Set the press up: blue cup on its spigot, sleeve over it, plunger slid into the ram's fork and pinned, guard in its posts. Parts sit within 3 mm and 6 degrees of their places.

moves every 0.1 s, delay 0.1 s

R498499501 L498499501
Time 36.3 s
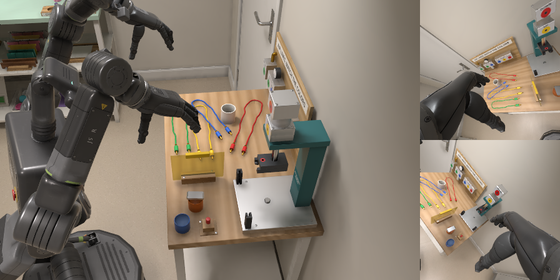C545 R478649409500600500589500546096t515488623i521606624m504606625r487607622l472604602e425657354 L460651496500600500411500454096t515512623i521394624m504394625r487393622l472396602e390647529

B499499496
B498495486
B496491471
R499499497 B494486456
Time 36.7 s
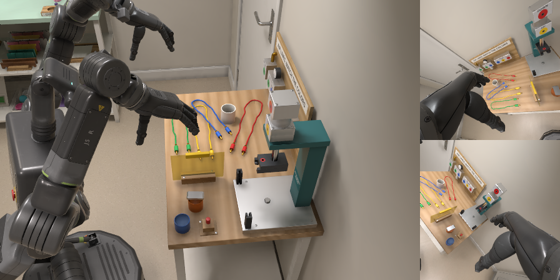C545 R476649406500600500590500544096t515488623i521606624m504606625r487607622l472604602e424657352 L461651493500600500410500456096t515512623i521394624m504394625r487393622l472396602e391647528

B492482443
B491478433
L499499498 B489477427
B488476423
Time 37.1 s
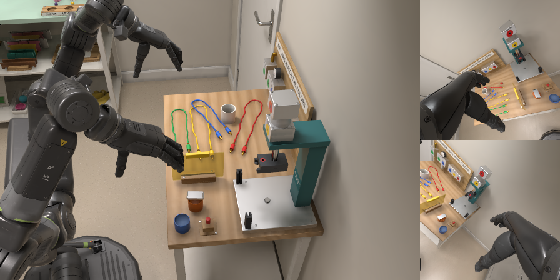C545 R469649379500600500596500529096t515488623i521606624m504606625r487607622l472604602e410657336 L467651467500600500404500472096t515512623i521394624m504394625r487393622l472396602e403647516

B488476421
B489477425
B490478430
B491481439
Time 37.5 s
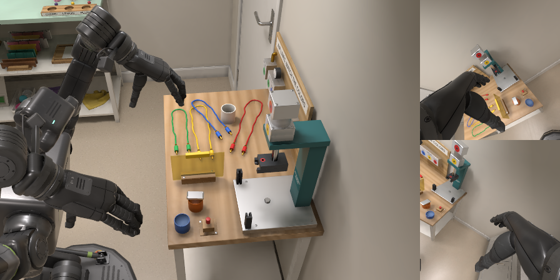C545 R451649346500600500600500507096t515488623i521606624m504606625r487607622l472604602e385657318 L469651433500600500400500493096t515512623i521394624m504394625r487393622l472396602e418647494

B493485451
B495489463
B497493478
hold
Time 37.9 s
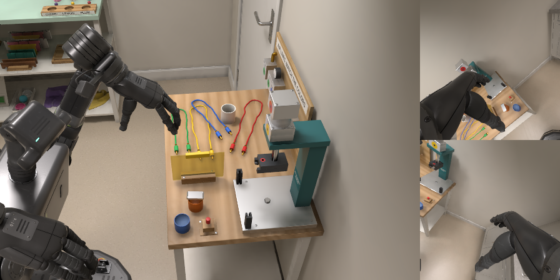C545 R438649329500600500600500494096t515488623i521606624m504606625r487607622l472604602e366656309 L467651412500600500400500506096t515512623i521394624m504394625r487393622l472396602e425647478

hold
hold
hold
hold
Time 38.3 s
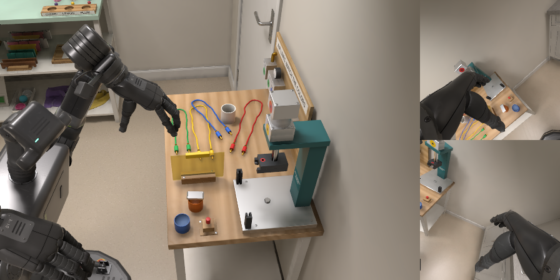C545 R438649329500600500600500493096t515488623i521606624m504606625r487607622l472604602e364656308 L467651412500600500400500507096t515512623i521394624m504394625r487393622l472396602e425647477

hold
hold
hold
L499499502
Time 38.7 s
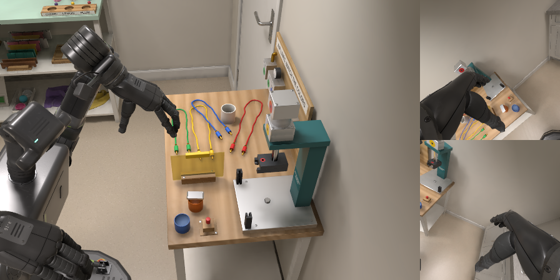C545 R437649328500600500600500493096t515488623i521606624m504606625r487607622l472604602e364657308 L467651412500600500400500507096t515512623i521394624m504394625r487393622l472396602e425647476

R498496501 L498496501e503500498
R496490501e496492500 L496489501500500499500e507497496
R495482501500500499500e493483500 L495482501e508492495
R495476502e492476500 L495476502e506487495
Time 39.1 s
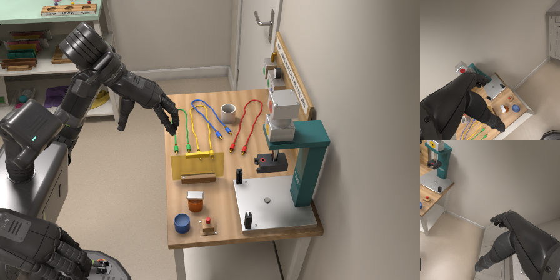C545 R437647328500600500600500493096t515488623i521606624m504606625r487607622l472604602e363655308 L466648412501600500400501507096t515512623i521394624m504394625r487393622l472396602e426647476

R496472502e493471502 L496472502e503483493
R498469502e495469504 L499469502e501482490
R500473501e496471503 L500473501e500482492
R501475501e495473501 L501476501e500482495
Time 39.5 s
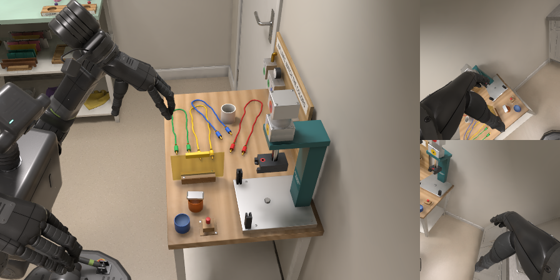C545 R435635329501600500600499493096t515488623i521606624m504606625r487607622l472604602e360644309 L465637412501600500400501507096t515512623i521394624m504394625r487393622l472396602e427641473

R501477501e495474500 L500477501e499481496
R500476501e495474501 L500476501e498480496
R500476501e495474501 L500477501e497480496
R501477501e496475501 L501478502e498481497
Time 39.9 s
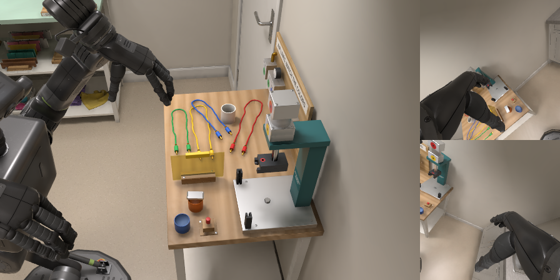C545 R435626328501600500600499493096t515488623i521606624m504606625r487607622l472604602e358633310 L465627412501600500400501507096t515512623i521394624m504394625r487393622l472396602e427633471

R501477502e497475500 L501478501e498480497
R501477502e497475500 L501478501e497480497
R501477501e497475501 L502478501e497480497
R502477501e498475501 L502478502e497480497
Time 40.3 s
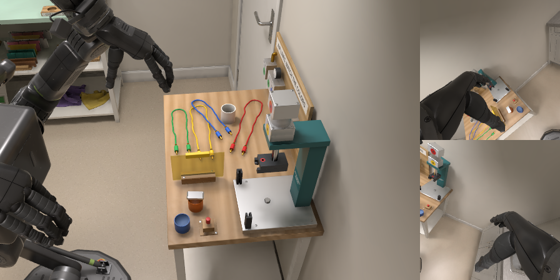C545 R436617328501600500600499493096t515488623i521606624m504606625r487607622l472604602e357622310 L465619412501600500400501507096t515512623i521394624m504394625r487393622l472396602e426625470

R502478501e499476500 L502478501e497480497
R502480502e499477499 L502480501e499481497
R502483501e498479497 L502484501e501483500
R502489501500500501500e499485497 L502490501500500501500e502488502
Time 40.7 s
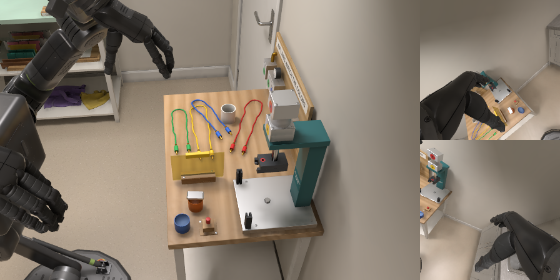C545 R437609328501600500600499493096t515488623i521606624m504606625r487607622l472604602e357612311 L466610412501600500400501507096t515512623i521394624m504394625r487393622l472396602e425616468

R502495501
L501500502
hold
hold
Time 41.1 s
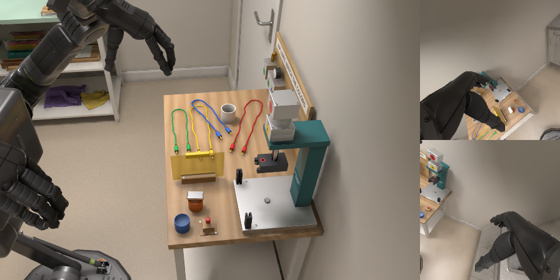C545 R437607328500600500600500493096t515488623i521606624m504606625r487607622l472604602e357608310 L467609412500600500400500507096t515512623i521394624m504394625r487393622l472396602e426614469

R499498502
L499498501
hold
Li501500500r500511501l500502501
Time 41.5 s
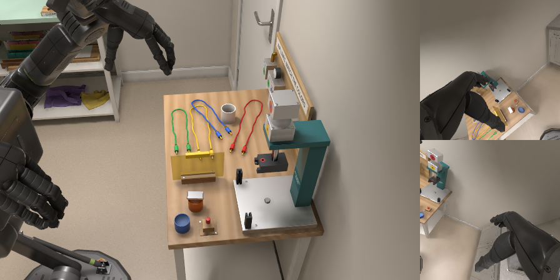C545 R437607328500600500600500493096t515488623i521606624m504606625r487607622l472604602e357608310 L467609412500600500400500507096t515512623i521394624m504394625r487393622l472396602e425613469

Li502500500m501500500r500542494l502524507
Li502500500m502500500r502564467l506554496
Lr503552448l507561468
Lr502524456l504538454
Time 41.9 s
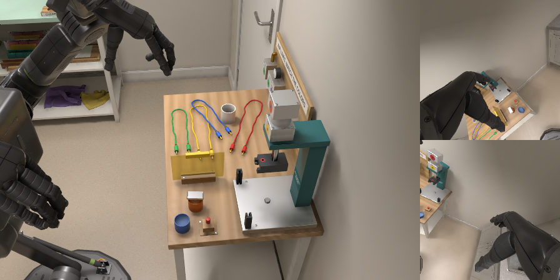C545 R437607328500600500600500493096t515488623i521606624m504606625r487607622l472604602e357608310 L467609412500600500400500507096t515512623i523395624m505394625r488449604l476436606e425613469

Ll502512463
Lr500500495l500500483
Li501502501r500499495
L500511503498497499500t500494501i501509501m500506500e504504512
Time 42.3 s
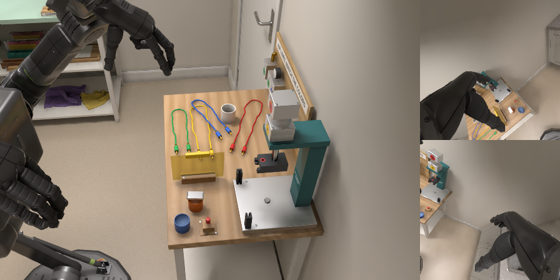C545 R437607328500600500600500493096t515488623i521606624m504606625r487607622l472604602e357608310 L467609412500600500400500507096t515512623i523394624m506394625r490460570l478461561e425613469

L501529505496493497500t500489501i500514501m500512500e508507530
L503546509494489496500t500489501i500512500m500512500r500500499e508509542
L503553510493488496500t500487500i500510500m500512500e503507543
L503558510492487496500t500494500i500504500m500505500e497504539
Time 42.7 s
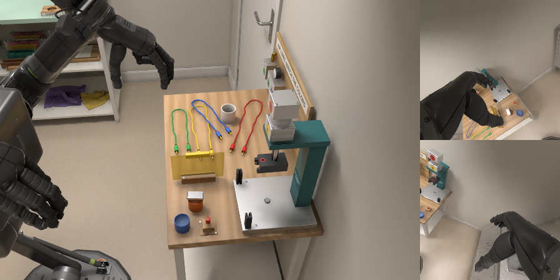C545 R437607328500600500600500493096t515488623i521606624m504606625r487607622l472604602e356608310 L468622413505600495400504496079t515501624i524409625m506406625r490459566l478461560e428616479

L501556509492487496500t500494500i500504500m500505500e497504531
L501557508492486497500t500495500i500501500m500502500e503511524
L502557508492486496500t500485500i500506500m500507500r500500498l501499498e509517517
L503557508493486496500t500498500i500501500m500501500r500501500l501500500e511519513
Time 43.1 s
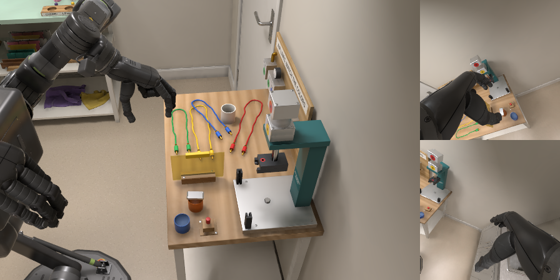C545 R437607328500600500600500493096t515488623i521606624m504606625r487607622l472604602e357608310 L468645416512598486403508477065t515493624i524413626m506412625r490460566l478461560e427619493

L503558509493486496500t500502500m500501500e512520510
L502556509492487496500r500500501l500500501e512520507
L502557509492487496500e513521503
L502556508492486496500i500499500
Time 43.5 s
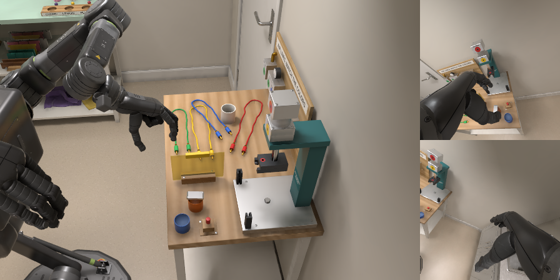C545 R437607328500600500600500493096t515488623i521606624m504606625r487607622l472604602e357608310 L470669419521595479410511458063t515492624i524415626m506413625r490460566l479461560e432627497

L502556508493486496500
L502558508493486495500
L502557508493487495500e516530491
L502557508492487496500e515532490
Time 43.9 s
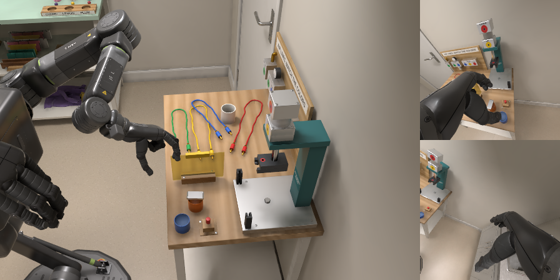C545 R437607328500600500600500493096t515488623i521606624m504606625r487607622l472604602e356608310 L471692421532591474420511441064t515492624i524414626m506413625r490460566l479461560e438637496

L502557508492486496500e516539491
L502557508492486496500
L502557508493486495500
L502557507493487495500e510555493
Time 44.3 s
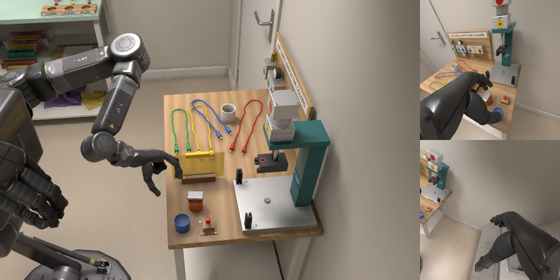C545 R437607328500600500600500493096t515488623i521606624m504606625r487607622l472604602e356608310 L472716424542586472434508426064t515492624i524414626m506413625r490460566l479461560e445652493

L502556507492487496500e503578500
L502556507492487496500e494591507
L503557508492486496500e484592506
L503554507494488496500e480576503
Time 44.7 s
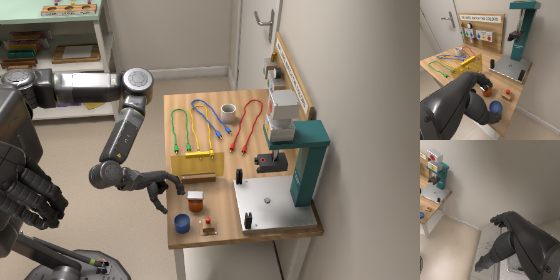C545 R437607328500600500600500493096t515488623i521606624m504606625r487607622l472604602e356608310 L474739426552580472449503414064t515492624i524414626m506413625r490460566l479461560e446681492

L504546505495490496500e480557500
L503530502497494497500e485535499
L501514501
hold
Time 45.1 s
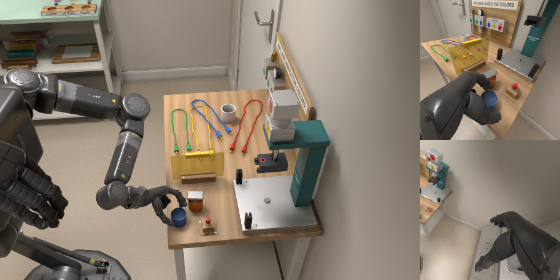C545 R437607328500600500600500493096t515488623i521606624m504606625r487607622l472604602e357608310 L476755428559577474460500408064t515492624i524414626m506413625r490460566l479461560e439706492

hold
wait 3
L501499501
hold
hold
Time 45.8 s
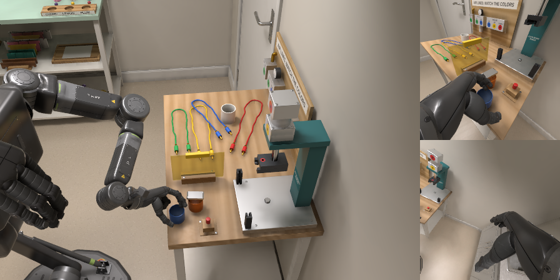C545 R437607328500600500600500493096t515488623i521606624m504606625r487607622l472604602e356608310 L476755428559576474459500409064t515492624i524414626m506413625r490460566l479461560e438706492

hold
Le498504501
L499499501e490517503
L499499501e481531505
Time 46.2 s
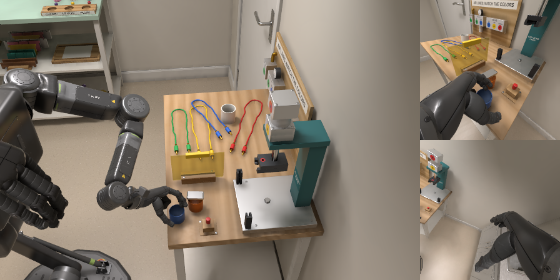C545 R437607328500600500600500493096t515488623i521606624m504606625r487607622l472604602e356608310 L476755428559576474460500409064t515492624i524414626m506413625r490460566l479461560e438707493

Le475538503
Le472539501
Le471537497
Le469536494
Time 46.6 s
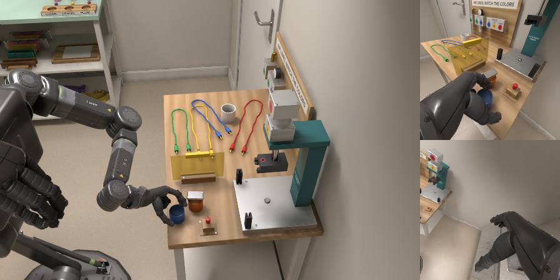C545 R437607328500600500600500493096t515488623i521606624m504606625r487607622l472604602e357608310 L476755428559577474459500409064t515492624i524414626m506413625r490460566l479461560e429720494

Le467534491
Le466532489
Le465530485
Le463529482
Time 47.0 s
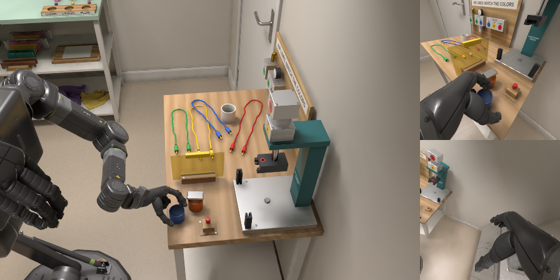C545 R437607328500600500600500493096t515488623i521606624m504606625r487607622l472604602e356608310 L476755428559577474459500409064t515492624i524414626m506413625r490460566l479461560e416734490

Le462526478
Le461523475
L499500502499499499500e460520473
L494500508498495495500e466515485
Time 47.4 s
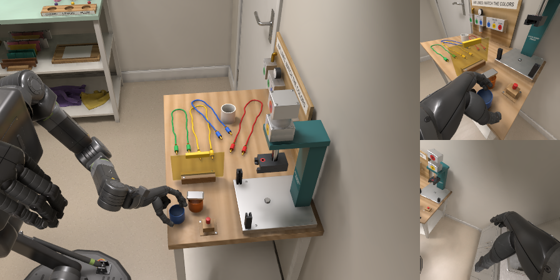C545 R437607328500600500600500493096t515488623i521606624m504606625r487607622l472604602e357608310 L476755428559577474459500409064t515492624i524414626m506413625r490460566l479461560e401745482

L487501515497491491500e471511499
L483501520496488488500e475508508
L482501520496488489500e478505510
L488500513497492492500
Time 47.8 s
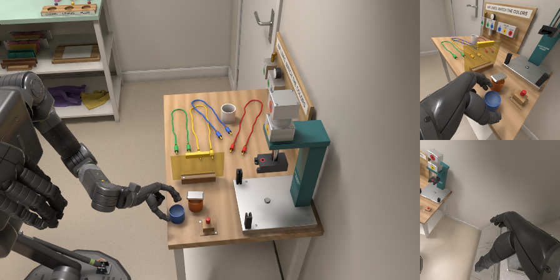C545 R437607328500600500600500493096t515488623i521606624m504606625r487607622l472604602e357608310 L471755434570568479471500404064t515492624i524414626m506413625r490460566l479461560e389750480

hold
hold
hold
L501500501
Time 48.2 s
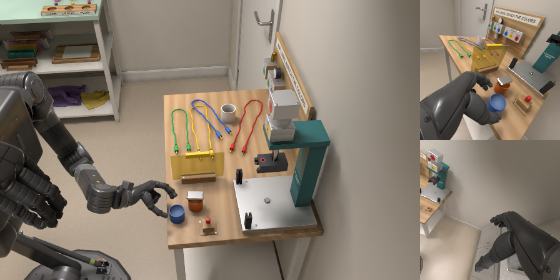C545 R437607328500600500600500493096t515488623i521606624m504606625r487607622l472604602e356608310 L469755436575564481476500403064t515492624i524414626m506413625r490460566l479461560e385750481

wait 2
L501501502
hold
L501501502500499500500
L501500501
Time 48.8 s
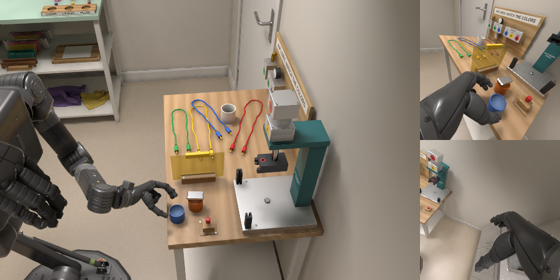C545 R437607328500600500600500493096t515488623i521606624m504606625r487607622l472604602e356608310 L469755436574564481475500403064t515492624i524414626m506413625r490460566l479461560e385750482

hold
hold
L506508499
L511516497
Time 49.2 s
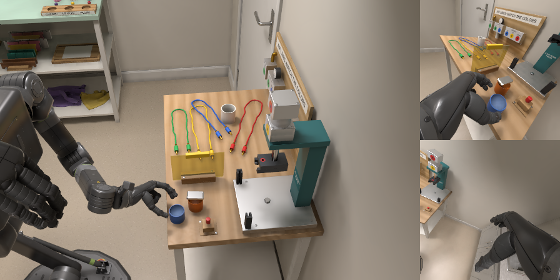C545 R437607328500600500600500493096t515488623i521606624m504606625r487607622l472604602e356608310 L469755436575564482476500403064t515492624i524414626m506413625r490460566l479461560e385750481

L513519496500500501500
L511516497
L507509499
hold
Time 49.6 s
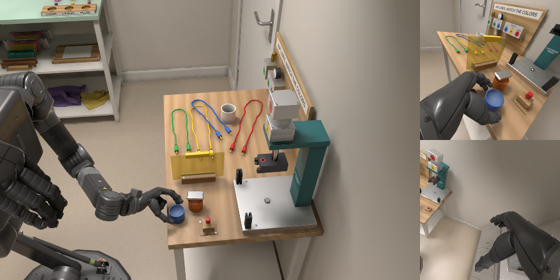C545 R437607328500600500600500493096t515488623i521606624m504606625r487607622l472604602e356608310 L474762435574565482476500403064t515492624i524414626m506413625r490460566l479461560e386750480

hold
hold
hold
L500500500
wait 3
Lt500494500i500505500m501506500
Lt500489500i500511500m501511500
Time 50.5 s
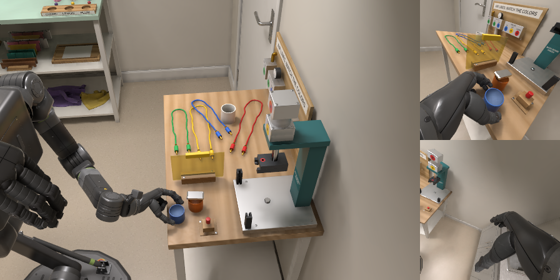C545 R437607328500600500600500493096t515488623i521606624m504606625r487607622l472604602e356608310 L474762435574565482476500403063t515492624i524414626m506414625r490460566l479461560e386750479

Lt500488500i500512500m500512500
Lt500489500i500512500m500511500
Lt500496499i500501499m500501499r500500499l500500499
Lt501483497i499506499m500505498r500500497l500500498
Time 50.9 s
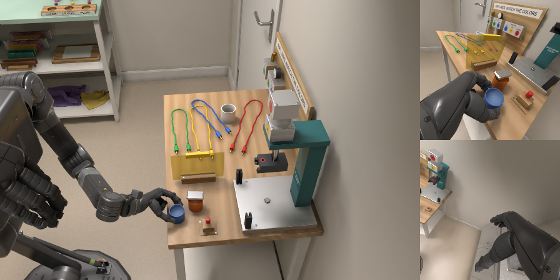C545 R437607328500600500600500493096t515488623i521606624m504606625r487607622l472604602e356608310 L474762435574565482476500403045t515484625i524424626m507425626r490460566l479461560e386750479

Lt502469492i498511497m499511496l501500497
Lt503469491i498515497m499514495r500500497
L501491501t503467490i498520496m499518495r500500497l501499497
L503476502m500519495r500500497e509498499
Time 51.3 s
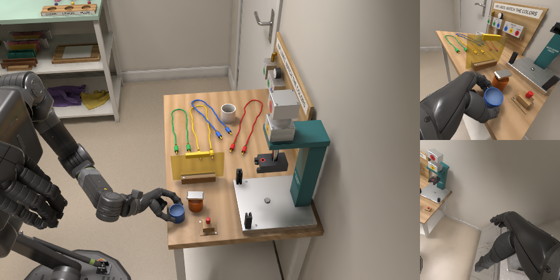C545 R437607328500600500600500493096t515488623i521606624m504606625r487607622l472604602e356608310 L474762435574565482476500403042t515481624i523423625m506424625r490460563l479461557e386750479

L508461503r500500497l501499498e517496498
L514453505m500517495r500500497l500500498e524493495
L521454507e527491493
L528462508t504466489r500499497l500500498e528490494
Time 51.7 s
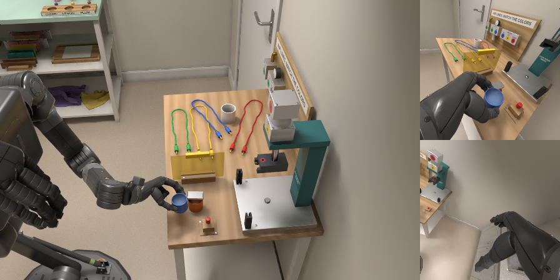C545 R437607328500600500600500493096t515488623i521606624m504606625r487607622l472604602e357608310 L477747436574564482476500403042t515482624i524424625m506425625r490460559l479460554e392748478

L537476509e528489495
L546494509e526488497
L553506509r500499499l500499499e525487499
L555512509e524487499
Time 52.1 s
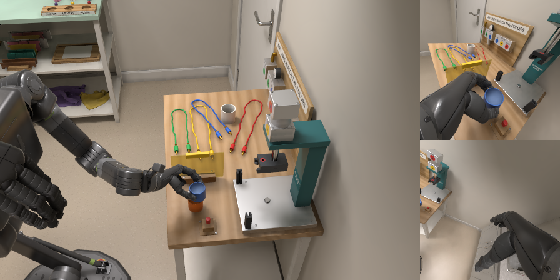C545 R437607328500600500600500493096t515488623i521606624m504606625r487607622l472604602e356608310 L493740439574565482476500403042t515482624i524424625m506425625r490459557l479460552e403744476

L556514510e525485497
L556515510r499499499l500499499e526483495
L555514510
L556514510
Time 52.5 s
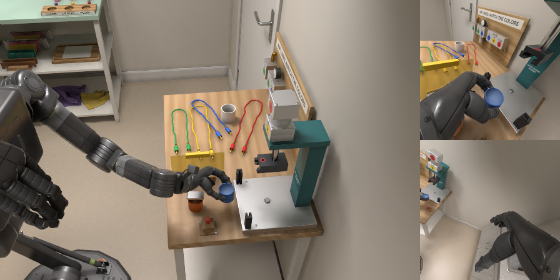C545 R437607328500600500600500493096t515488623i521606624m504606625r487607622l472604602e356608310 L516745443574565482476500403042t515482624i524424625m506425625r490458556l478458551e414738474

L556514510500501499500
L555515509
L549514508
L541513506e531459483
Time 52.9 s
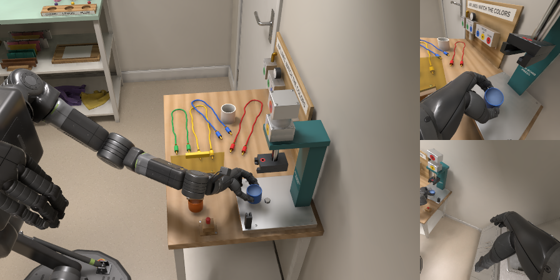C545 R437607328500600500600500493096t515488623i521606624m504606625r487607622l472604602e357608310 L539751446574564481476500403042t515482624i524424625m506425625r490458556l478458551e426727469

L527509505e524466488
L513504505
L502501502
hold
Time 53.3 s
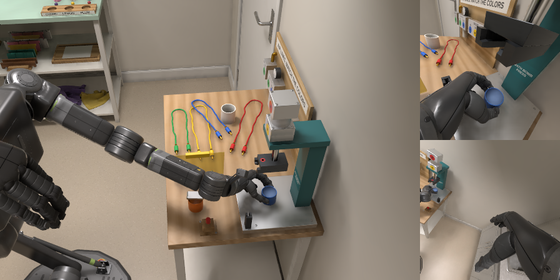C545 R438607328500600500600500493096t515488623i521606624m504606625r487607622l472604602e356608310 L548755448574564481476500403042t515482624i524424625m506425625r490458556l478458551e435714464

hold
hold
hold
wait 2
L498498501
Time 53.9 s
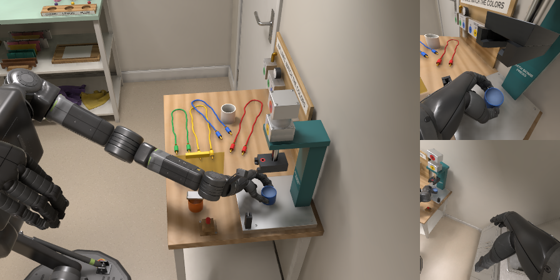C545 R437607328500600500600500493096t515488623i521606624m504606625r487607622l472604602e357608310 L548755448574564481476500403042t515482624i524424625m506425625r490458556l478458551e435715464

hold
L499499501
hold
hold
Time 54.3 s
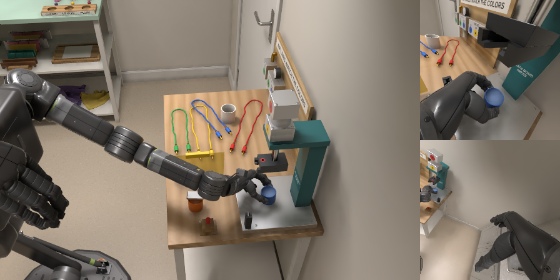C545 R437607328500600500600500493096t515488623i521606624m504606625r487607622l472604602e357608310 L548755448574564481476500403042t515482624i524424625m506425625r490458556l478458551e435715464

L499499501501500502500
L499500501501500504500
L500502500501500503500e505492498
L500504500e504493499
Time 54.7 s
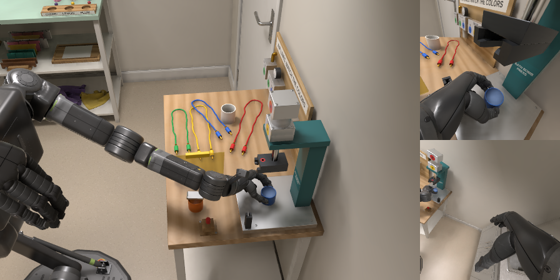C545 R437607328500600500600500493096t515488623i521606624m504606625r487607622l472604602e357608310 L548755448572567482476500403042t515482624i524424625m506425625r490458556l478458551e435714463

L499506502e502496500
L499505502e501497499
L499503501e501498499
Le501499499
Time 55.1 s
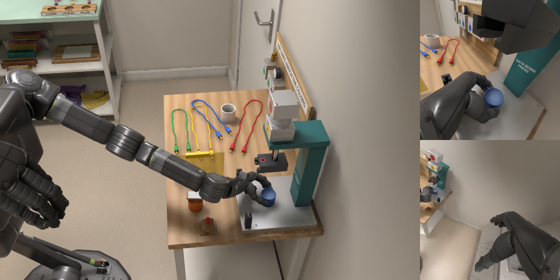C545 R437607328500600500600500493096t515488623i521606624m504606625r487607622l472604602e356608310 L548757448572567482476501403042t515482624i524424625m506425625r490458556l478458551e437712463

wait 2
Lt501482497i499510499m500509498
Lt499500500i500501500m500501500
Lt500501500i500499500m500499500
Lt500501500i500498500m500498500
Lt500501500i500498500m500498500
Lt500502500i500498500m500498500
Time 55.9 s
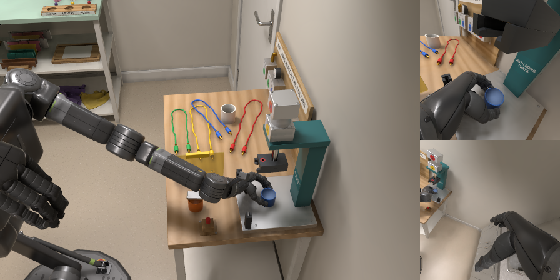C545 R437607328500600500600500493096t515488623i521606624m504606625r487607622l472604602e356608310 L548758448572567482476501403046t515484624i524422626m507423626r490458556l478458551e437712463

Lt500508500i500493500m500493500r500500503l501502502
Lt500512500i500488500m500488500r500501504l500501503
Lt500512500i500488500m500488500r501503504l501502506
Lt500507500i500494500r500501505l500500504
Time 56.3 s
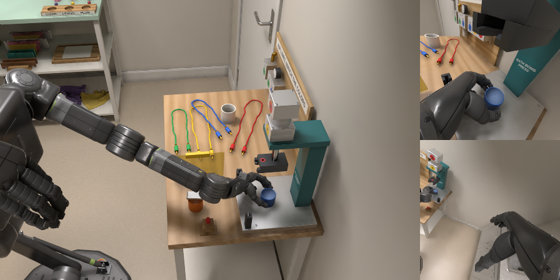C545 R437607328500600500600500493096t515488623i521606624m504606625r487607622l472604602e356608310 L548758448572567482476501403060t515491625i524415626m507416626r490458558l478459553e437712463

Lr500500504l500500502
Lr500500504l500500502
Lr500500502
Lr500500502
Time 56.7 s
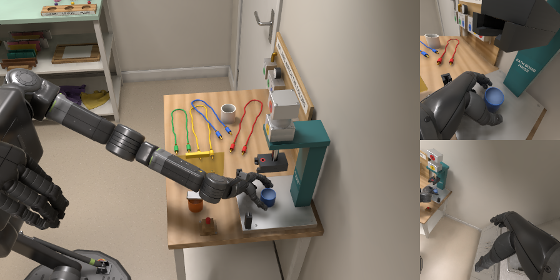C545 R437607328500600500600500493096t515488623i521606624m504606625r487607622l472604602e356608310 L548758448572567482476501403074t515498625i524409626m507408626r490460564l478460557e437712463

L495494503l501500501e500505513
L487486505
L479477510r500500501
L475470516l500501501
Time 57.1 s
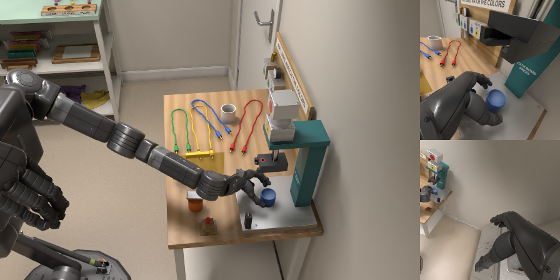C545 R438607328500600501600500493096t515488623i521606624m504606625r487607622l472604602e357608310 L545754449572567483476501403074t515498625i524409626m507408626r490460565l479460559e436714468

L476464523
L478459528500500499500
L480456531
L480456533499500499500
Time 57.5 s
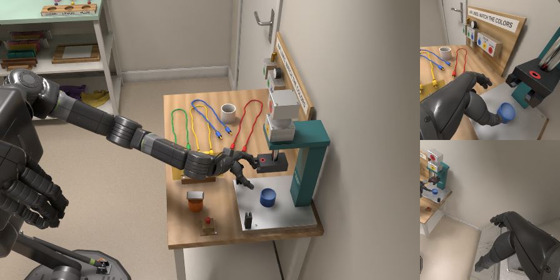C545 R437607328500600500600500493096t515488623i521606624m504606625r487607622l472604602e357608310 L535740458572567483476501403074t515498625i524409626m507408626r490460566l478461559e431720484

L480459537499500499500
L481465539499500498500
L483474544
L484485550500500498500e481498541
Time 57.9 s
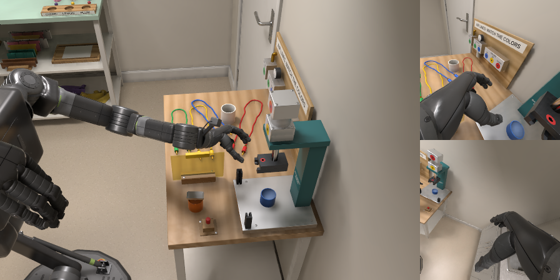C545 R437607328500600500600500493096t515488623i521606624m504606625r487607622l472604602e357608310 L527725472574565482476500403074t515498625i524409626m507408626r490460566l478461559e427721498

L485493554499500498500e477497543
L485496557e473497544
L485497558499500498500e472496541
L485497556e471493539
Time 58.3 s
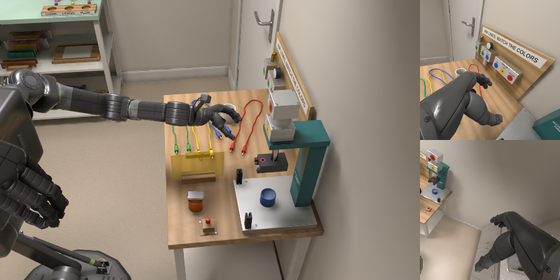C545 R437607328500600500600500493096t515488623i521606624m504606625r487607622l472604602e356608310 L521722494575563481476500403074t515498625i524409626m507408626r490460566l478461559e418720515

L485497556500500498500e469490537
L485497556e469488535
L485498555499500498500e468486533
L486499555e468483531
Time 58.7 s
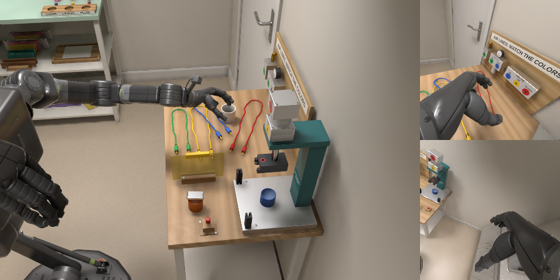C545 R437607329500600500600500493096t515488623i521606624m504606625r487607622l472604602e356608310 L515721516576562481475500403074t515498625i524409626m507408626r490460566l478461559e406716531

L488504554499499498500e470483527
L491513549
L495524545500500499500
L499534541500500499500
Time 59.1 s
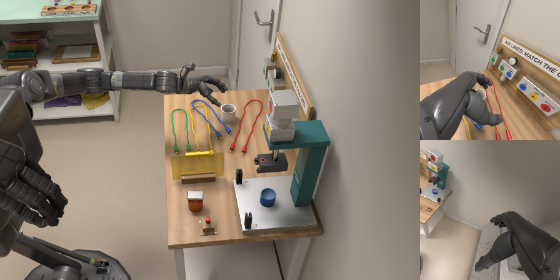C545 R437607329500600500600500493096t515488623i521606624m504606625r487607622l472604602e357608310 L511724538578560480476499403074t515498625i524409626m507408626r490460566l478461559e394710541

L502541538500500498500
L503544536
L505541531e501509494
L506537523500499500500e507510491
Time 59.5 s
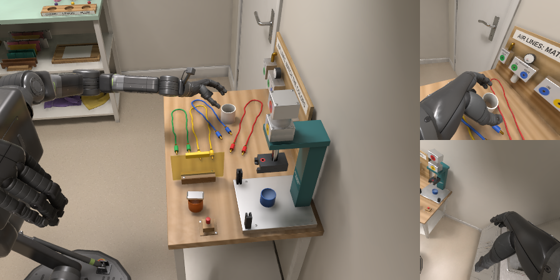C545 R437607329500600500600500493096t515488623i521606624m504606625r487607622l472604602e357608310 L511740553579558480475500403074t515498625i524409626m507408626r490460566l478461559e389712542

L506526514e507508491
L504512505
L501502501
hold
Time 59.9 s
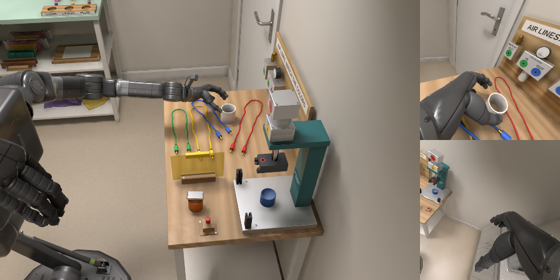C545 R437607329500600500600500493096t515488623i521606624m504606625r487607622l472604602e356608310 L513749558579558480476500403074t515498625i524409626m507408626r490460566l478461559e391715539

hold
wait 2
L501499498
hold
L501499498
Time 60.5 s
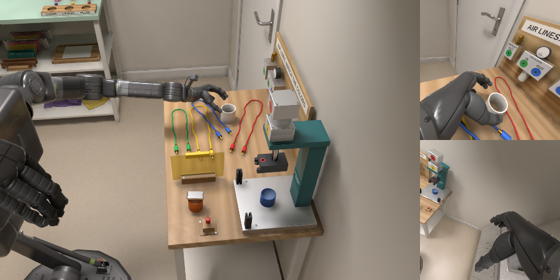C545 R437607329500600500600500493096t515488623i521606624m504606625r487607622l472604602e356608310 L513749558579558480476500403074t515498625i524409626m507408626r490460566l478461559e391715539

L501499499
hold
hold
L506508498500500499500
L511518497
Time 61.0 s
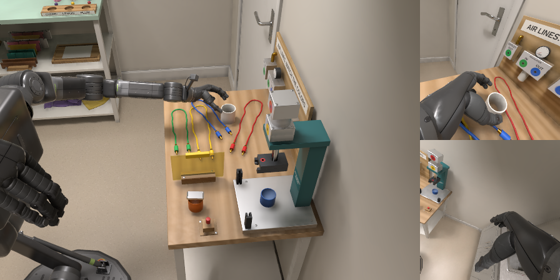C545 R437607329500600500600500493096t515488623i521606624m504606625r487607622l472604602e356608310 L514749558579558480476500403074t515498625i524409626m507408626r490460566l478461559e392716539

L513522496
L511517497
L506509497
L502503498
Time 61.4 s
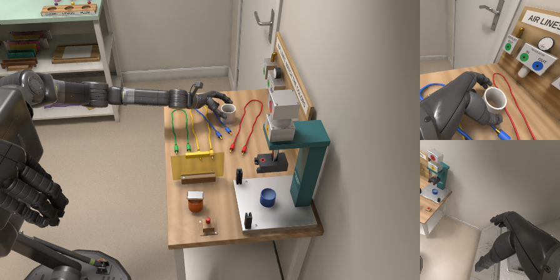C545 R437607329500600500600500493096t515488623i521606624m504606625r487607622l472604602e356608310 L518757557580557480476500403074t515498625i524409626m507408626r490460566l478461559e396720533

hold
hold
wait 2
Lt500498500m500503500
Lt500492500i500506500m500508500
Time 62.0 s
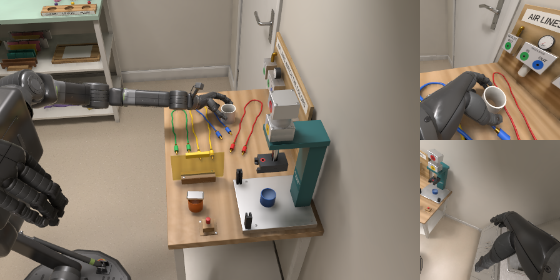C545 R437607329500600500600500493096t515488623i521606624m504606625r487607622l472604602e356608310 L519757556580557480476500403074t515498625i524409626m507408626r490460566l478461559e397720532

Lt500489500i500510500m500512500
Lt500489500m500512500
Lt500490500i500509500m500505500
Lt500496500i500501500m500503499
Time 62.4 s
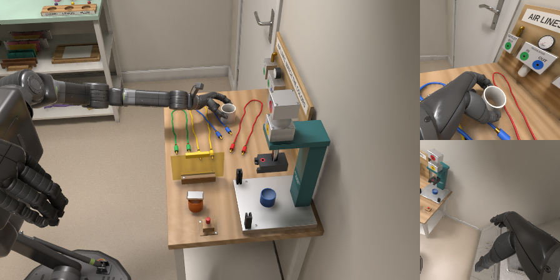C545 R437607329500600500600500493096t515488623i521606624m504606625r487607622l472604602e356608310 L519757556580557480476500403056t515489625i524418626m507419626r490460566l478461559e397720532

Lt501483498i499506499m499509497r500500498l501499498
Lt502470494i498512498m499515496r500500497
L500497499t502466492i498515497m499517495l501499497
L501487495t502465491i499517497m500520495r500500497
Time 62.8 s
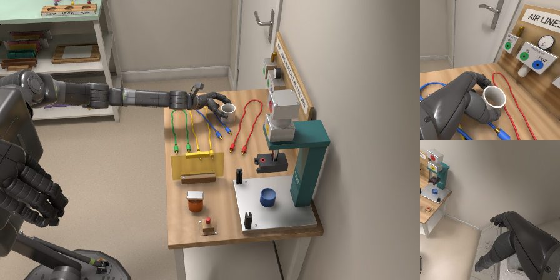C545 R437607329500600500600500493096t515488623i521606624m504606625r487607622l472604602e356608310 L519757556580557480476500403053t516487625i523419625m506419625r490460564l479460558e397720532

L503475489i499518497r500500497l500500498
L506467477r500500497l500500498e501493506
L508467466r500500497l500500498
L510469457
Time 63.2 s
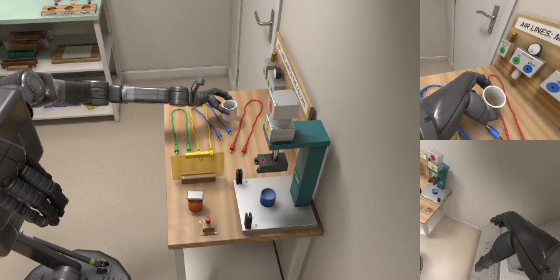C545 R437607329500600500600500493096t515488623i521606624m504606625r487607622l472604602e357608310 L520748550580557480476500403052t516487624i524419625m506420625r490460561l479460555e397719534

L511471453r500499497l500499498
L512477449
L512483449e519507481
L513488446t501465491r500499498l500499498e520507477
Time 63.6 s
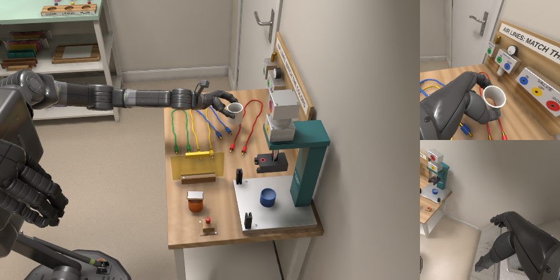C545 R437607329500600500600500493096t515488623i521606624m504606625r487607622l472604602e357608310 L524738532580557481476500403052t516487624i524419625m506420625r490459558l478459553e402720530

L513491446e521508474
L513494445e522508470
L513494446500501500500t502466491i499517498r499499499e522507469
L513493446e522505467
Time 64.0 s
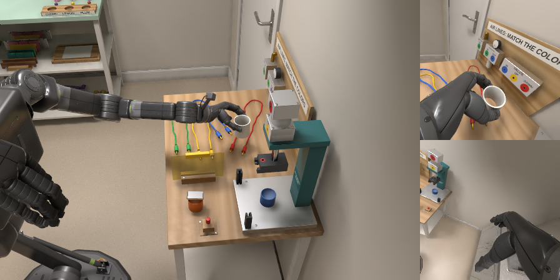C545 R437607329500600500600500493096t515488623i521606624m504606625r487607622l472604602e357608310 L530735510580557480476500403052t515487624i524419625m506420625r490458556l478458551e411724519

L513494445e523503465
L512493446e522501465
L512493446t503467492i498516498m499519495r500499500e522499463
L512494446e521497461
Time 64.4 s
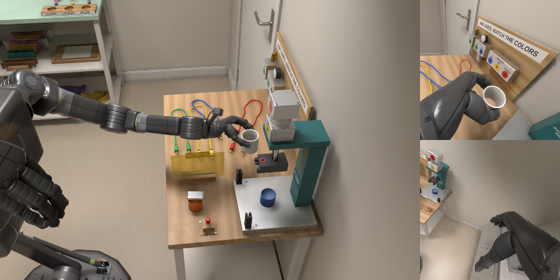C545 R437607328500600500600500493096t515488623i521606624m504606625r487607622l472604602e356608310 L535732487579557480475500403052t515487624i524420625m507420625r490458556l478458551e420725505

L513497447e520495460
L512503448e517494460
L512510449e514494460
L512514451e513492459
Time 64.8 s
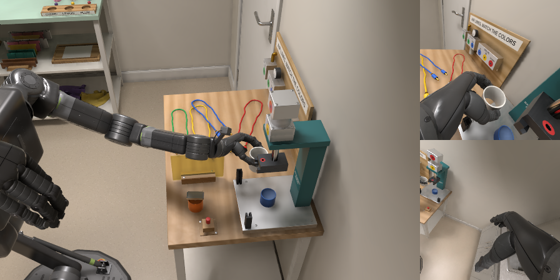C545 R437607328500600500600500493096t515488623i521606624m504606625r487607622l472604602e357608310 L540733466579557480476500403052t515487624i524419626m506420625r490457556l478458551e428723489

L512517457e511490461
L513516467e510488466
L513513479e509487474
L509507491
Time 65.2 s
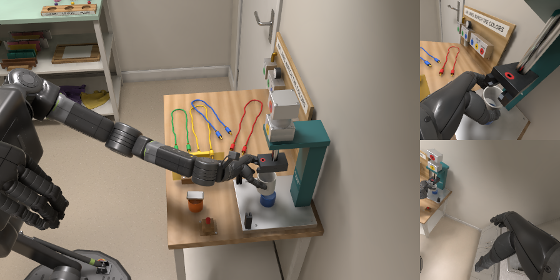C545 R437607328500600500600500493096t515488623i521606624m504606625r487607622l472604602e356608310 L546739449580557480475500403052t515487624i524419626m506420625r490457556l478458551e433719474

hold
hold
hold
hold
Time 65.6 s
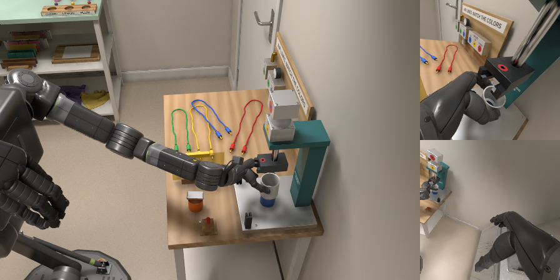C545 R437607328500600500600500493096t515488623i521606624m504606625r487607622l472604602e356608310 L548741448579557480475500403052t515487624i524419626m506420625r490457556l478458551e434717470

hold
hold
L498499502
hold
hold
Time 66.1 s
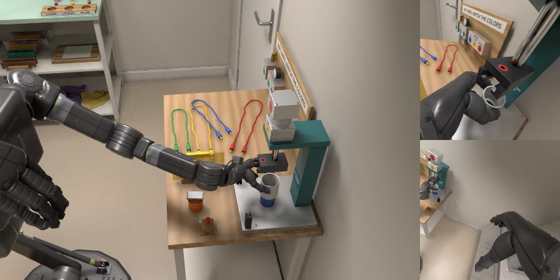C545 R437607328500600500600500493096t515488623i521606624m504606625r487607622l472604602e356608310 L548741448579557480475500403052t515487624i524419626m506420625r490457556l478458551e434717470

hold
hold
L501501502498500500500
L501503502497500501500
L501508502
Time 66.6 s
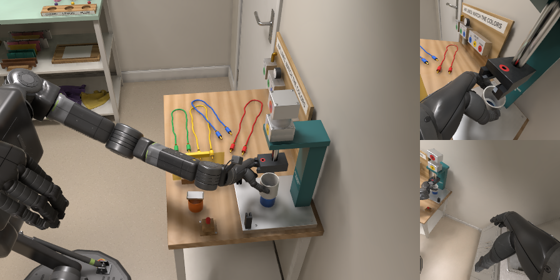C545 R437607328500600500600500493096t515488623i521606624m504606625r487607622l472604602e356608310 L548741448579557479475499403052t515487624i524419626m506420625r490457556l478458551e434717470

L500513501499500500500
L499518501
L499520501
L499519501
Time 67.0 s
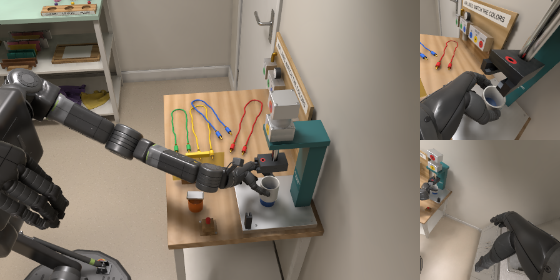C545 R437607328500600500600500493096t515488623i521606624m504606625r487607622l472604602e356608310 L548746448579557478476497403052t515487624i524419626m506420625r490457556l478458551e434718469

L499516501
L499510501
hold
hold
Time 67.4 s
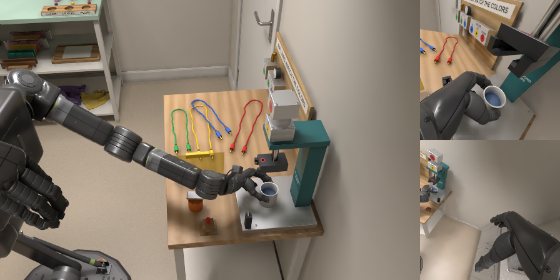C545 R437607328500600500600500493096t515488623i521606624m504606625r487607622l472604602e356608310 L548752448579557478475497403052t515487624i524419626m506420625r490457556l478458551e433718467

hold
hold
Lt501483497i499508499m500509498
Lt499500500i500500501m500501500
Lt500501500i500499500m500499500
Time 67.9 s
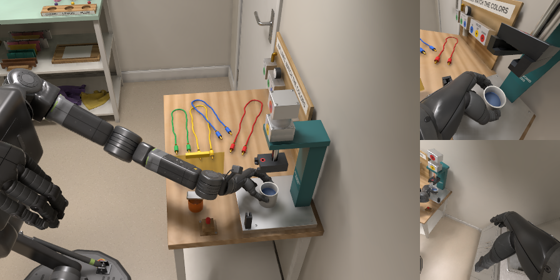C545 R437607328500600500600500493096t515488623i521606624m504606625r487607622l472604602e357608310 L548752448579557478475497403053t516488624i524419626m507420625r490457556l478458551e433718467

Lt500501500i500498500m500498500
Lt500501500i500498500m500498500
Lt500501500i500497500m500497500
Lt500506500i500494500m500494500r500502503l501502502
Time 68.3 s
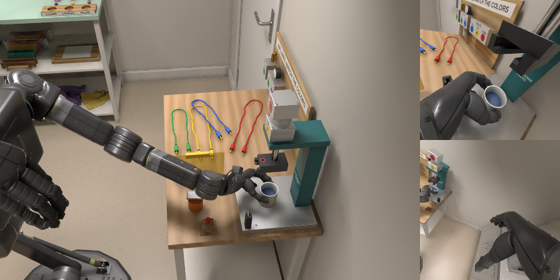C545 R437607328500600500600500493096t515488623i521606624m504606625r487607622l472604602e357608310 L548753448579557478476497403058t516491624i524417626m507418625r490457556l478458551e433718467

Lt500504500i500496500m500496500r500503504l501502503
Lt500502500i500498500r500502507l501502506
hold
Lr500501503
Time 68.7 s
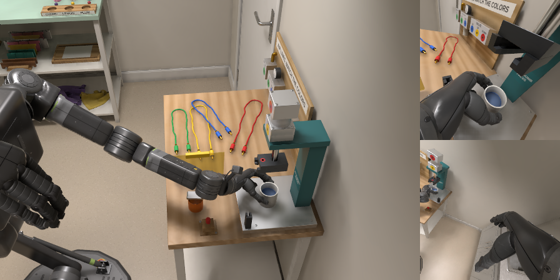C545 R437607328500600500600500493096t515488623i521606624m504606625r487607622l472604602e357608310 L548753448579557478476497403066t516494624i524413626m507413625r490460562l479461555e433718467

Lr500500502l500500502
L497493502t499499500r500500502l500500502
L491482503r500500502
L482474504500499500500r500500502
L472473504e487518522
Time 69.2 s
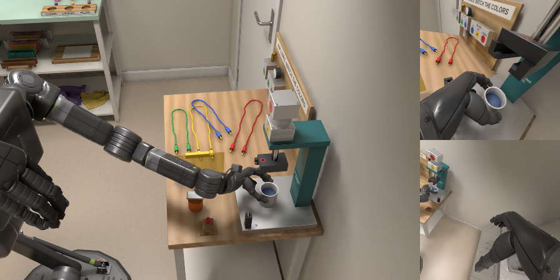C545 R437607328500600500600500493096t515488623i521606624m504606625r487607622l472604602e356608310 L547750449579557478476497403066t515494624i524413626m507413625r490460565l478461559e432719469

L462477502500498499500l500500501e482522523
L452482499500497498500e477525520
L445486497500496498500e473526515
L442487497500496498500e472524513
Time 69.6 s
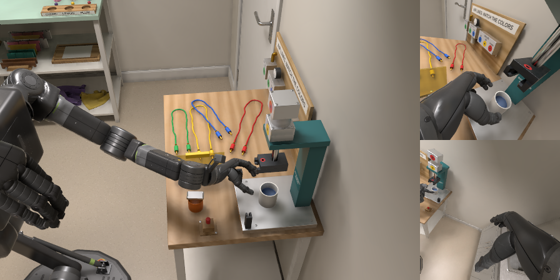C545 R437607328500600500600500493096t515488623i521606624m504606625r487607622l472604602e357608310 L533741449580556481478497402065t515494624i524413626m507413625r490460566l478461560e425728478

L442488497501496497500e473521510
L443488497501496497500e474519507
L444492497500495498500e475517505
L445499498500495498500e474517504
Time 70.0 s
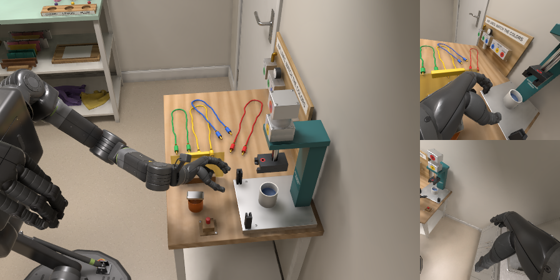C545 R437607328500600500600500493096t515488623i521606624m504606625r487607622l472604602e356608310 L509736448583554485483499401065t515494624i524413626m507413625r490460566l478461560e414737482

L449510498500495497500e471517503
L455523498500495497500e469516503
L465530498500495498500e472513502
L477532499501496499500
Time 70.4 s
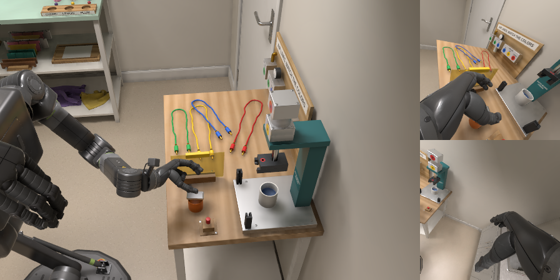C545 R437607328500600500600500493096t515488623i521606624m504606625r487607622l472604602e357608310 L489739447586551491490499401065t515494624i524413626m507413625r490460566l478461560e403744484

L489524500501498499500
L497512500
hold
L501500501
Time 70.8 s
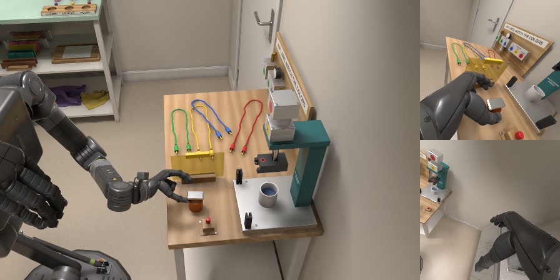C545 R437607328500600500600500493096t515488623i521606624m504606625r487607622l472604602e357608310 L482748446587550494493500400065t515494624i524413626m507413625r490460566l478461560e396746485

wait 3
L501500500
hold
L501500501
L501500501
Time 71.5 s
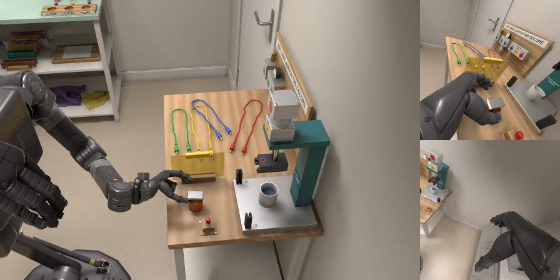C545 R437607328500600500600500493096t515488623i521606624m504606625r487607622l472604602e356608310 L483749446587550494493500400065t515494624i524413626m507413625r490460566l478461560e396746484

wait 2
L504509501499499500500
L508519500
L511525500
L511524500e503500498
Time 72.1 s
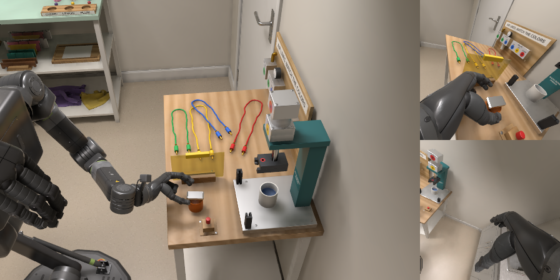C545 R437607328500600500600500493096t515488623i521606624m504606625r487607622l472604602e356608310 L484752446587550495494499400065t515494624i524413626m507413625r490460566l478461560e396747483

L509521500e503499498
L507515500
L504508501
hold
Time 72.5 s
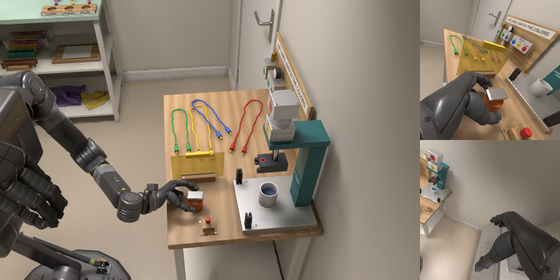C545 R437607328500600500600500493096t515488623i521606624m504606625r487607622l472604602e356608310 L488761446587550495494500400065t515494624i524413626m507413625r490460566l478461560e397746483

hold
hold
Lt500494500i499504499m500506500
Lt500488500i499509499m500511500
Lt500488500i500511500m500512500
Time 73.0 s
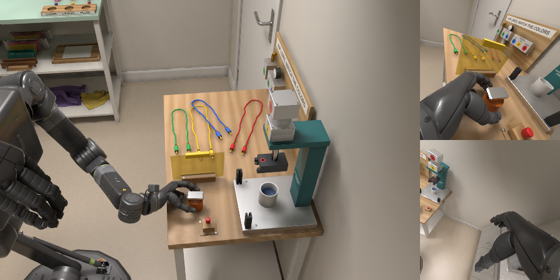C545 R437607328500600500600500493096t515488623i521606624m504606625r487607622l472604602e356608310 L488762446587550495494499400060t515491624i524415625m507416625r490460566l478461560e397746482

Lt500489500i500512500m500512500
Lt500502500i500506500m500501500
Lt501489498i499503499m499505498r500500499l501500499
Lt502475494i499507498m499510496r500500497l501500497
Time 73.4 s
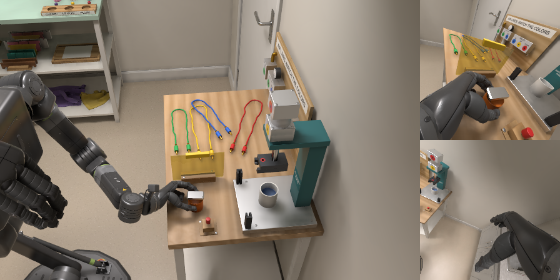C545 R437607328500600500600500493096t515488623i521606624m504606625r487607622l472604602e356608310 L488762446587550495494500400046t515486625i524425625m507424626r490460566l478461560e397746483

Lt503464490i499512497m499515495
L502492500t503467491i499514497r500500497l501500497
L506480500500499500500t503466490i499517497m500519494r500500497l501500498
L514468500500498500500l501500498
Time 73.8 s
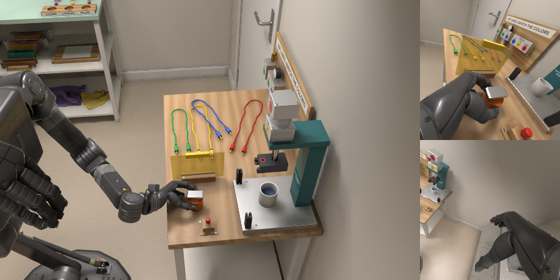C545 R437607328500600500600500493096t515488623i521606624m504606625r487607622l472604602e356608310 L489760446586550495494500400043t515482624i524424625m506424625r490460563l479461556e397746482

L523462499500497500500r500500497l500500498e526489489
L532461499500497500500l500500498
L538461499500497500500
L539461499500496500500r500499497l500499498
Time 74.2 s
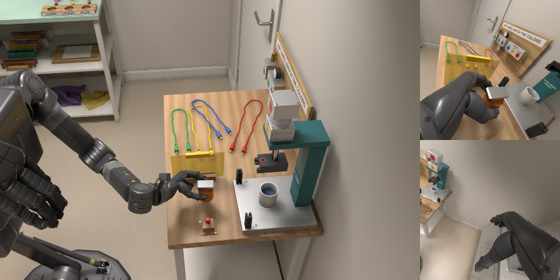C545 R437607328500600500600500493096t515488623i521606624m504606625r487607622l472604602e357608310 L499745445587550498498500400043t514483624i524425625m507425625r490460560l479461554e406743478

L539461499500496500500
L538463499500496500500e534473482
L537467500500497499500r500499499l500499499e532471485
L534473501500498499500
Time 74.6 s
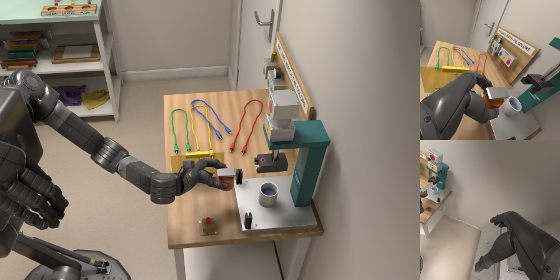C545 R437607328500600500600500493096t515488623i521606624m504606625r487607622l472604602e356608310 L515731445586550503504500400043t514483624i524425625m507425625r490459557l479460552e420733470

L530483502500499500500
L520492502t504465490r499499499l500499499
L510496501
hold
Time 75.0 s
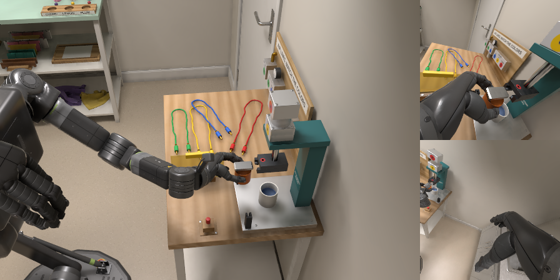C545 R437607328500600500600500493096t515488623i521606624m504606625r487607622l472604602e356608310 L526725445586550505505500400043t514483624i524425625m507425625r490458557l478458551e428724466

hold
hold
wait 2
L498499502
hold
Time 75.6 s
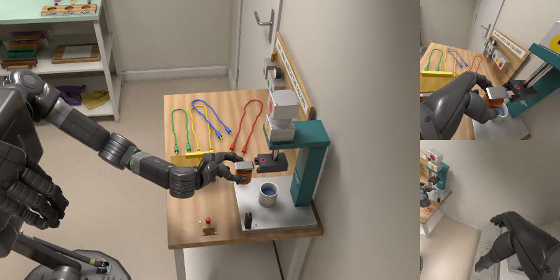C545 R437607328500600500600500493096t515488623i521606624m504606625r487607622l472604602e356608310 L526725445586550505505500400043t514483624i524425625m507425625r490458556l478458551e428724465

Lt505465490m499518495r500499499
L499498501
hold
hold
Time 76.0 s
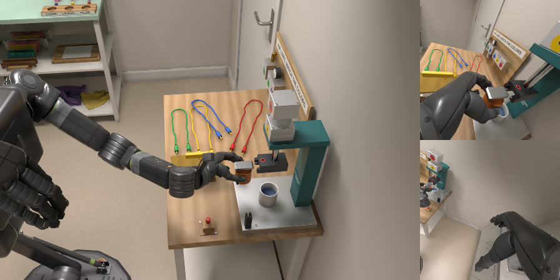C545 R437607328500600500600500493096t515488623i521606624m504606625r487607622l472604602e356608310 L526725445586550505505500400043t515483624i524425625m507425625r490457556l478458551e428724466

L500498500499499500500
L501499500498499501500
L505499500e505494499
L509499502e508491502
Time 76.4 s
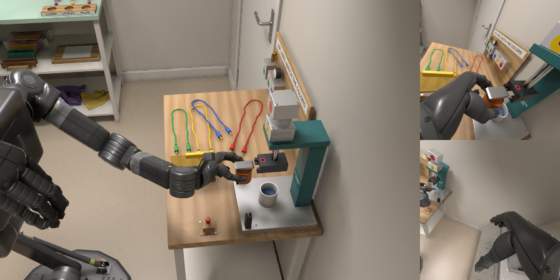C545 R437607328500600500600500493096t515488623i521606624m504606625r487607622l472604602e356608310 L526725445586551505506499400043t515483624i524425625m507425625r490457556l478458551e429723465

L513497503e510488502
L514497503e510487500
L514497502e509487498
L515498502e510486499
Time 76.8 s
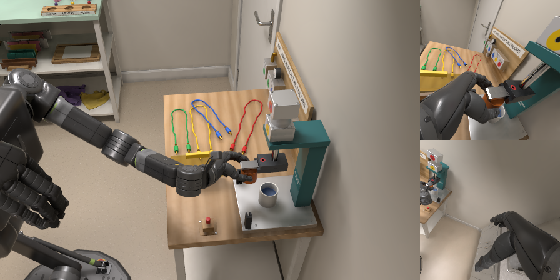C545 R437607328500600500600500493096t515488623i521606624m504606625r487607622l472604602e356608310 L531725446586551505506499400043t515483624i524425625m507425625r490457556l478458551e432719465

L517498503e511483499
L519498504e511481497
L521498504e511478494
L522499503e512475491
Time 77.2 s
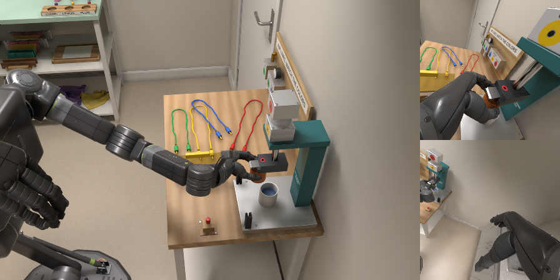C545 R437607328500600500600500493096t515488623i521606624m504606625r487607622l472604602e356608310 L538725447586551505506499400043t515483624i524425625m507425625r490457556l478458551e436713464

L522499503e512473490
L520499503e510474488
L512499502e506483491
hold
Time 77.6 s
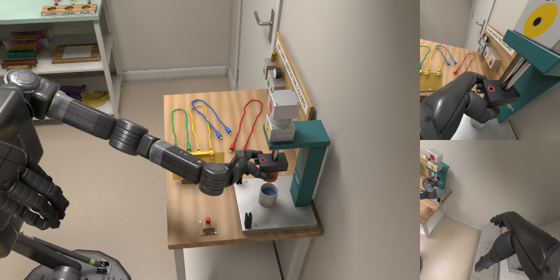C545 R437607328500600500600500493096t515488623i521606624m504606625r487607622l472604602e357608310 L547725447586551505506499400043t515483624i524425625m507425625r490457556l478458551e441702460

hold
hold
hold
L500499502t502482497i499508499m500509498
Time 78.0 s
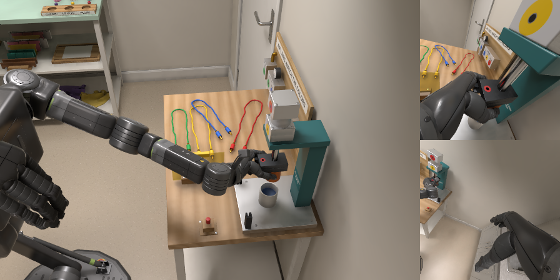C545 R437607328500600500600500493096t515488623i521606624m504606625r487607622l472604602e357608310 L548725447586551505506499400043t515483624i524425625m507425625r490457556l478458551e442700459

Lt499500500i500501500m500501500
Lt500501500i500499500m500499500
Lt500501500i500498500m500498500
Lt501501500i500497500m500498500
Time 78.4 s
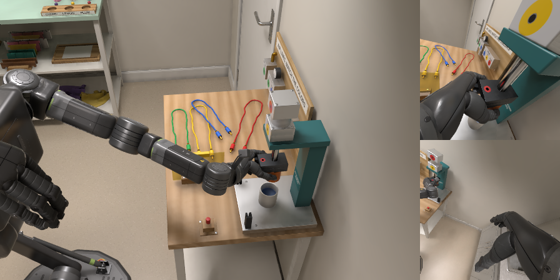C545 R437607328500600500600500493096t515488623i521606624m504606625r487607622l472604602e357608310 L548725448586551505506499400047t514486624i524424625m507424626r490457556l478458551e442700459

Lt501501500i500497500m500497500
Lt501507500i500492500m500492500r500501504l500502503
Lt501512499i500489500m500489499r500501503l500501503
Lt500512499i500492500r500502507l501502506
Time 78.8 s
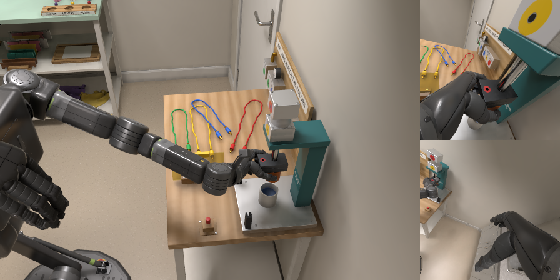C545 R437607328500600500600500493096t515488623i521606624m504606625r487607622l472604602e357608310 L548725448586551505506499400057t515490625i524418625m507418626r490458557l478459552e442700459

Lt500506500r500501504l501500504
Lt500499500l500500503
Li499500500r500500502l500500502
Lt500497500m499501500r500500502
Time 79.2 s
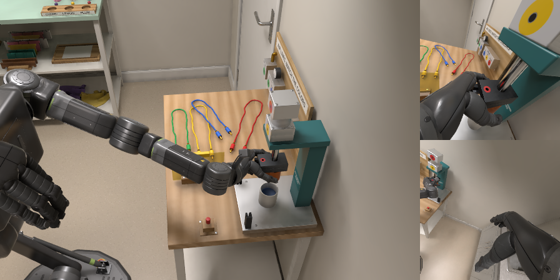C545 R437607328500600500600500493096t515488623i521606624m504606625r487607622l472604602e357608310 L549725448586551505506499400070t515497624i524412625m507411625r490459562l478460557e442700459

Lr500500502e501497503
L493499501r500500502l501500501
L484499500
L474500499
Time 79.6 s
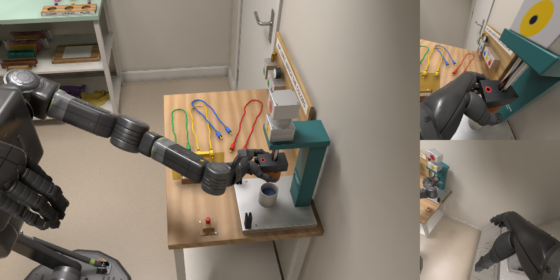C545 R437607328500600500600500493096t515488623i521606624m504606625r487607622l472604602e357608310 L547725448586551505506499400068t515495624i523412625m506412625r490459565l478460558e442700461

L469498500l500501501
L466498500
L466499500
L473499499
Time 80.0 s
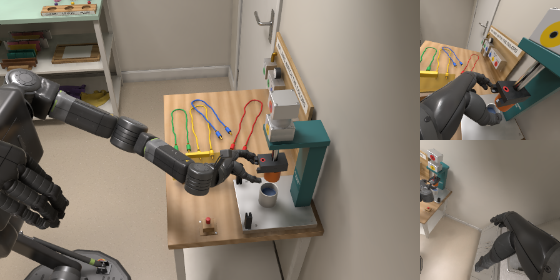C545 R437607328500600500600500493096t515488623i521606624m504606625r487607622l472604602e357608310 L535725447586551504506498400068t515495624i523412625m506412625r490459566l478461560e439710470

L486499500
hold
hold
hold
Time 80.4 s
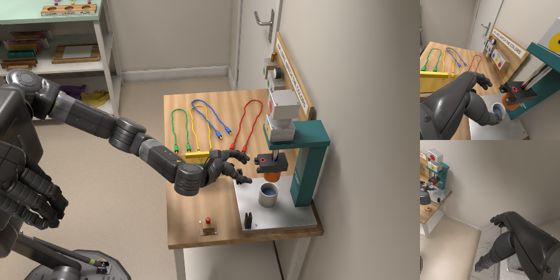C545 R437607328500600500600500493096t515488623i521606624m504606625r487607622l472604602e357608310 L529725447586551505506499400068t515495624i523412625m506412625r490459566l478461560e436714474

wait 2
Li500499500
Lt499504501i498495501m500512498
Lt499510500i495488500m499533482
Lt500514499i494486499m500540463
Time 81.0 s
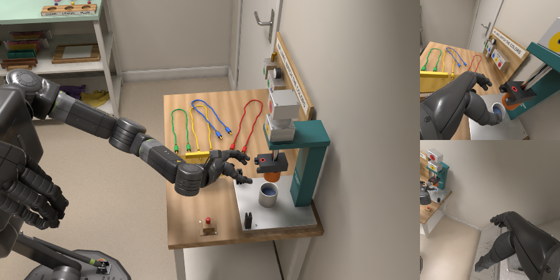C545 R437607328500600500600500493096t515488623i521606624m504606625r487607622l472604602e357608310 L530725447586551505506499400069t515497625i522408626m506419624r490459566l478461560e436714473

Lt501513498i494489497m500529457
Lm501513471
Lt500504499m501504488
Li499499500m501501494
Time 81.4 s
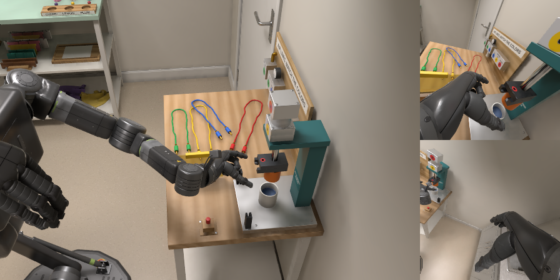C545 R437607328500600500600500493096t515488623i521606624m504606625r487607622l472604602e357608310 L530725447586551505506499400071t516511623i516395624m506456579r490459566l478461560e436714473

hold
Lm500500497
hold
hold
L497501500t500498501
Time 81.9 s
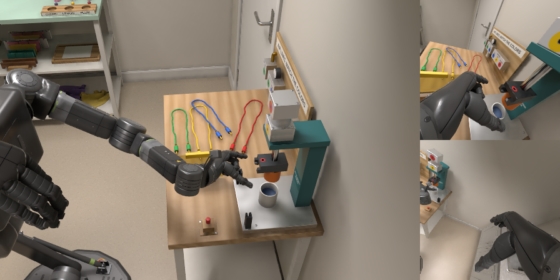C545 R437607328500600500600500493096t515488623i521606624m504606625r487607622l472604602e357608310 L530725447586551505506499400072t515512623i515395624m506457575r490459566l478461560e436714473

L485509494500503501500t500488502i500505502
L472518487500507502500t500483502i500511502
L462526482500509502500i500511501
L459528480500510502500t500490500i500512500
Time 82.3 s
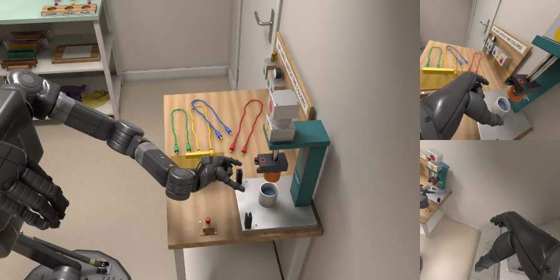C545 R437607328500600500600500493096t515488623i521606624m504606625r487607622l472604602e357608310 L522730443585553499500499400054t515499625i515403626m506457575r490459566l478461560e434718475

L459528479501510502500t500491499i500510499e480522510
L458529478501510502500t500489500i500512500e481520509
L460528480501509502500t500489500i500512500e481518507
L461530480500509503500t500489500i500513500e480518505
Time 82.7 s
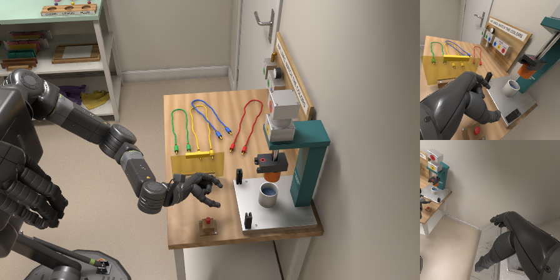C545 R437607328500600500600500493096t515488623i521606624m504606625r487607622l472604602e357608310 L505742433583555488486500401035t515487625i515417625m506457575r490459566l478461560e426727480

L471525483500508502500t500491500i500511500
L480522486500506501500t500498499i500504499m500500499
L491513493500503501500t501487497i502514497m500500497r500500498l501500498
Lt500498500i500502500m500499500r500500501l501500500
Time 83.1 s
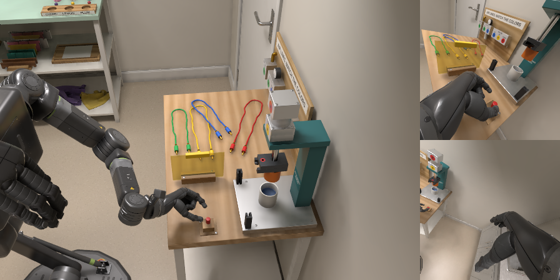C545 R437607328500600500600500493096t515488623i521606624m504606625r487607622l472604602e356608310 L494752426580557480477500403021t515478624i515428625m506457574r490459565l478461560e419734481

L501500501t500493499i500506499m500499500r500501500l501500500
Lt501484496i502515496m500500498r500500498l500499498
Lt499503501i499497501m500500501r500500501l500500501
Lr500500501l500500501
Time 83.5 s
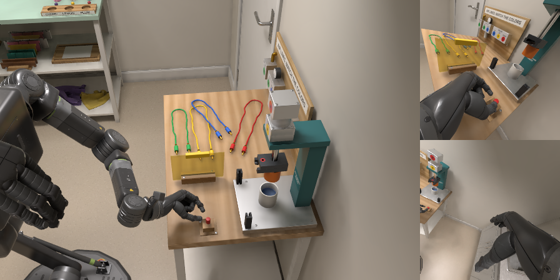C545 R437607328500600500600500493096t515488623i521606624m504606625r487607622l472604602e356608310 L494753426580557480476499403001t516465622i517442622m506456572r490460564l479461558e418734480

hold
L501499501
hold
hold
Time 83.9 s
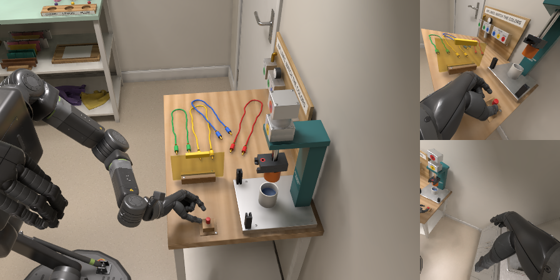C545 R437607328500600500600500493096t515488623i521606624m504606625r487607622l472604602e356608310 L494752426580557480476499403017t514476625i515430625m506456574r490460566l479461560e418734480

L500499500
hold
hold
L506506500
L511512498
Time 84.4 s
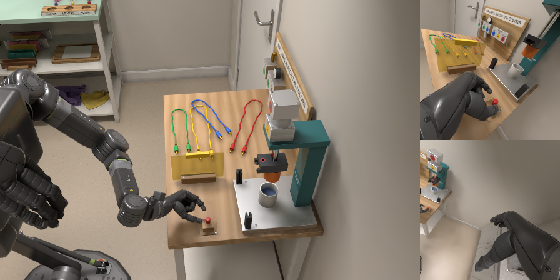C545 R437607328500600500600500493096t515488623i521606624m504606625r487607622l472604602e356608310 L495752426580557480476499403018t514476625i515430625m506456574r490460566l479461560e418734480

L513514498
L510511498500501500500
L506507500
hold
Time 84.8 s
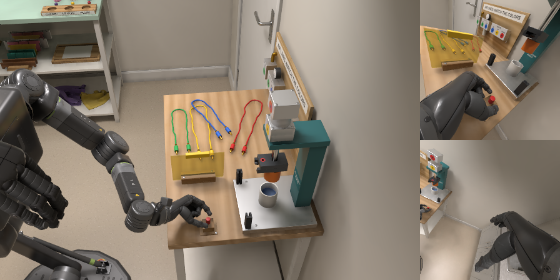C545 R437607328500600500600500493096t515488623i521606624m504606625r487607622l472604602e356608310 L499758425579557480476500403018t514476625i515430625m506456574r490460566l479461560e418734478

hold
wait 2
Lt501495500i500503500
Lt501493500i500505500
Lt500493500i500505500
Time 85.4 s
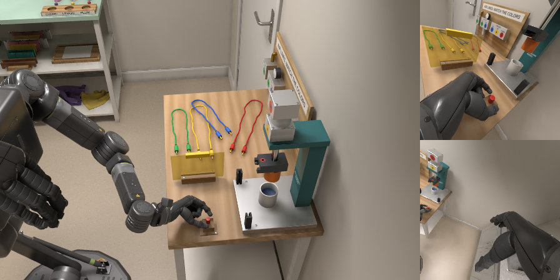C545 R437607328500600500600500493096t515488623i521606624m504606625r487607622l472604602e356608310 L499758425579557480476499403017t515475625i515431625m506456574r490460566l479461560e418734478

Lt500494500i500505500
Lt500495500i500505500
Lt500495500i500505500
Lt500495500i501506500
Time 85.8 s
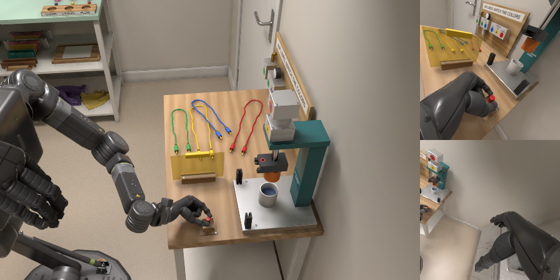C545 R437607328500600500600500493096t515488623i521606624m504606625r487607622l472604602e356608310 L499758425579557480476499403006t515467625i515437626m506456574r490460566l479461560e418734478

Lt500498499i500502499
Lt500493497i501507497m500500499r500500499l500500499
Lt501488495i502512495m500500497r500500497l500500497
L500498501t501485495i502514495l501500497
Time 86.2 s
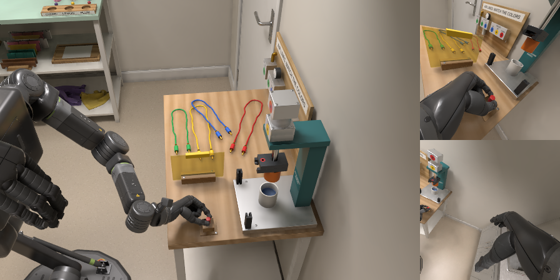C545 R437607328500600500600500493096t515488623i521606624m504606625r487607622l472604602e356608310 L499758425579557480476499403003t515466625i515439625m506456574r490460566l479461559e418734478

L500489501i502513496m500500497r500500497
L501477501m500500497r500500497l501499497e508494502
L503466502t502486496m500500497e512490503
L506459504m500500497r500500497e514487503
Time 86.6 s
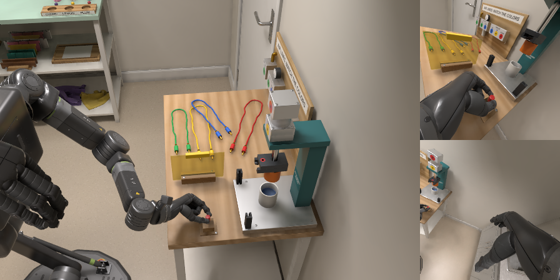C545 R437607328500600500600500493096t515488623i521606624m504606625r487607622l472604602e357608310 L500754425579557480476499403001t515464624i516440625m506456570r490460562l479461556e420733478

L510452507m500500497r500499497l500500498e516484502
L513446509e519481502
L515445510t502487495i502514495m500500497r500499498l500500498e520479501
L518445511e521476501
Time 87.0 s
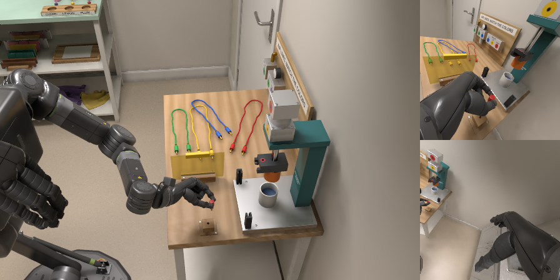C545 R437607328500600500600500493096t515488623i521606624m504606625r487607622l472604602e356608310 L503736427579557480476499403001t515464624i516440625m507456567r490459559l479460553e426727480

L523447514m500500497r500499498l500499498e521474502
L527450517e520473502
L531453519e519472503
L533455520m500499499r499499499l500499500e517471503
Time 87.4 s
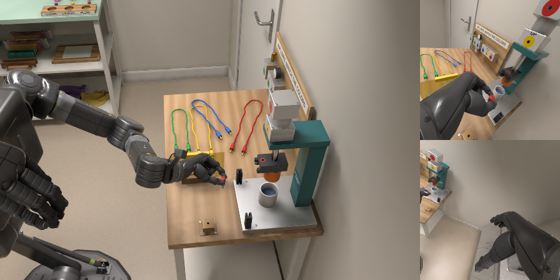C545 R437607328500600500600500493096t515488623i521606624m504606625r487607622l472604602e357608310 L512714432579558480476499403001t515464624i516440625m507456564r490458557l478459551e434717481

L534457521e516471502
L534462521500500499500e514473502
L533480520e509481502
L533498520e505489502
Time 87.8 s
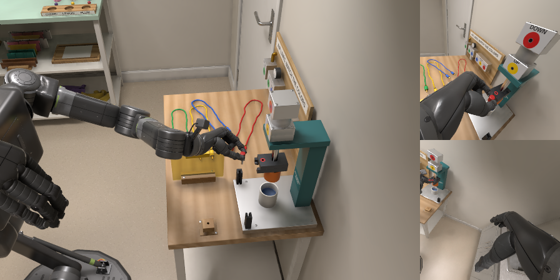C545 R437607328500600500600500493096t515488623i521606624m504606625r487607622l472604602e357608310 L526698440579557480476500403002t515464624i516440625m507455563r490458556l478458551e441705482

L530513516e501496501
L526518513
L515513507
L505506503
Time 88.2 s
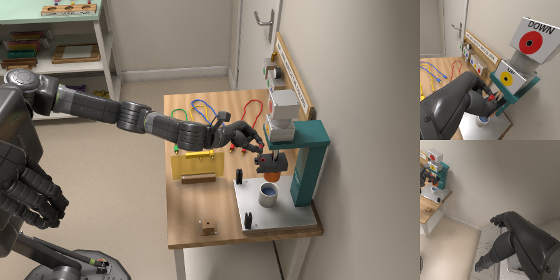C545 R437607328500600500600500493096t515488623i521606624m504606625r487607622l472604602e356608310 L538700446580557480476500403002t515464624i516440625m507455563r490458556l478458551e442702482

hold
hold
hold
hold
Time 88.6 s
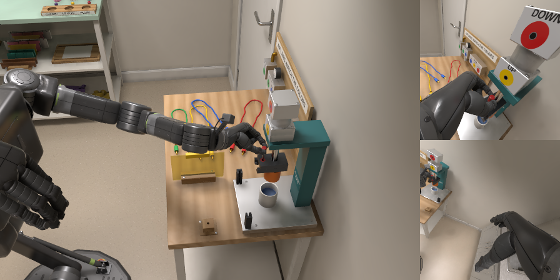C545 R437607328500600500600500493096t515488623i521606624m504606625r487607622l472604602e356608310 L540702447580557480476500403002t515464624i516440625m507455563r490458556l478458551e442703482

hold
hold
L498499501
hold
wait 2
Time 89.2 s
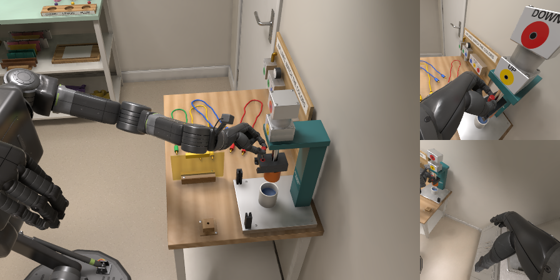C545 R437607328500600500600500493096t515488623i521606624m504606625r487607622l472604602e356608310 L540702446580557480476500403002t515464624i516440625m507455563r490458556l478458551e442703482

L500499501501500499500
L500500501501500497500
L500503501501500497500
L500505501
hold
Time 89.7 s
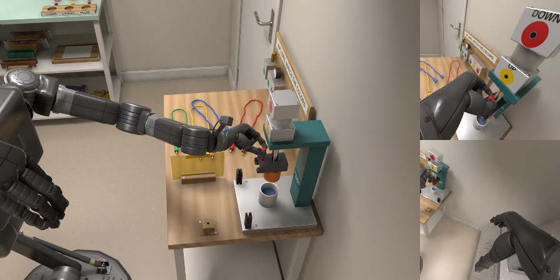C545 R437607328500600500600500493096t515488623i521606624m504606625r487607622l472604602e356608310 L540702446581555481476502403002t515464624i516440625m507455563r490458556l478458551e441704482

L499501501
hold
hold
hold
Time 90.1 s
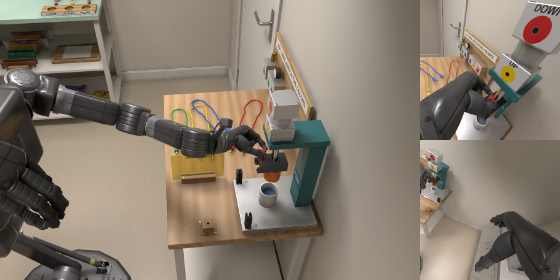C545 R437607328500600500600500493096t515488623i521606624m504606625r487607622l472604602e356608310 L540703446581555481476502403002t515464624i516440625m507455563r490458556l478458551e441704482

L499505502
L499512502
L499516502
L500514501
L499509501
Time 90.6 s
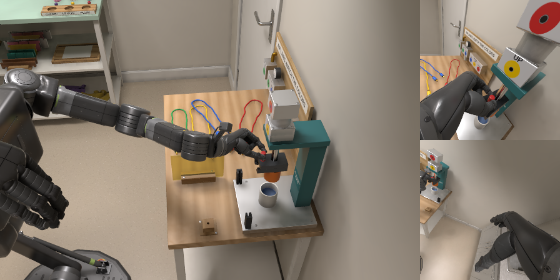C545 R437607328500600500600500493096t515488623i521606624m504606625r487607622l472604602e356608310 L540707447581555481476502403002t515464624i516440625m507455563r490458556l478458551e440706482

L499503501
hold
hold
Lt501493498i501507498
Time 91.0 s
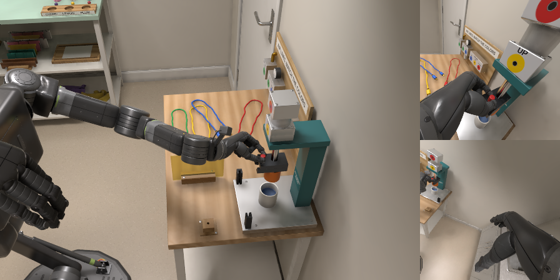C545 R437607328500600500600500493096t515488623i521606624m504606625r487607622l472604602e356608310 L540710446581555481476502403002t515464624i516440625m507455563r490458556l478458551e440707482

Lt501500500i500501500
Lt500501500i500499500
Lt500501500i500498500
Lt500502500i500498500
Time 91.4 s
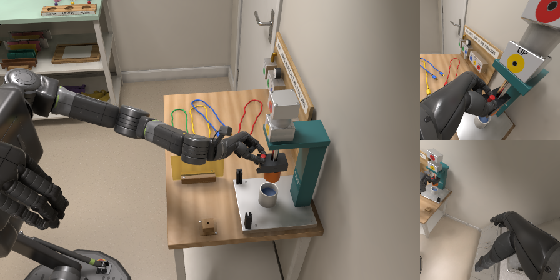C545 R437607328500600500600500493096t515488623i521606624m504606625r487607622l472604602e356608310 L540710446581555481476502403004t516466624i515439626m507455563r490458556l478458551e440707482

Lt500502500i500497500
Lt500509500i500492500m500502503r500500503l501502502
Lt500510500m500501504r500501504l500501503
Lm500502507r500502507l501502506
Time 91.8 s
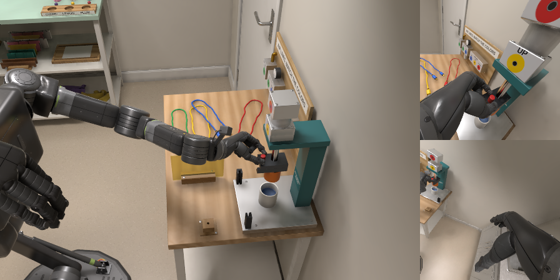C545 R437607328500600500600500493096t515488623i521606624m504606625r487607622l472604602e356608310 L540710446581555481476502403012t516471624i516433625m507456564r490458557l478459552e440707482

Li500497500m500501507l500500504
Lm499500506r500500504l500500502
Lm499499504r500500502l500500502
Lm500500502r500500502
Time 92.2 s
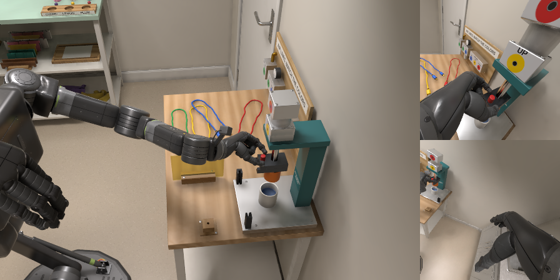C545 R437607328500600500600500493096t515488623i521606624m504606625r487607622l472604602e356608310 L540710446581555481476502403019t515477624i516428625m506457572r490459564l478460557e440707482

Lr500500502
L494496503m500500501l501500501
L485490505r500500501
L477485506e497502515
L473483507l500501501e497502516
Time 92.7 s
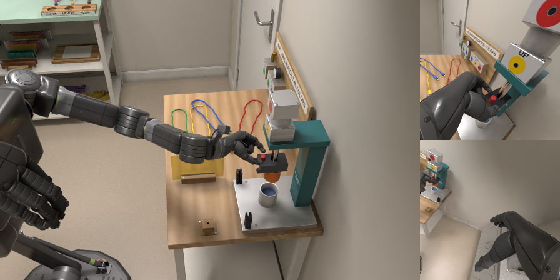C545 R437607328500600500600500493096t515488623i521606624m504606625r487607622l472604602e356608310 L538708447581555481476502403020t515477624i516428625m506457574r490459566l479460559e439708484

L478487505e498501512
L488493503
hold
hold
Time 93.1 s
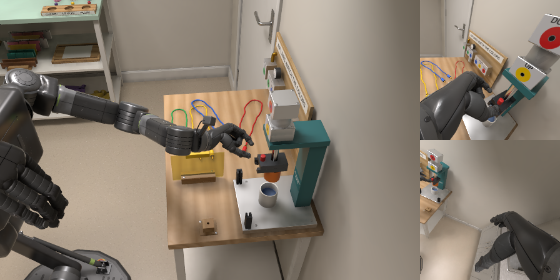C545 R437607328500600500600500493096t515488623i521606624m504606625r487607622l472604602e357608310 L529704449581555481476502403020t515477624i516428625m506457574r490460566l478461560e438709489

hold
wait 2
Lt500501500i500499500m500500501
Lt499509502i501490502m500499510
Lt499521502i502482502m499486535
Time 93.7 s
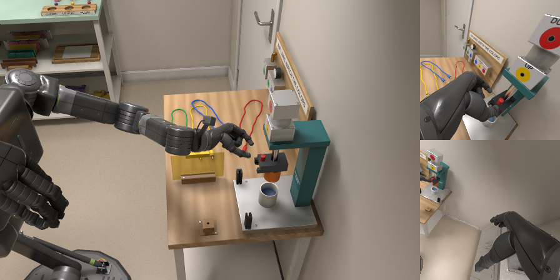C545 R437607328500600500600500493096t515488623i521606624m504606625r487607622l472604602e356608310 L529704449581555481476502403020t515477624i516428625m506457574r490460566l478461560e438709489

Lt500527500i504475500m498463547
Lt501526497i506477497m500442538
Li506484497m501456517
Lt500508498m502471503
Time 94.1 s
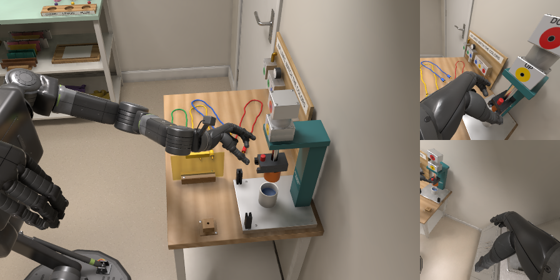C545 R437607328500600500600500493096t515488623i521606624m504606625r487607622l472604602e356608310 L530704449581555481476502403076t515504625i520402626m505423623r490460566l478461560e438709489

Lm501488499
hold
L491502504500498501500t500495501i500506500m500508499
L476508510501496502500t500489501i500511500m500512500
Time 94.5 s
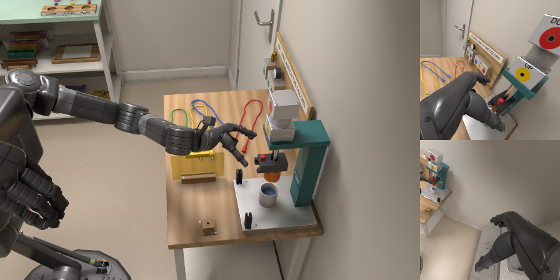C545 R437607328500600500600500493096t515488623i521606624m504606625r487607622l472604602e356608310 L530704449581555481476502403096t515512623i523396625m506394625r490460566l478461560e438709489

L462513515501494503500t500488501i500512500m500512500
L454516518501492504500t500487500i500512500m500512500
L454516518501492505500t500488500i500513500m500512500e486515515
L457515516501493504500t500488500i500513500m500512500
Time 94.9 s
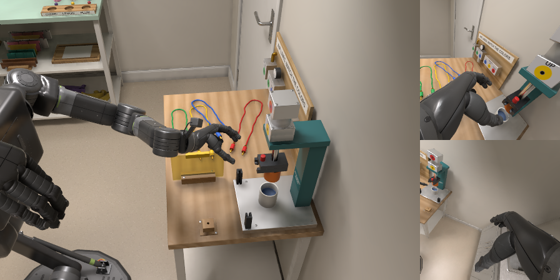C545 R437607328500600500600500493096t515488623i521606624m504606625r487607622l472604602e357608310 L517708454580558488483502401075t515499624i523409625m506408625r490460566l478461560e434714493

L460514515501493504500t500487500i500512500m500512500e476532495
L458516515501493504500t500489500i500512500m500512500e459555469
L454519517501492505500t500490500i500512500m500512500e448562456
L452519520502491505500t500491500i500505500m500510500e446550460
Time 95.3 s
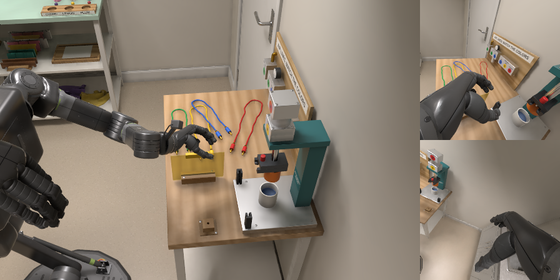C545 R437607328500600500600500493096t515488623i521606624m504606625r487607622l472604602e356608310 L500714460578563496492503400044t515484624i523425625m506424625r490460566l478461560e424727491

L451519521502490505500t500491500i500505500m500505500e449537468
L453519520502490504500t500499500i500502500e452528476
L458519518501492504500t501489497i500509498m500506498r500500498l501499498e456522483
L469519515501494503500t500498500i500501500m500501500r500501500l501500500e463516487
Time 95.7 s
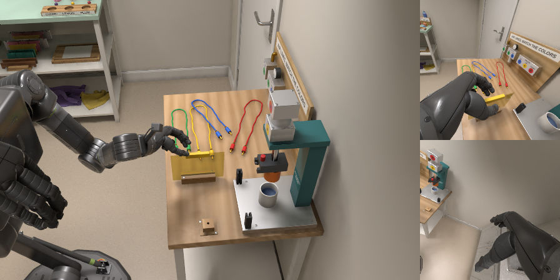C545 R437607328500600501600500493096t515488623i521606624m504606625r487607622l472604602e357608310 L480722467573568506504504400026t515474625i523433625m506433625r490460566l478461560e403744478

L480518511501495503500t500490498i500503499m500504499r500500499l500500499e472510494
L491512506t499503501i500497501m500498501r500500501l500500501e486505498
hold
hold
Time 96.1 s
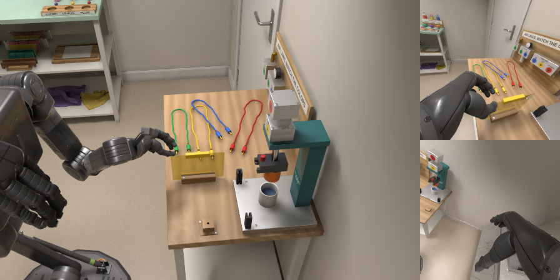C545 R437607328500600500600500493096t515488623i521606624m504606625r487607622l472604602e356608310 L471729472570570511510506401016t515468623i523437625m506436624r490460565l478461559e391749475

hold
hold
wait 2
L501501500
L502501500
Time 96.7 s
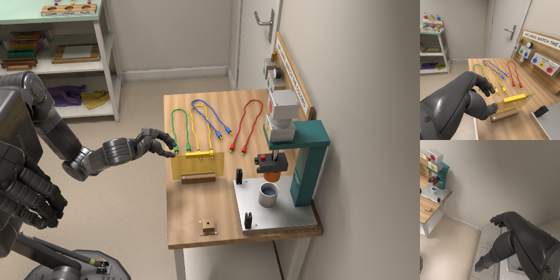C545 R437607328500600500600500493096t515488623i521606624m504606625r487607622l472604602e357608310 L471729472570570512511506401023t515472624i523435625m506434625r490460566l479461559e391749475

hold
hold
hold
L504507502
L507514502499500500500
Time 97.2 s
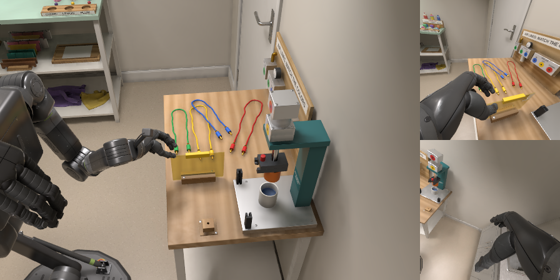C545 R437607328500600500600500493096t515488623i521606624m504606625r487607622l472604602e357608310 L471729472570570512511506401023t515472624i523435625m506434625r490460566l479461559e391749475

L509519503
L509518502
L508516502499500501500
L506512502
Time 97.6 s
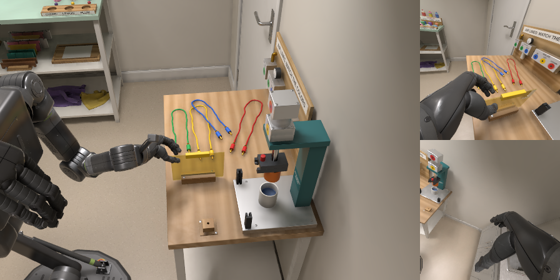C545 R437607328500600500600500493096t515488623i521606624m504606625r487607622l472604602e357608310 L474737472570570511511505401023t515472624i523435625m506434625r490460566l479461559e389750475

hold
L501502501
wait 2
Lt500495500i500504500m500505500
hold
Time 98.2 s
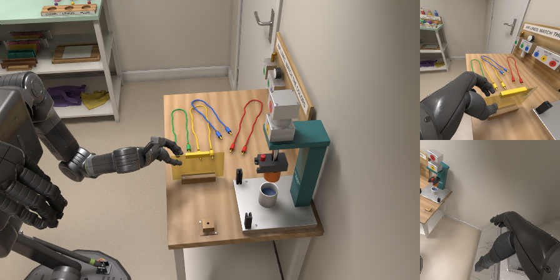C545 R437607328500600500600500493096t515488623i521606624m504606625r487607622l472604602e357608310 L475739472570571511511504401023t515472624i523435625m506434625r490460566l479461559e388750475

Li500505500m500505500
Lt500496500i500505500m500505500
Lt500497500i500505500m500505500
Lt500497500i500505500m500505500
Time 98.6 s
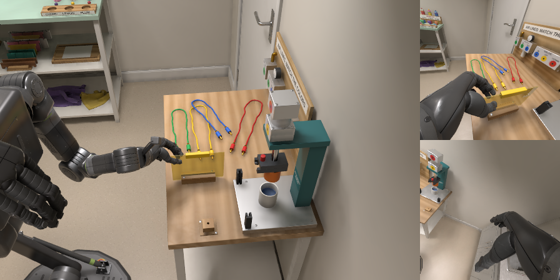C545 R437607328500600500600500493096t515488623i521606624m504606625r487607622l472604602e357608310 L475739472570571511511504401010t515467624i523441625m506441625r490460566l479461559e388750475

Lt500496500i500505500m500505500
Lt500496500i500505500m500505500
Lt500496500i500505500m500505500
Lt500498500m500501500
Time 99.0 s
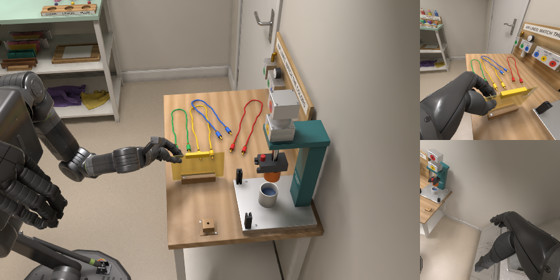C545 R437607328500600500600500493096t515488623i521606624m504606625r487607622l472604602e357608310 L475739472570571511511504401001t515463624i524447626m506447626r490460566l479461559e388750475

Lt501488496i499505498m500505497r500500499l500500499
Lt503476489i497510494m499510493r500500497l501500497
Lt504467483i496515492m498515490
Lt504470484r500500497
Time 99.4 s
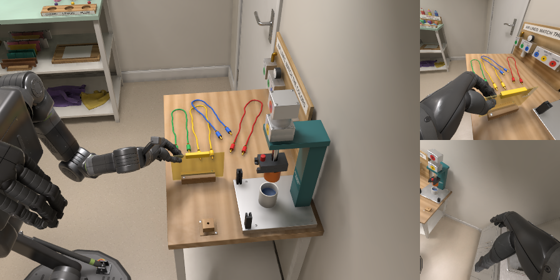C545 R437607328500600500600500493096t515488623i521606624m504606625r487607622l472604602e357608310 L475739472570571511511504401000t515461624i523448625m506448625r490460564l479461558e388750475

Lt504470485i496516493r500500497l501500498
Lm497515492l501500498
Li495515493r500500497l500500498
Lr500500497l500500498
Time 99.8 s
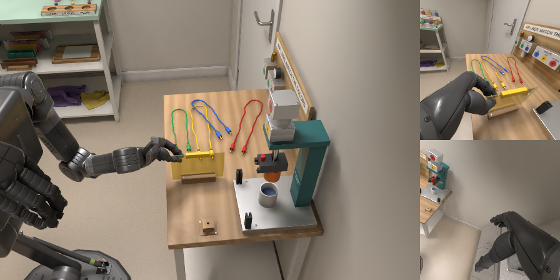C545 R437607328500600500600500493096t515488623i521606624m504606625r487607622l472604602e357608310 L475739472570571511511504401000t516461624i526449625m507448625r490460561l479461555e388750475

hold
Lr500499497l500499498
hold
hold
Lt504469484r500503501
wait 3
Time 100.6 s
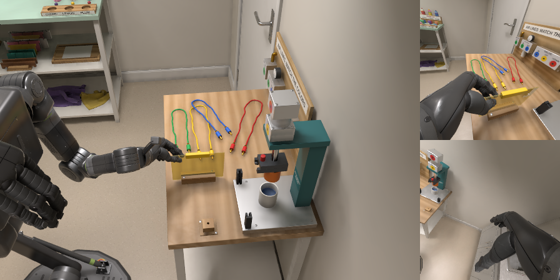C545 R437607328500600500600500493096t515488623i521606624m504606625r487607622l472604602e357608310 L475739472570571511511504401000t516461624i527450625m505449625r490462558l479460552e388750475

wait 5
L501490501e507498502
L501479501e513496500
L502472501500502499500e517495499
L504475500500504500500e514495500
L507480499500509500500e511496505
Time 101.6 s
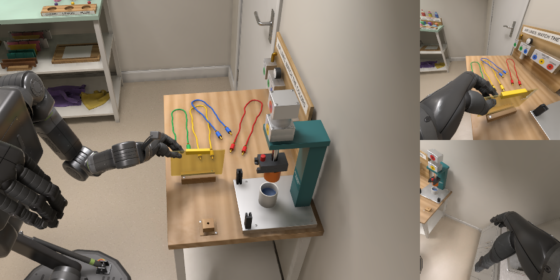C545 R437607328500600500600500493096t515488623i521606624m504606625r487607622l472604602e357608310 L476732472570571510510504401000t516461624i527450625m505449625r490462558l479460552e392748475

L511485498500514500500
L514491498499519500500
L515492498499520500500
L515493498499520500500
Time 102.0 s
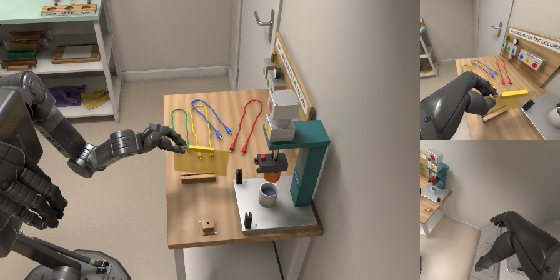C545 R437607328500600500600500493096t515488623i521606624m504606625r487607622l472604602e357608310 L480726471570571497492504400000t515461624i527450625m505448625r490462558l479460552e396747478

L516493496500521500500e504496522
L516493496500521500500e507494528
L516493497499521500500e507493528
L516493498499520500500e505493523
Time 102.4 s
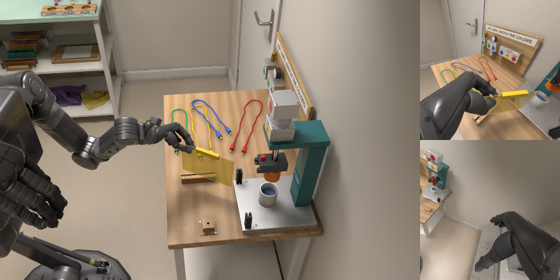C545 R437607328500600500600500493096t515488623i521606624m504606625r487607622l472604602e356608310 L486724468566572477464504407000t515461624i527450625m505448625r490462558l479460552e398746487

L516493498499520500500e506492520
L516493497499520500500
L517494496499521500500
L518493496499521500500
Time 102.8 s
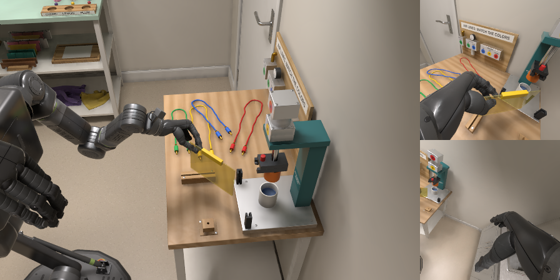C545 R437607328500600500600500493096t515488623i521606624m504606625r487607622l472604602e356608310 L492721466556572459439502421000t515461624i527450625m505448625r490462558l479460552e400743495

L520493497499521500500
L523493497499520500500
L527493497499520500500
L530493497499521500500
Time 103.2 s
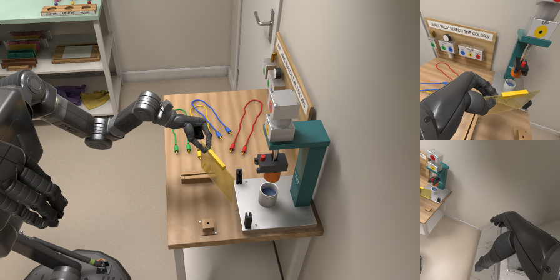C545 R437607328500600500600500493096t515488623i521606624m504606625r487607622l472604602e356608310 L499719464542571444419502441000t515461624i527450625m505448625r490462558l479460552e405738502

L531493497499521501500
L532493497499520501500
L533493497499520500500
L532495497500518500500
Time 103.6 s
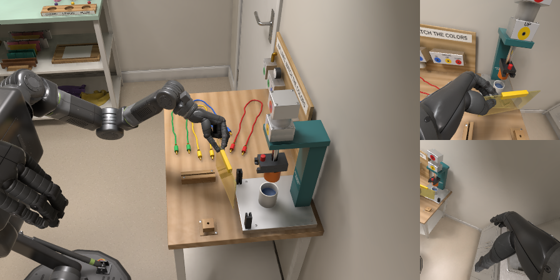C545 R437607328500600500600500493096t515488623i521606624m504606625r487607622l472604602e356608310 L511716462523571434406500467000t515461624i527450625m505448625r490462558l479460552e416729505

L531496498500515500500
L528499499500510500500
L525500501499505500500
L515501501
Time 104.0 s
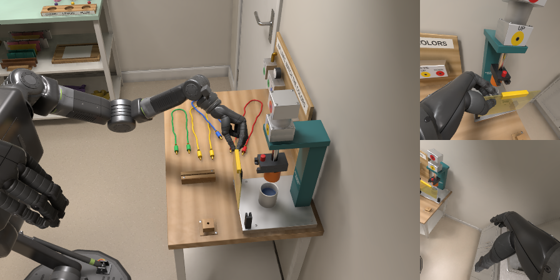C545 R437607328500600500600500493096t515488623i521606624m504606625r487607622l472604602e356608310 L523715461508571430401500488000t515461624i527450625m505448625r490462558l479460552e427719503

hold
hold
hold
hold
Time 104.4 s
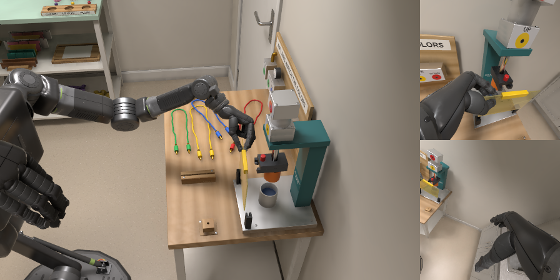C545 R437607328500600500600500493096t515488623i521606624m504606625r487607622l472604602e356608310 L527715461507571430401500489000t515461624i527450625m505448625r490462558l479460552e429716502

hold
hold
L499498501
hold
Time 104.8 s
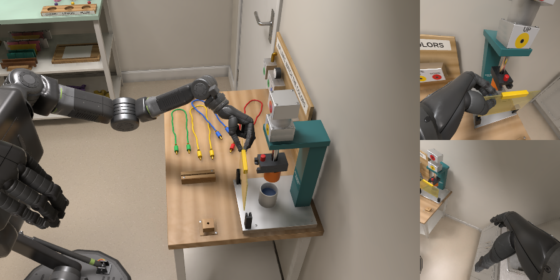C545 R437607328500600500600500493096t515488623i521606624m504606625r487607622l472604602e357608310 L527715461508571430401500489000t515461624i527450625m505448625r490462558l479460552e429716502

hold
L499499500
hold
L499501500499498499500
L500504501498495499500
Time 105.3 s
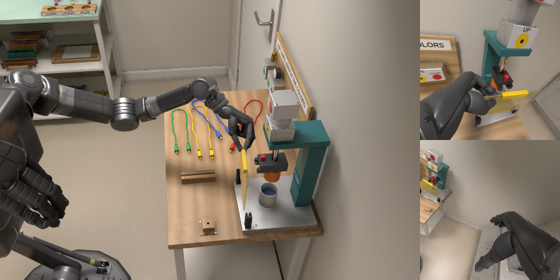C545 R437607328500600500600500493096t515488623i521606624m504606625r487607622l472604602e357608310 L527715461508571430401500489000t515461624i527450625m505448625r490462558l479460552e429716502

L501508501497494500500
L501509501498495500500
L500507501
L499503501
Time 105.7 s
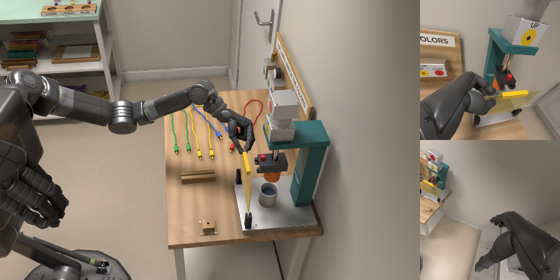C545 R437607328500600500600500493096t515488623i521606624m504606625r487607622l472604602e357608310 L528719461513569429402500482000t515461624i527450625m505448625r490462558l479460552e427719501

hold
L499499500
hold
hold
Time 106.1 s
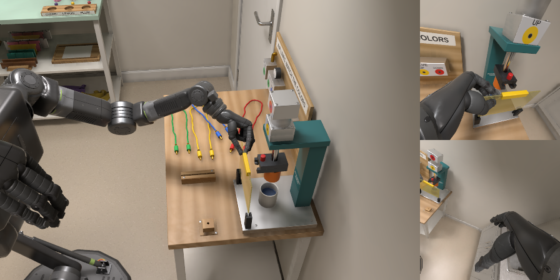C545 R437607328500600500600500493096t515488623i521606624m504606625r487607622l472604602e357608310 L528719461513569429402500482000t515461624i527450625m505448625r490462558l479460552e427720501

L500499501499500499500
L500500501
L500503501499500500500
L499506500
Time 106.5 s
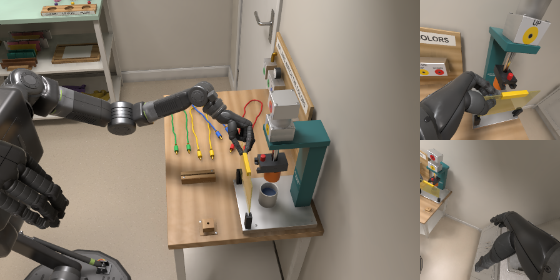C545 R437607328500600500600500493096t515488623i521606624m504606625r487607622l472604602e357608310 L528719461514568428402501482000t515461624i527450625m505448625r490462558l479460552e426720501

L499508500
L499507500
L499504501
hold
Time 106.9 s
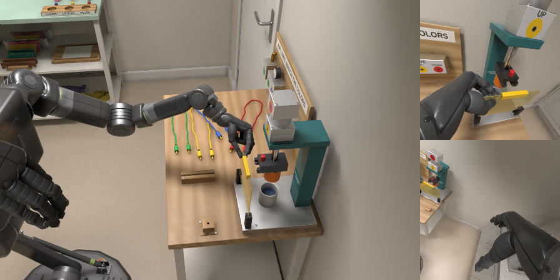C545 R437607328500600500600500493096t515488623i521606624m504606625r487607622l472604602e357608310 L528723461513568428402500482000t515461624i527450625m505448625r490462558l479460552e426721501

hold
hold
L500507500
L500515500
L499522500
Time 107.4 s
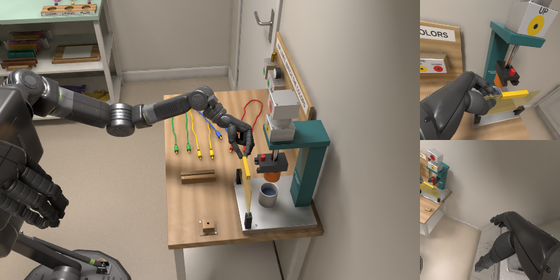C545 R437607328500600500600500493096t515488623i521606624m504606625r487607622l472604602e356608310 L528725461514568428402500482000t515461624i527450625m505448625r490462558l479460552e425722501

L499522501
L499523501
L500518500
L499511500
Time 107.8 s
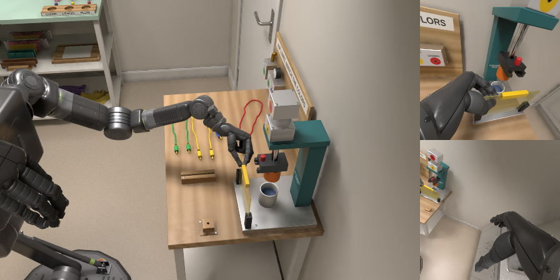C545 R437607328500600500600500493096t515488623i521606624m504606625r487607622l472604602e357608310 L528734461513568428402500482000t515461624i527450625m505448625r490462558l479460552e423725500

hold
L499499501
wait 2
L500500501t502484494i496507497m500508496
Lt499500500i500501500m500501500
Lt500501500i500499500m500499500
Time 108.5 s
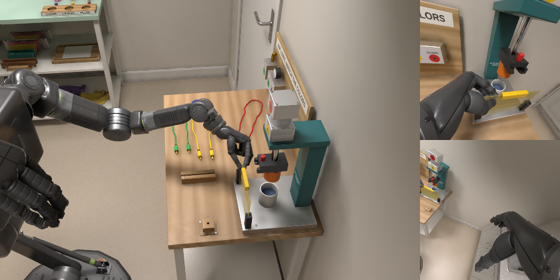C545 R437607328500600500600500493096t515488623i521606624m504606625r487607622l472604602e356608310 L528736461514568428402500482000t516461624i527449625m506448625r490462558l479460552e422726499

Lt500501500i500498500m500498500
Lt500501500i500497500m500498500
Lt500502500i501497500m500497500
Lt500508500i500490500m500491500r500499503l500500502
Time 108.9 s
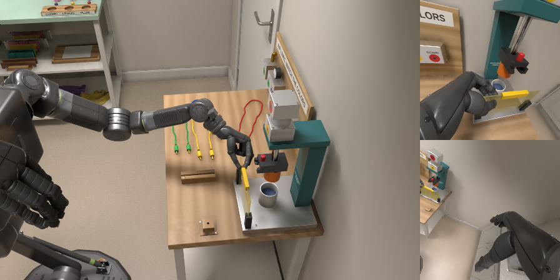C545 R437607328500600500600500493096t515488623i521606624m504606625r487607622l472604602e357608310 L528736462514568428402500482002t515464624i528447625m506446625r490462558l479460552e422726499

Lt500513500i499486500m500486500r500500503
Lt500517500i498483500m500482500r500498506l500501505
Lt500515500i497484500m501484500
Lt500508500l500500503
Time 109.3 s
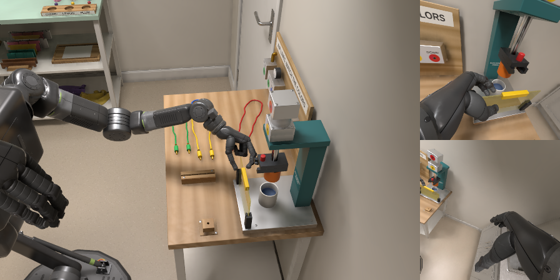C545 R437607328500600500600500493096t515488623i521606624m504606625r487607622l472604602e357608310 L528736461514568428402500482033t515478624i527431625m506429625r490461563l478460556e422726499

Li498494500l500500502
Lt500501500r500500501
hold
Ll501500501
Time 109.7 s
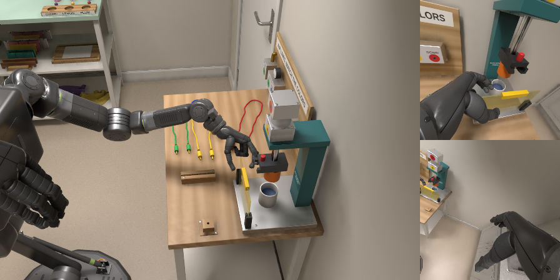C545 R437607328500600500600500493096t515488623i521606624m504606625r487607622l472604602e357608310 L528736461514568428402500482046t515484624i524423625m506422625r490460565l478461558e422726499

hold
L498494505
L496486513
L492478522
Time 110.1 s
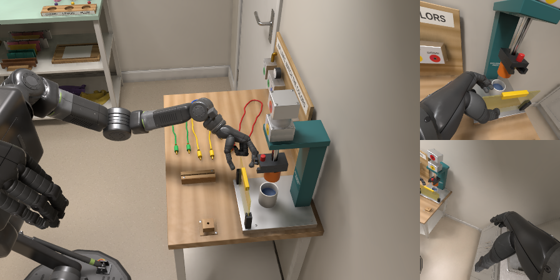C545 R437607328500600500600500493096t515488623i521606624m504606625r487607622l472604602e357608310 L527735462514568428402500482047t515484624i524423625m507422625r490460566l479461559e422726500

L487473528
L482472530
L478471529
L480478522
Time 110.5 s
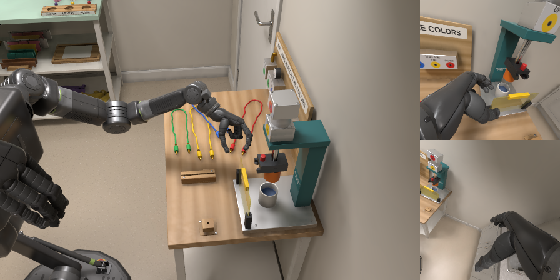C545 R437607328500600500600500493096t515488623i521606624m504606625r487607622l472604602e357608310 L522725473514568428402500481047t515484624i524423625m507422625r490460566l479461559e420724507

L489488510
hold
hold
hold
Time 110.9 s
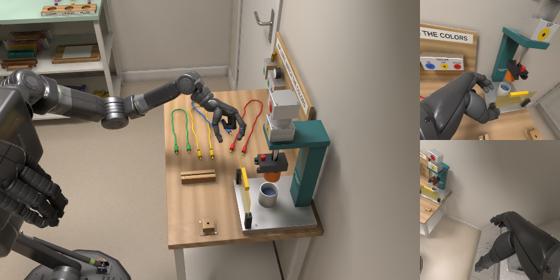C545 R437607329500600500600500493096t515488623i521606624m504606625r487607622l472604602e356608310 L518720477514568428402500481047t515484624i524423625m507422625r490460566l479461559e417724512

hold
hold
hold
hold
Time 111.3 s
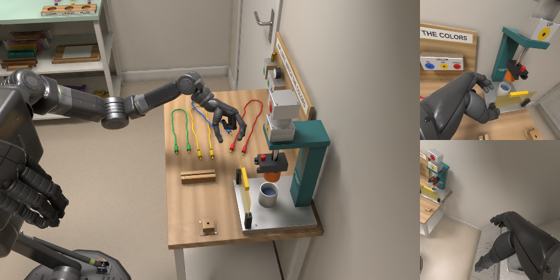C545 R437607329500600500600500493096t515488623i521606624m504606625r487607622l472604602e357608310 L518720477514568428402500482047t515484624i524423625m507422625r490460566l479461559e417724512

hold
hold
hold
hold
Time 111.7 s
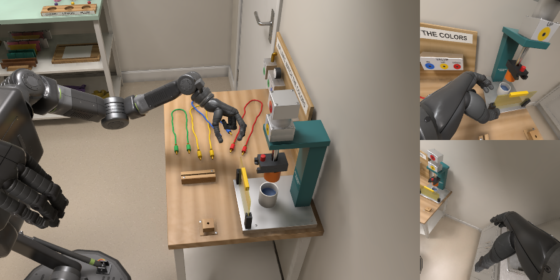C545 R437607328500600500600500493096t515488623i521606624m504606625r487607622l472604602e357608310 L518720477514568428402500482047t515484624i524423625m507422625r490460566l479461559e417724512

done
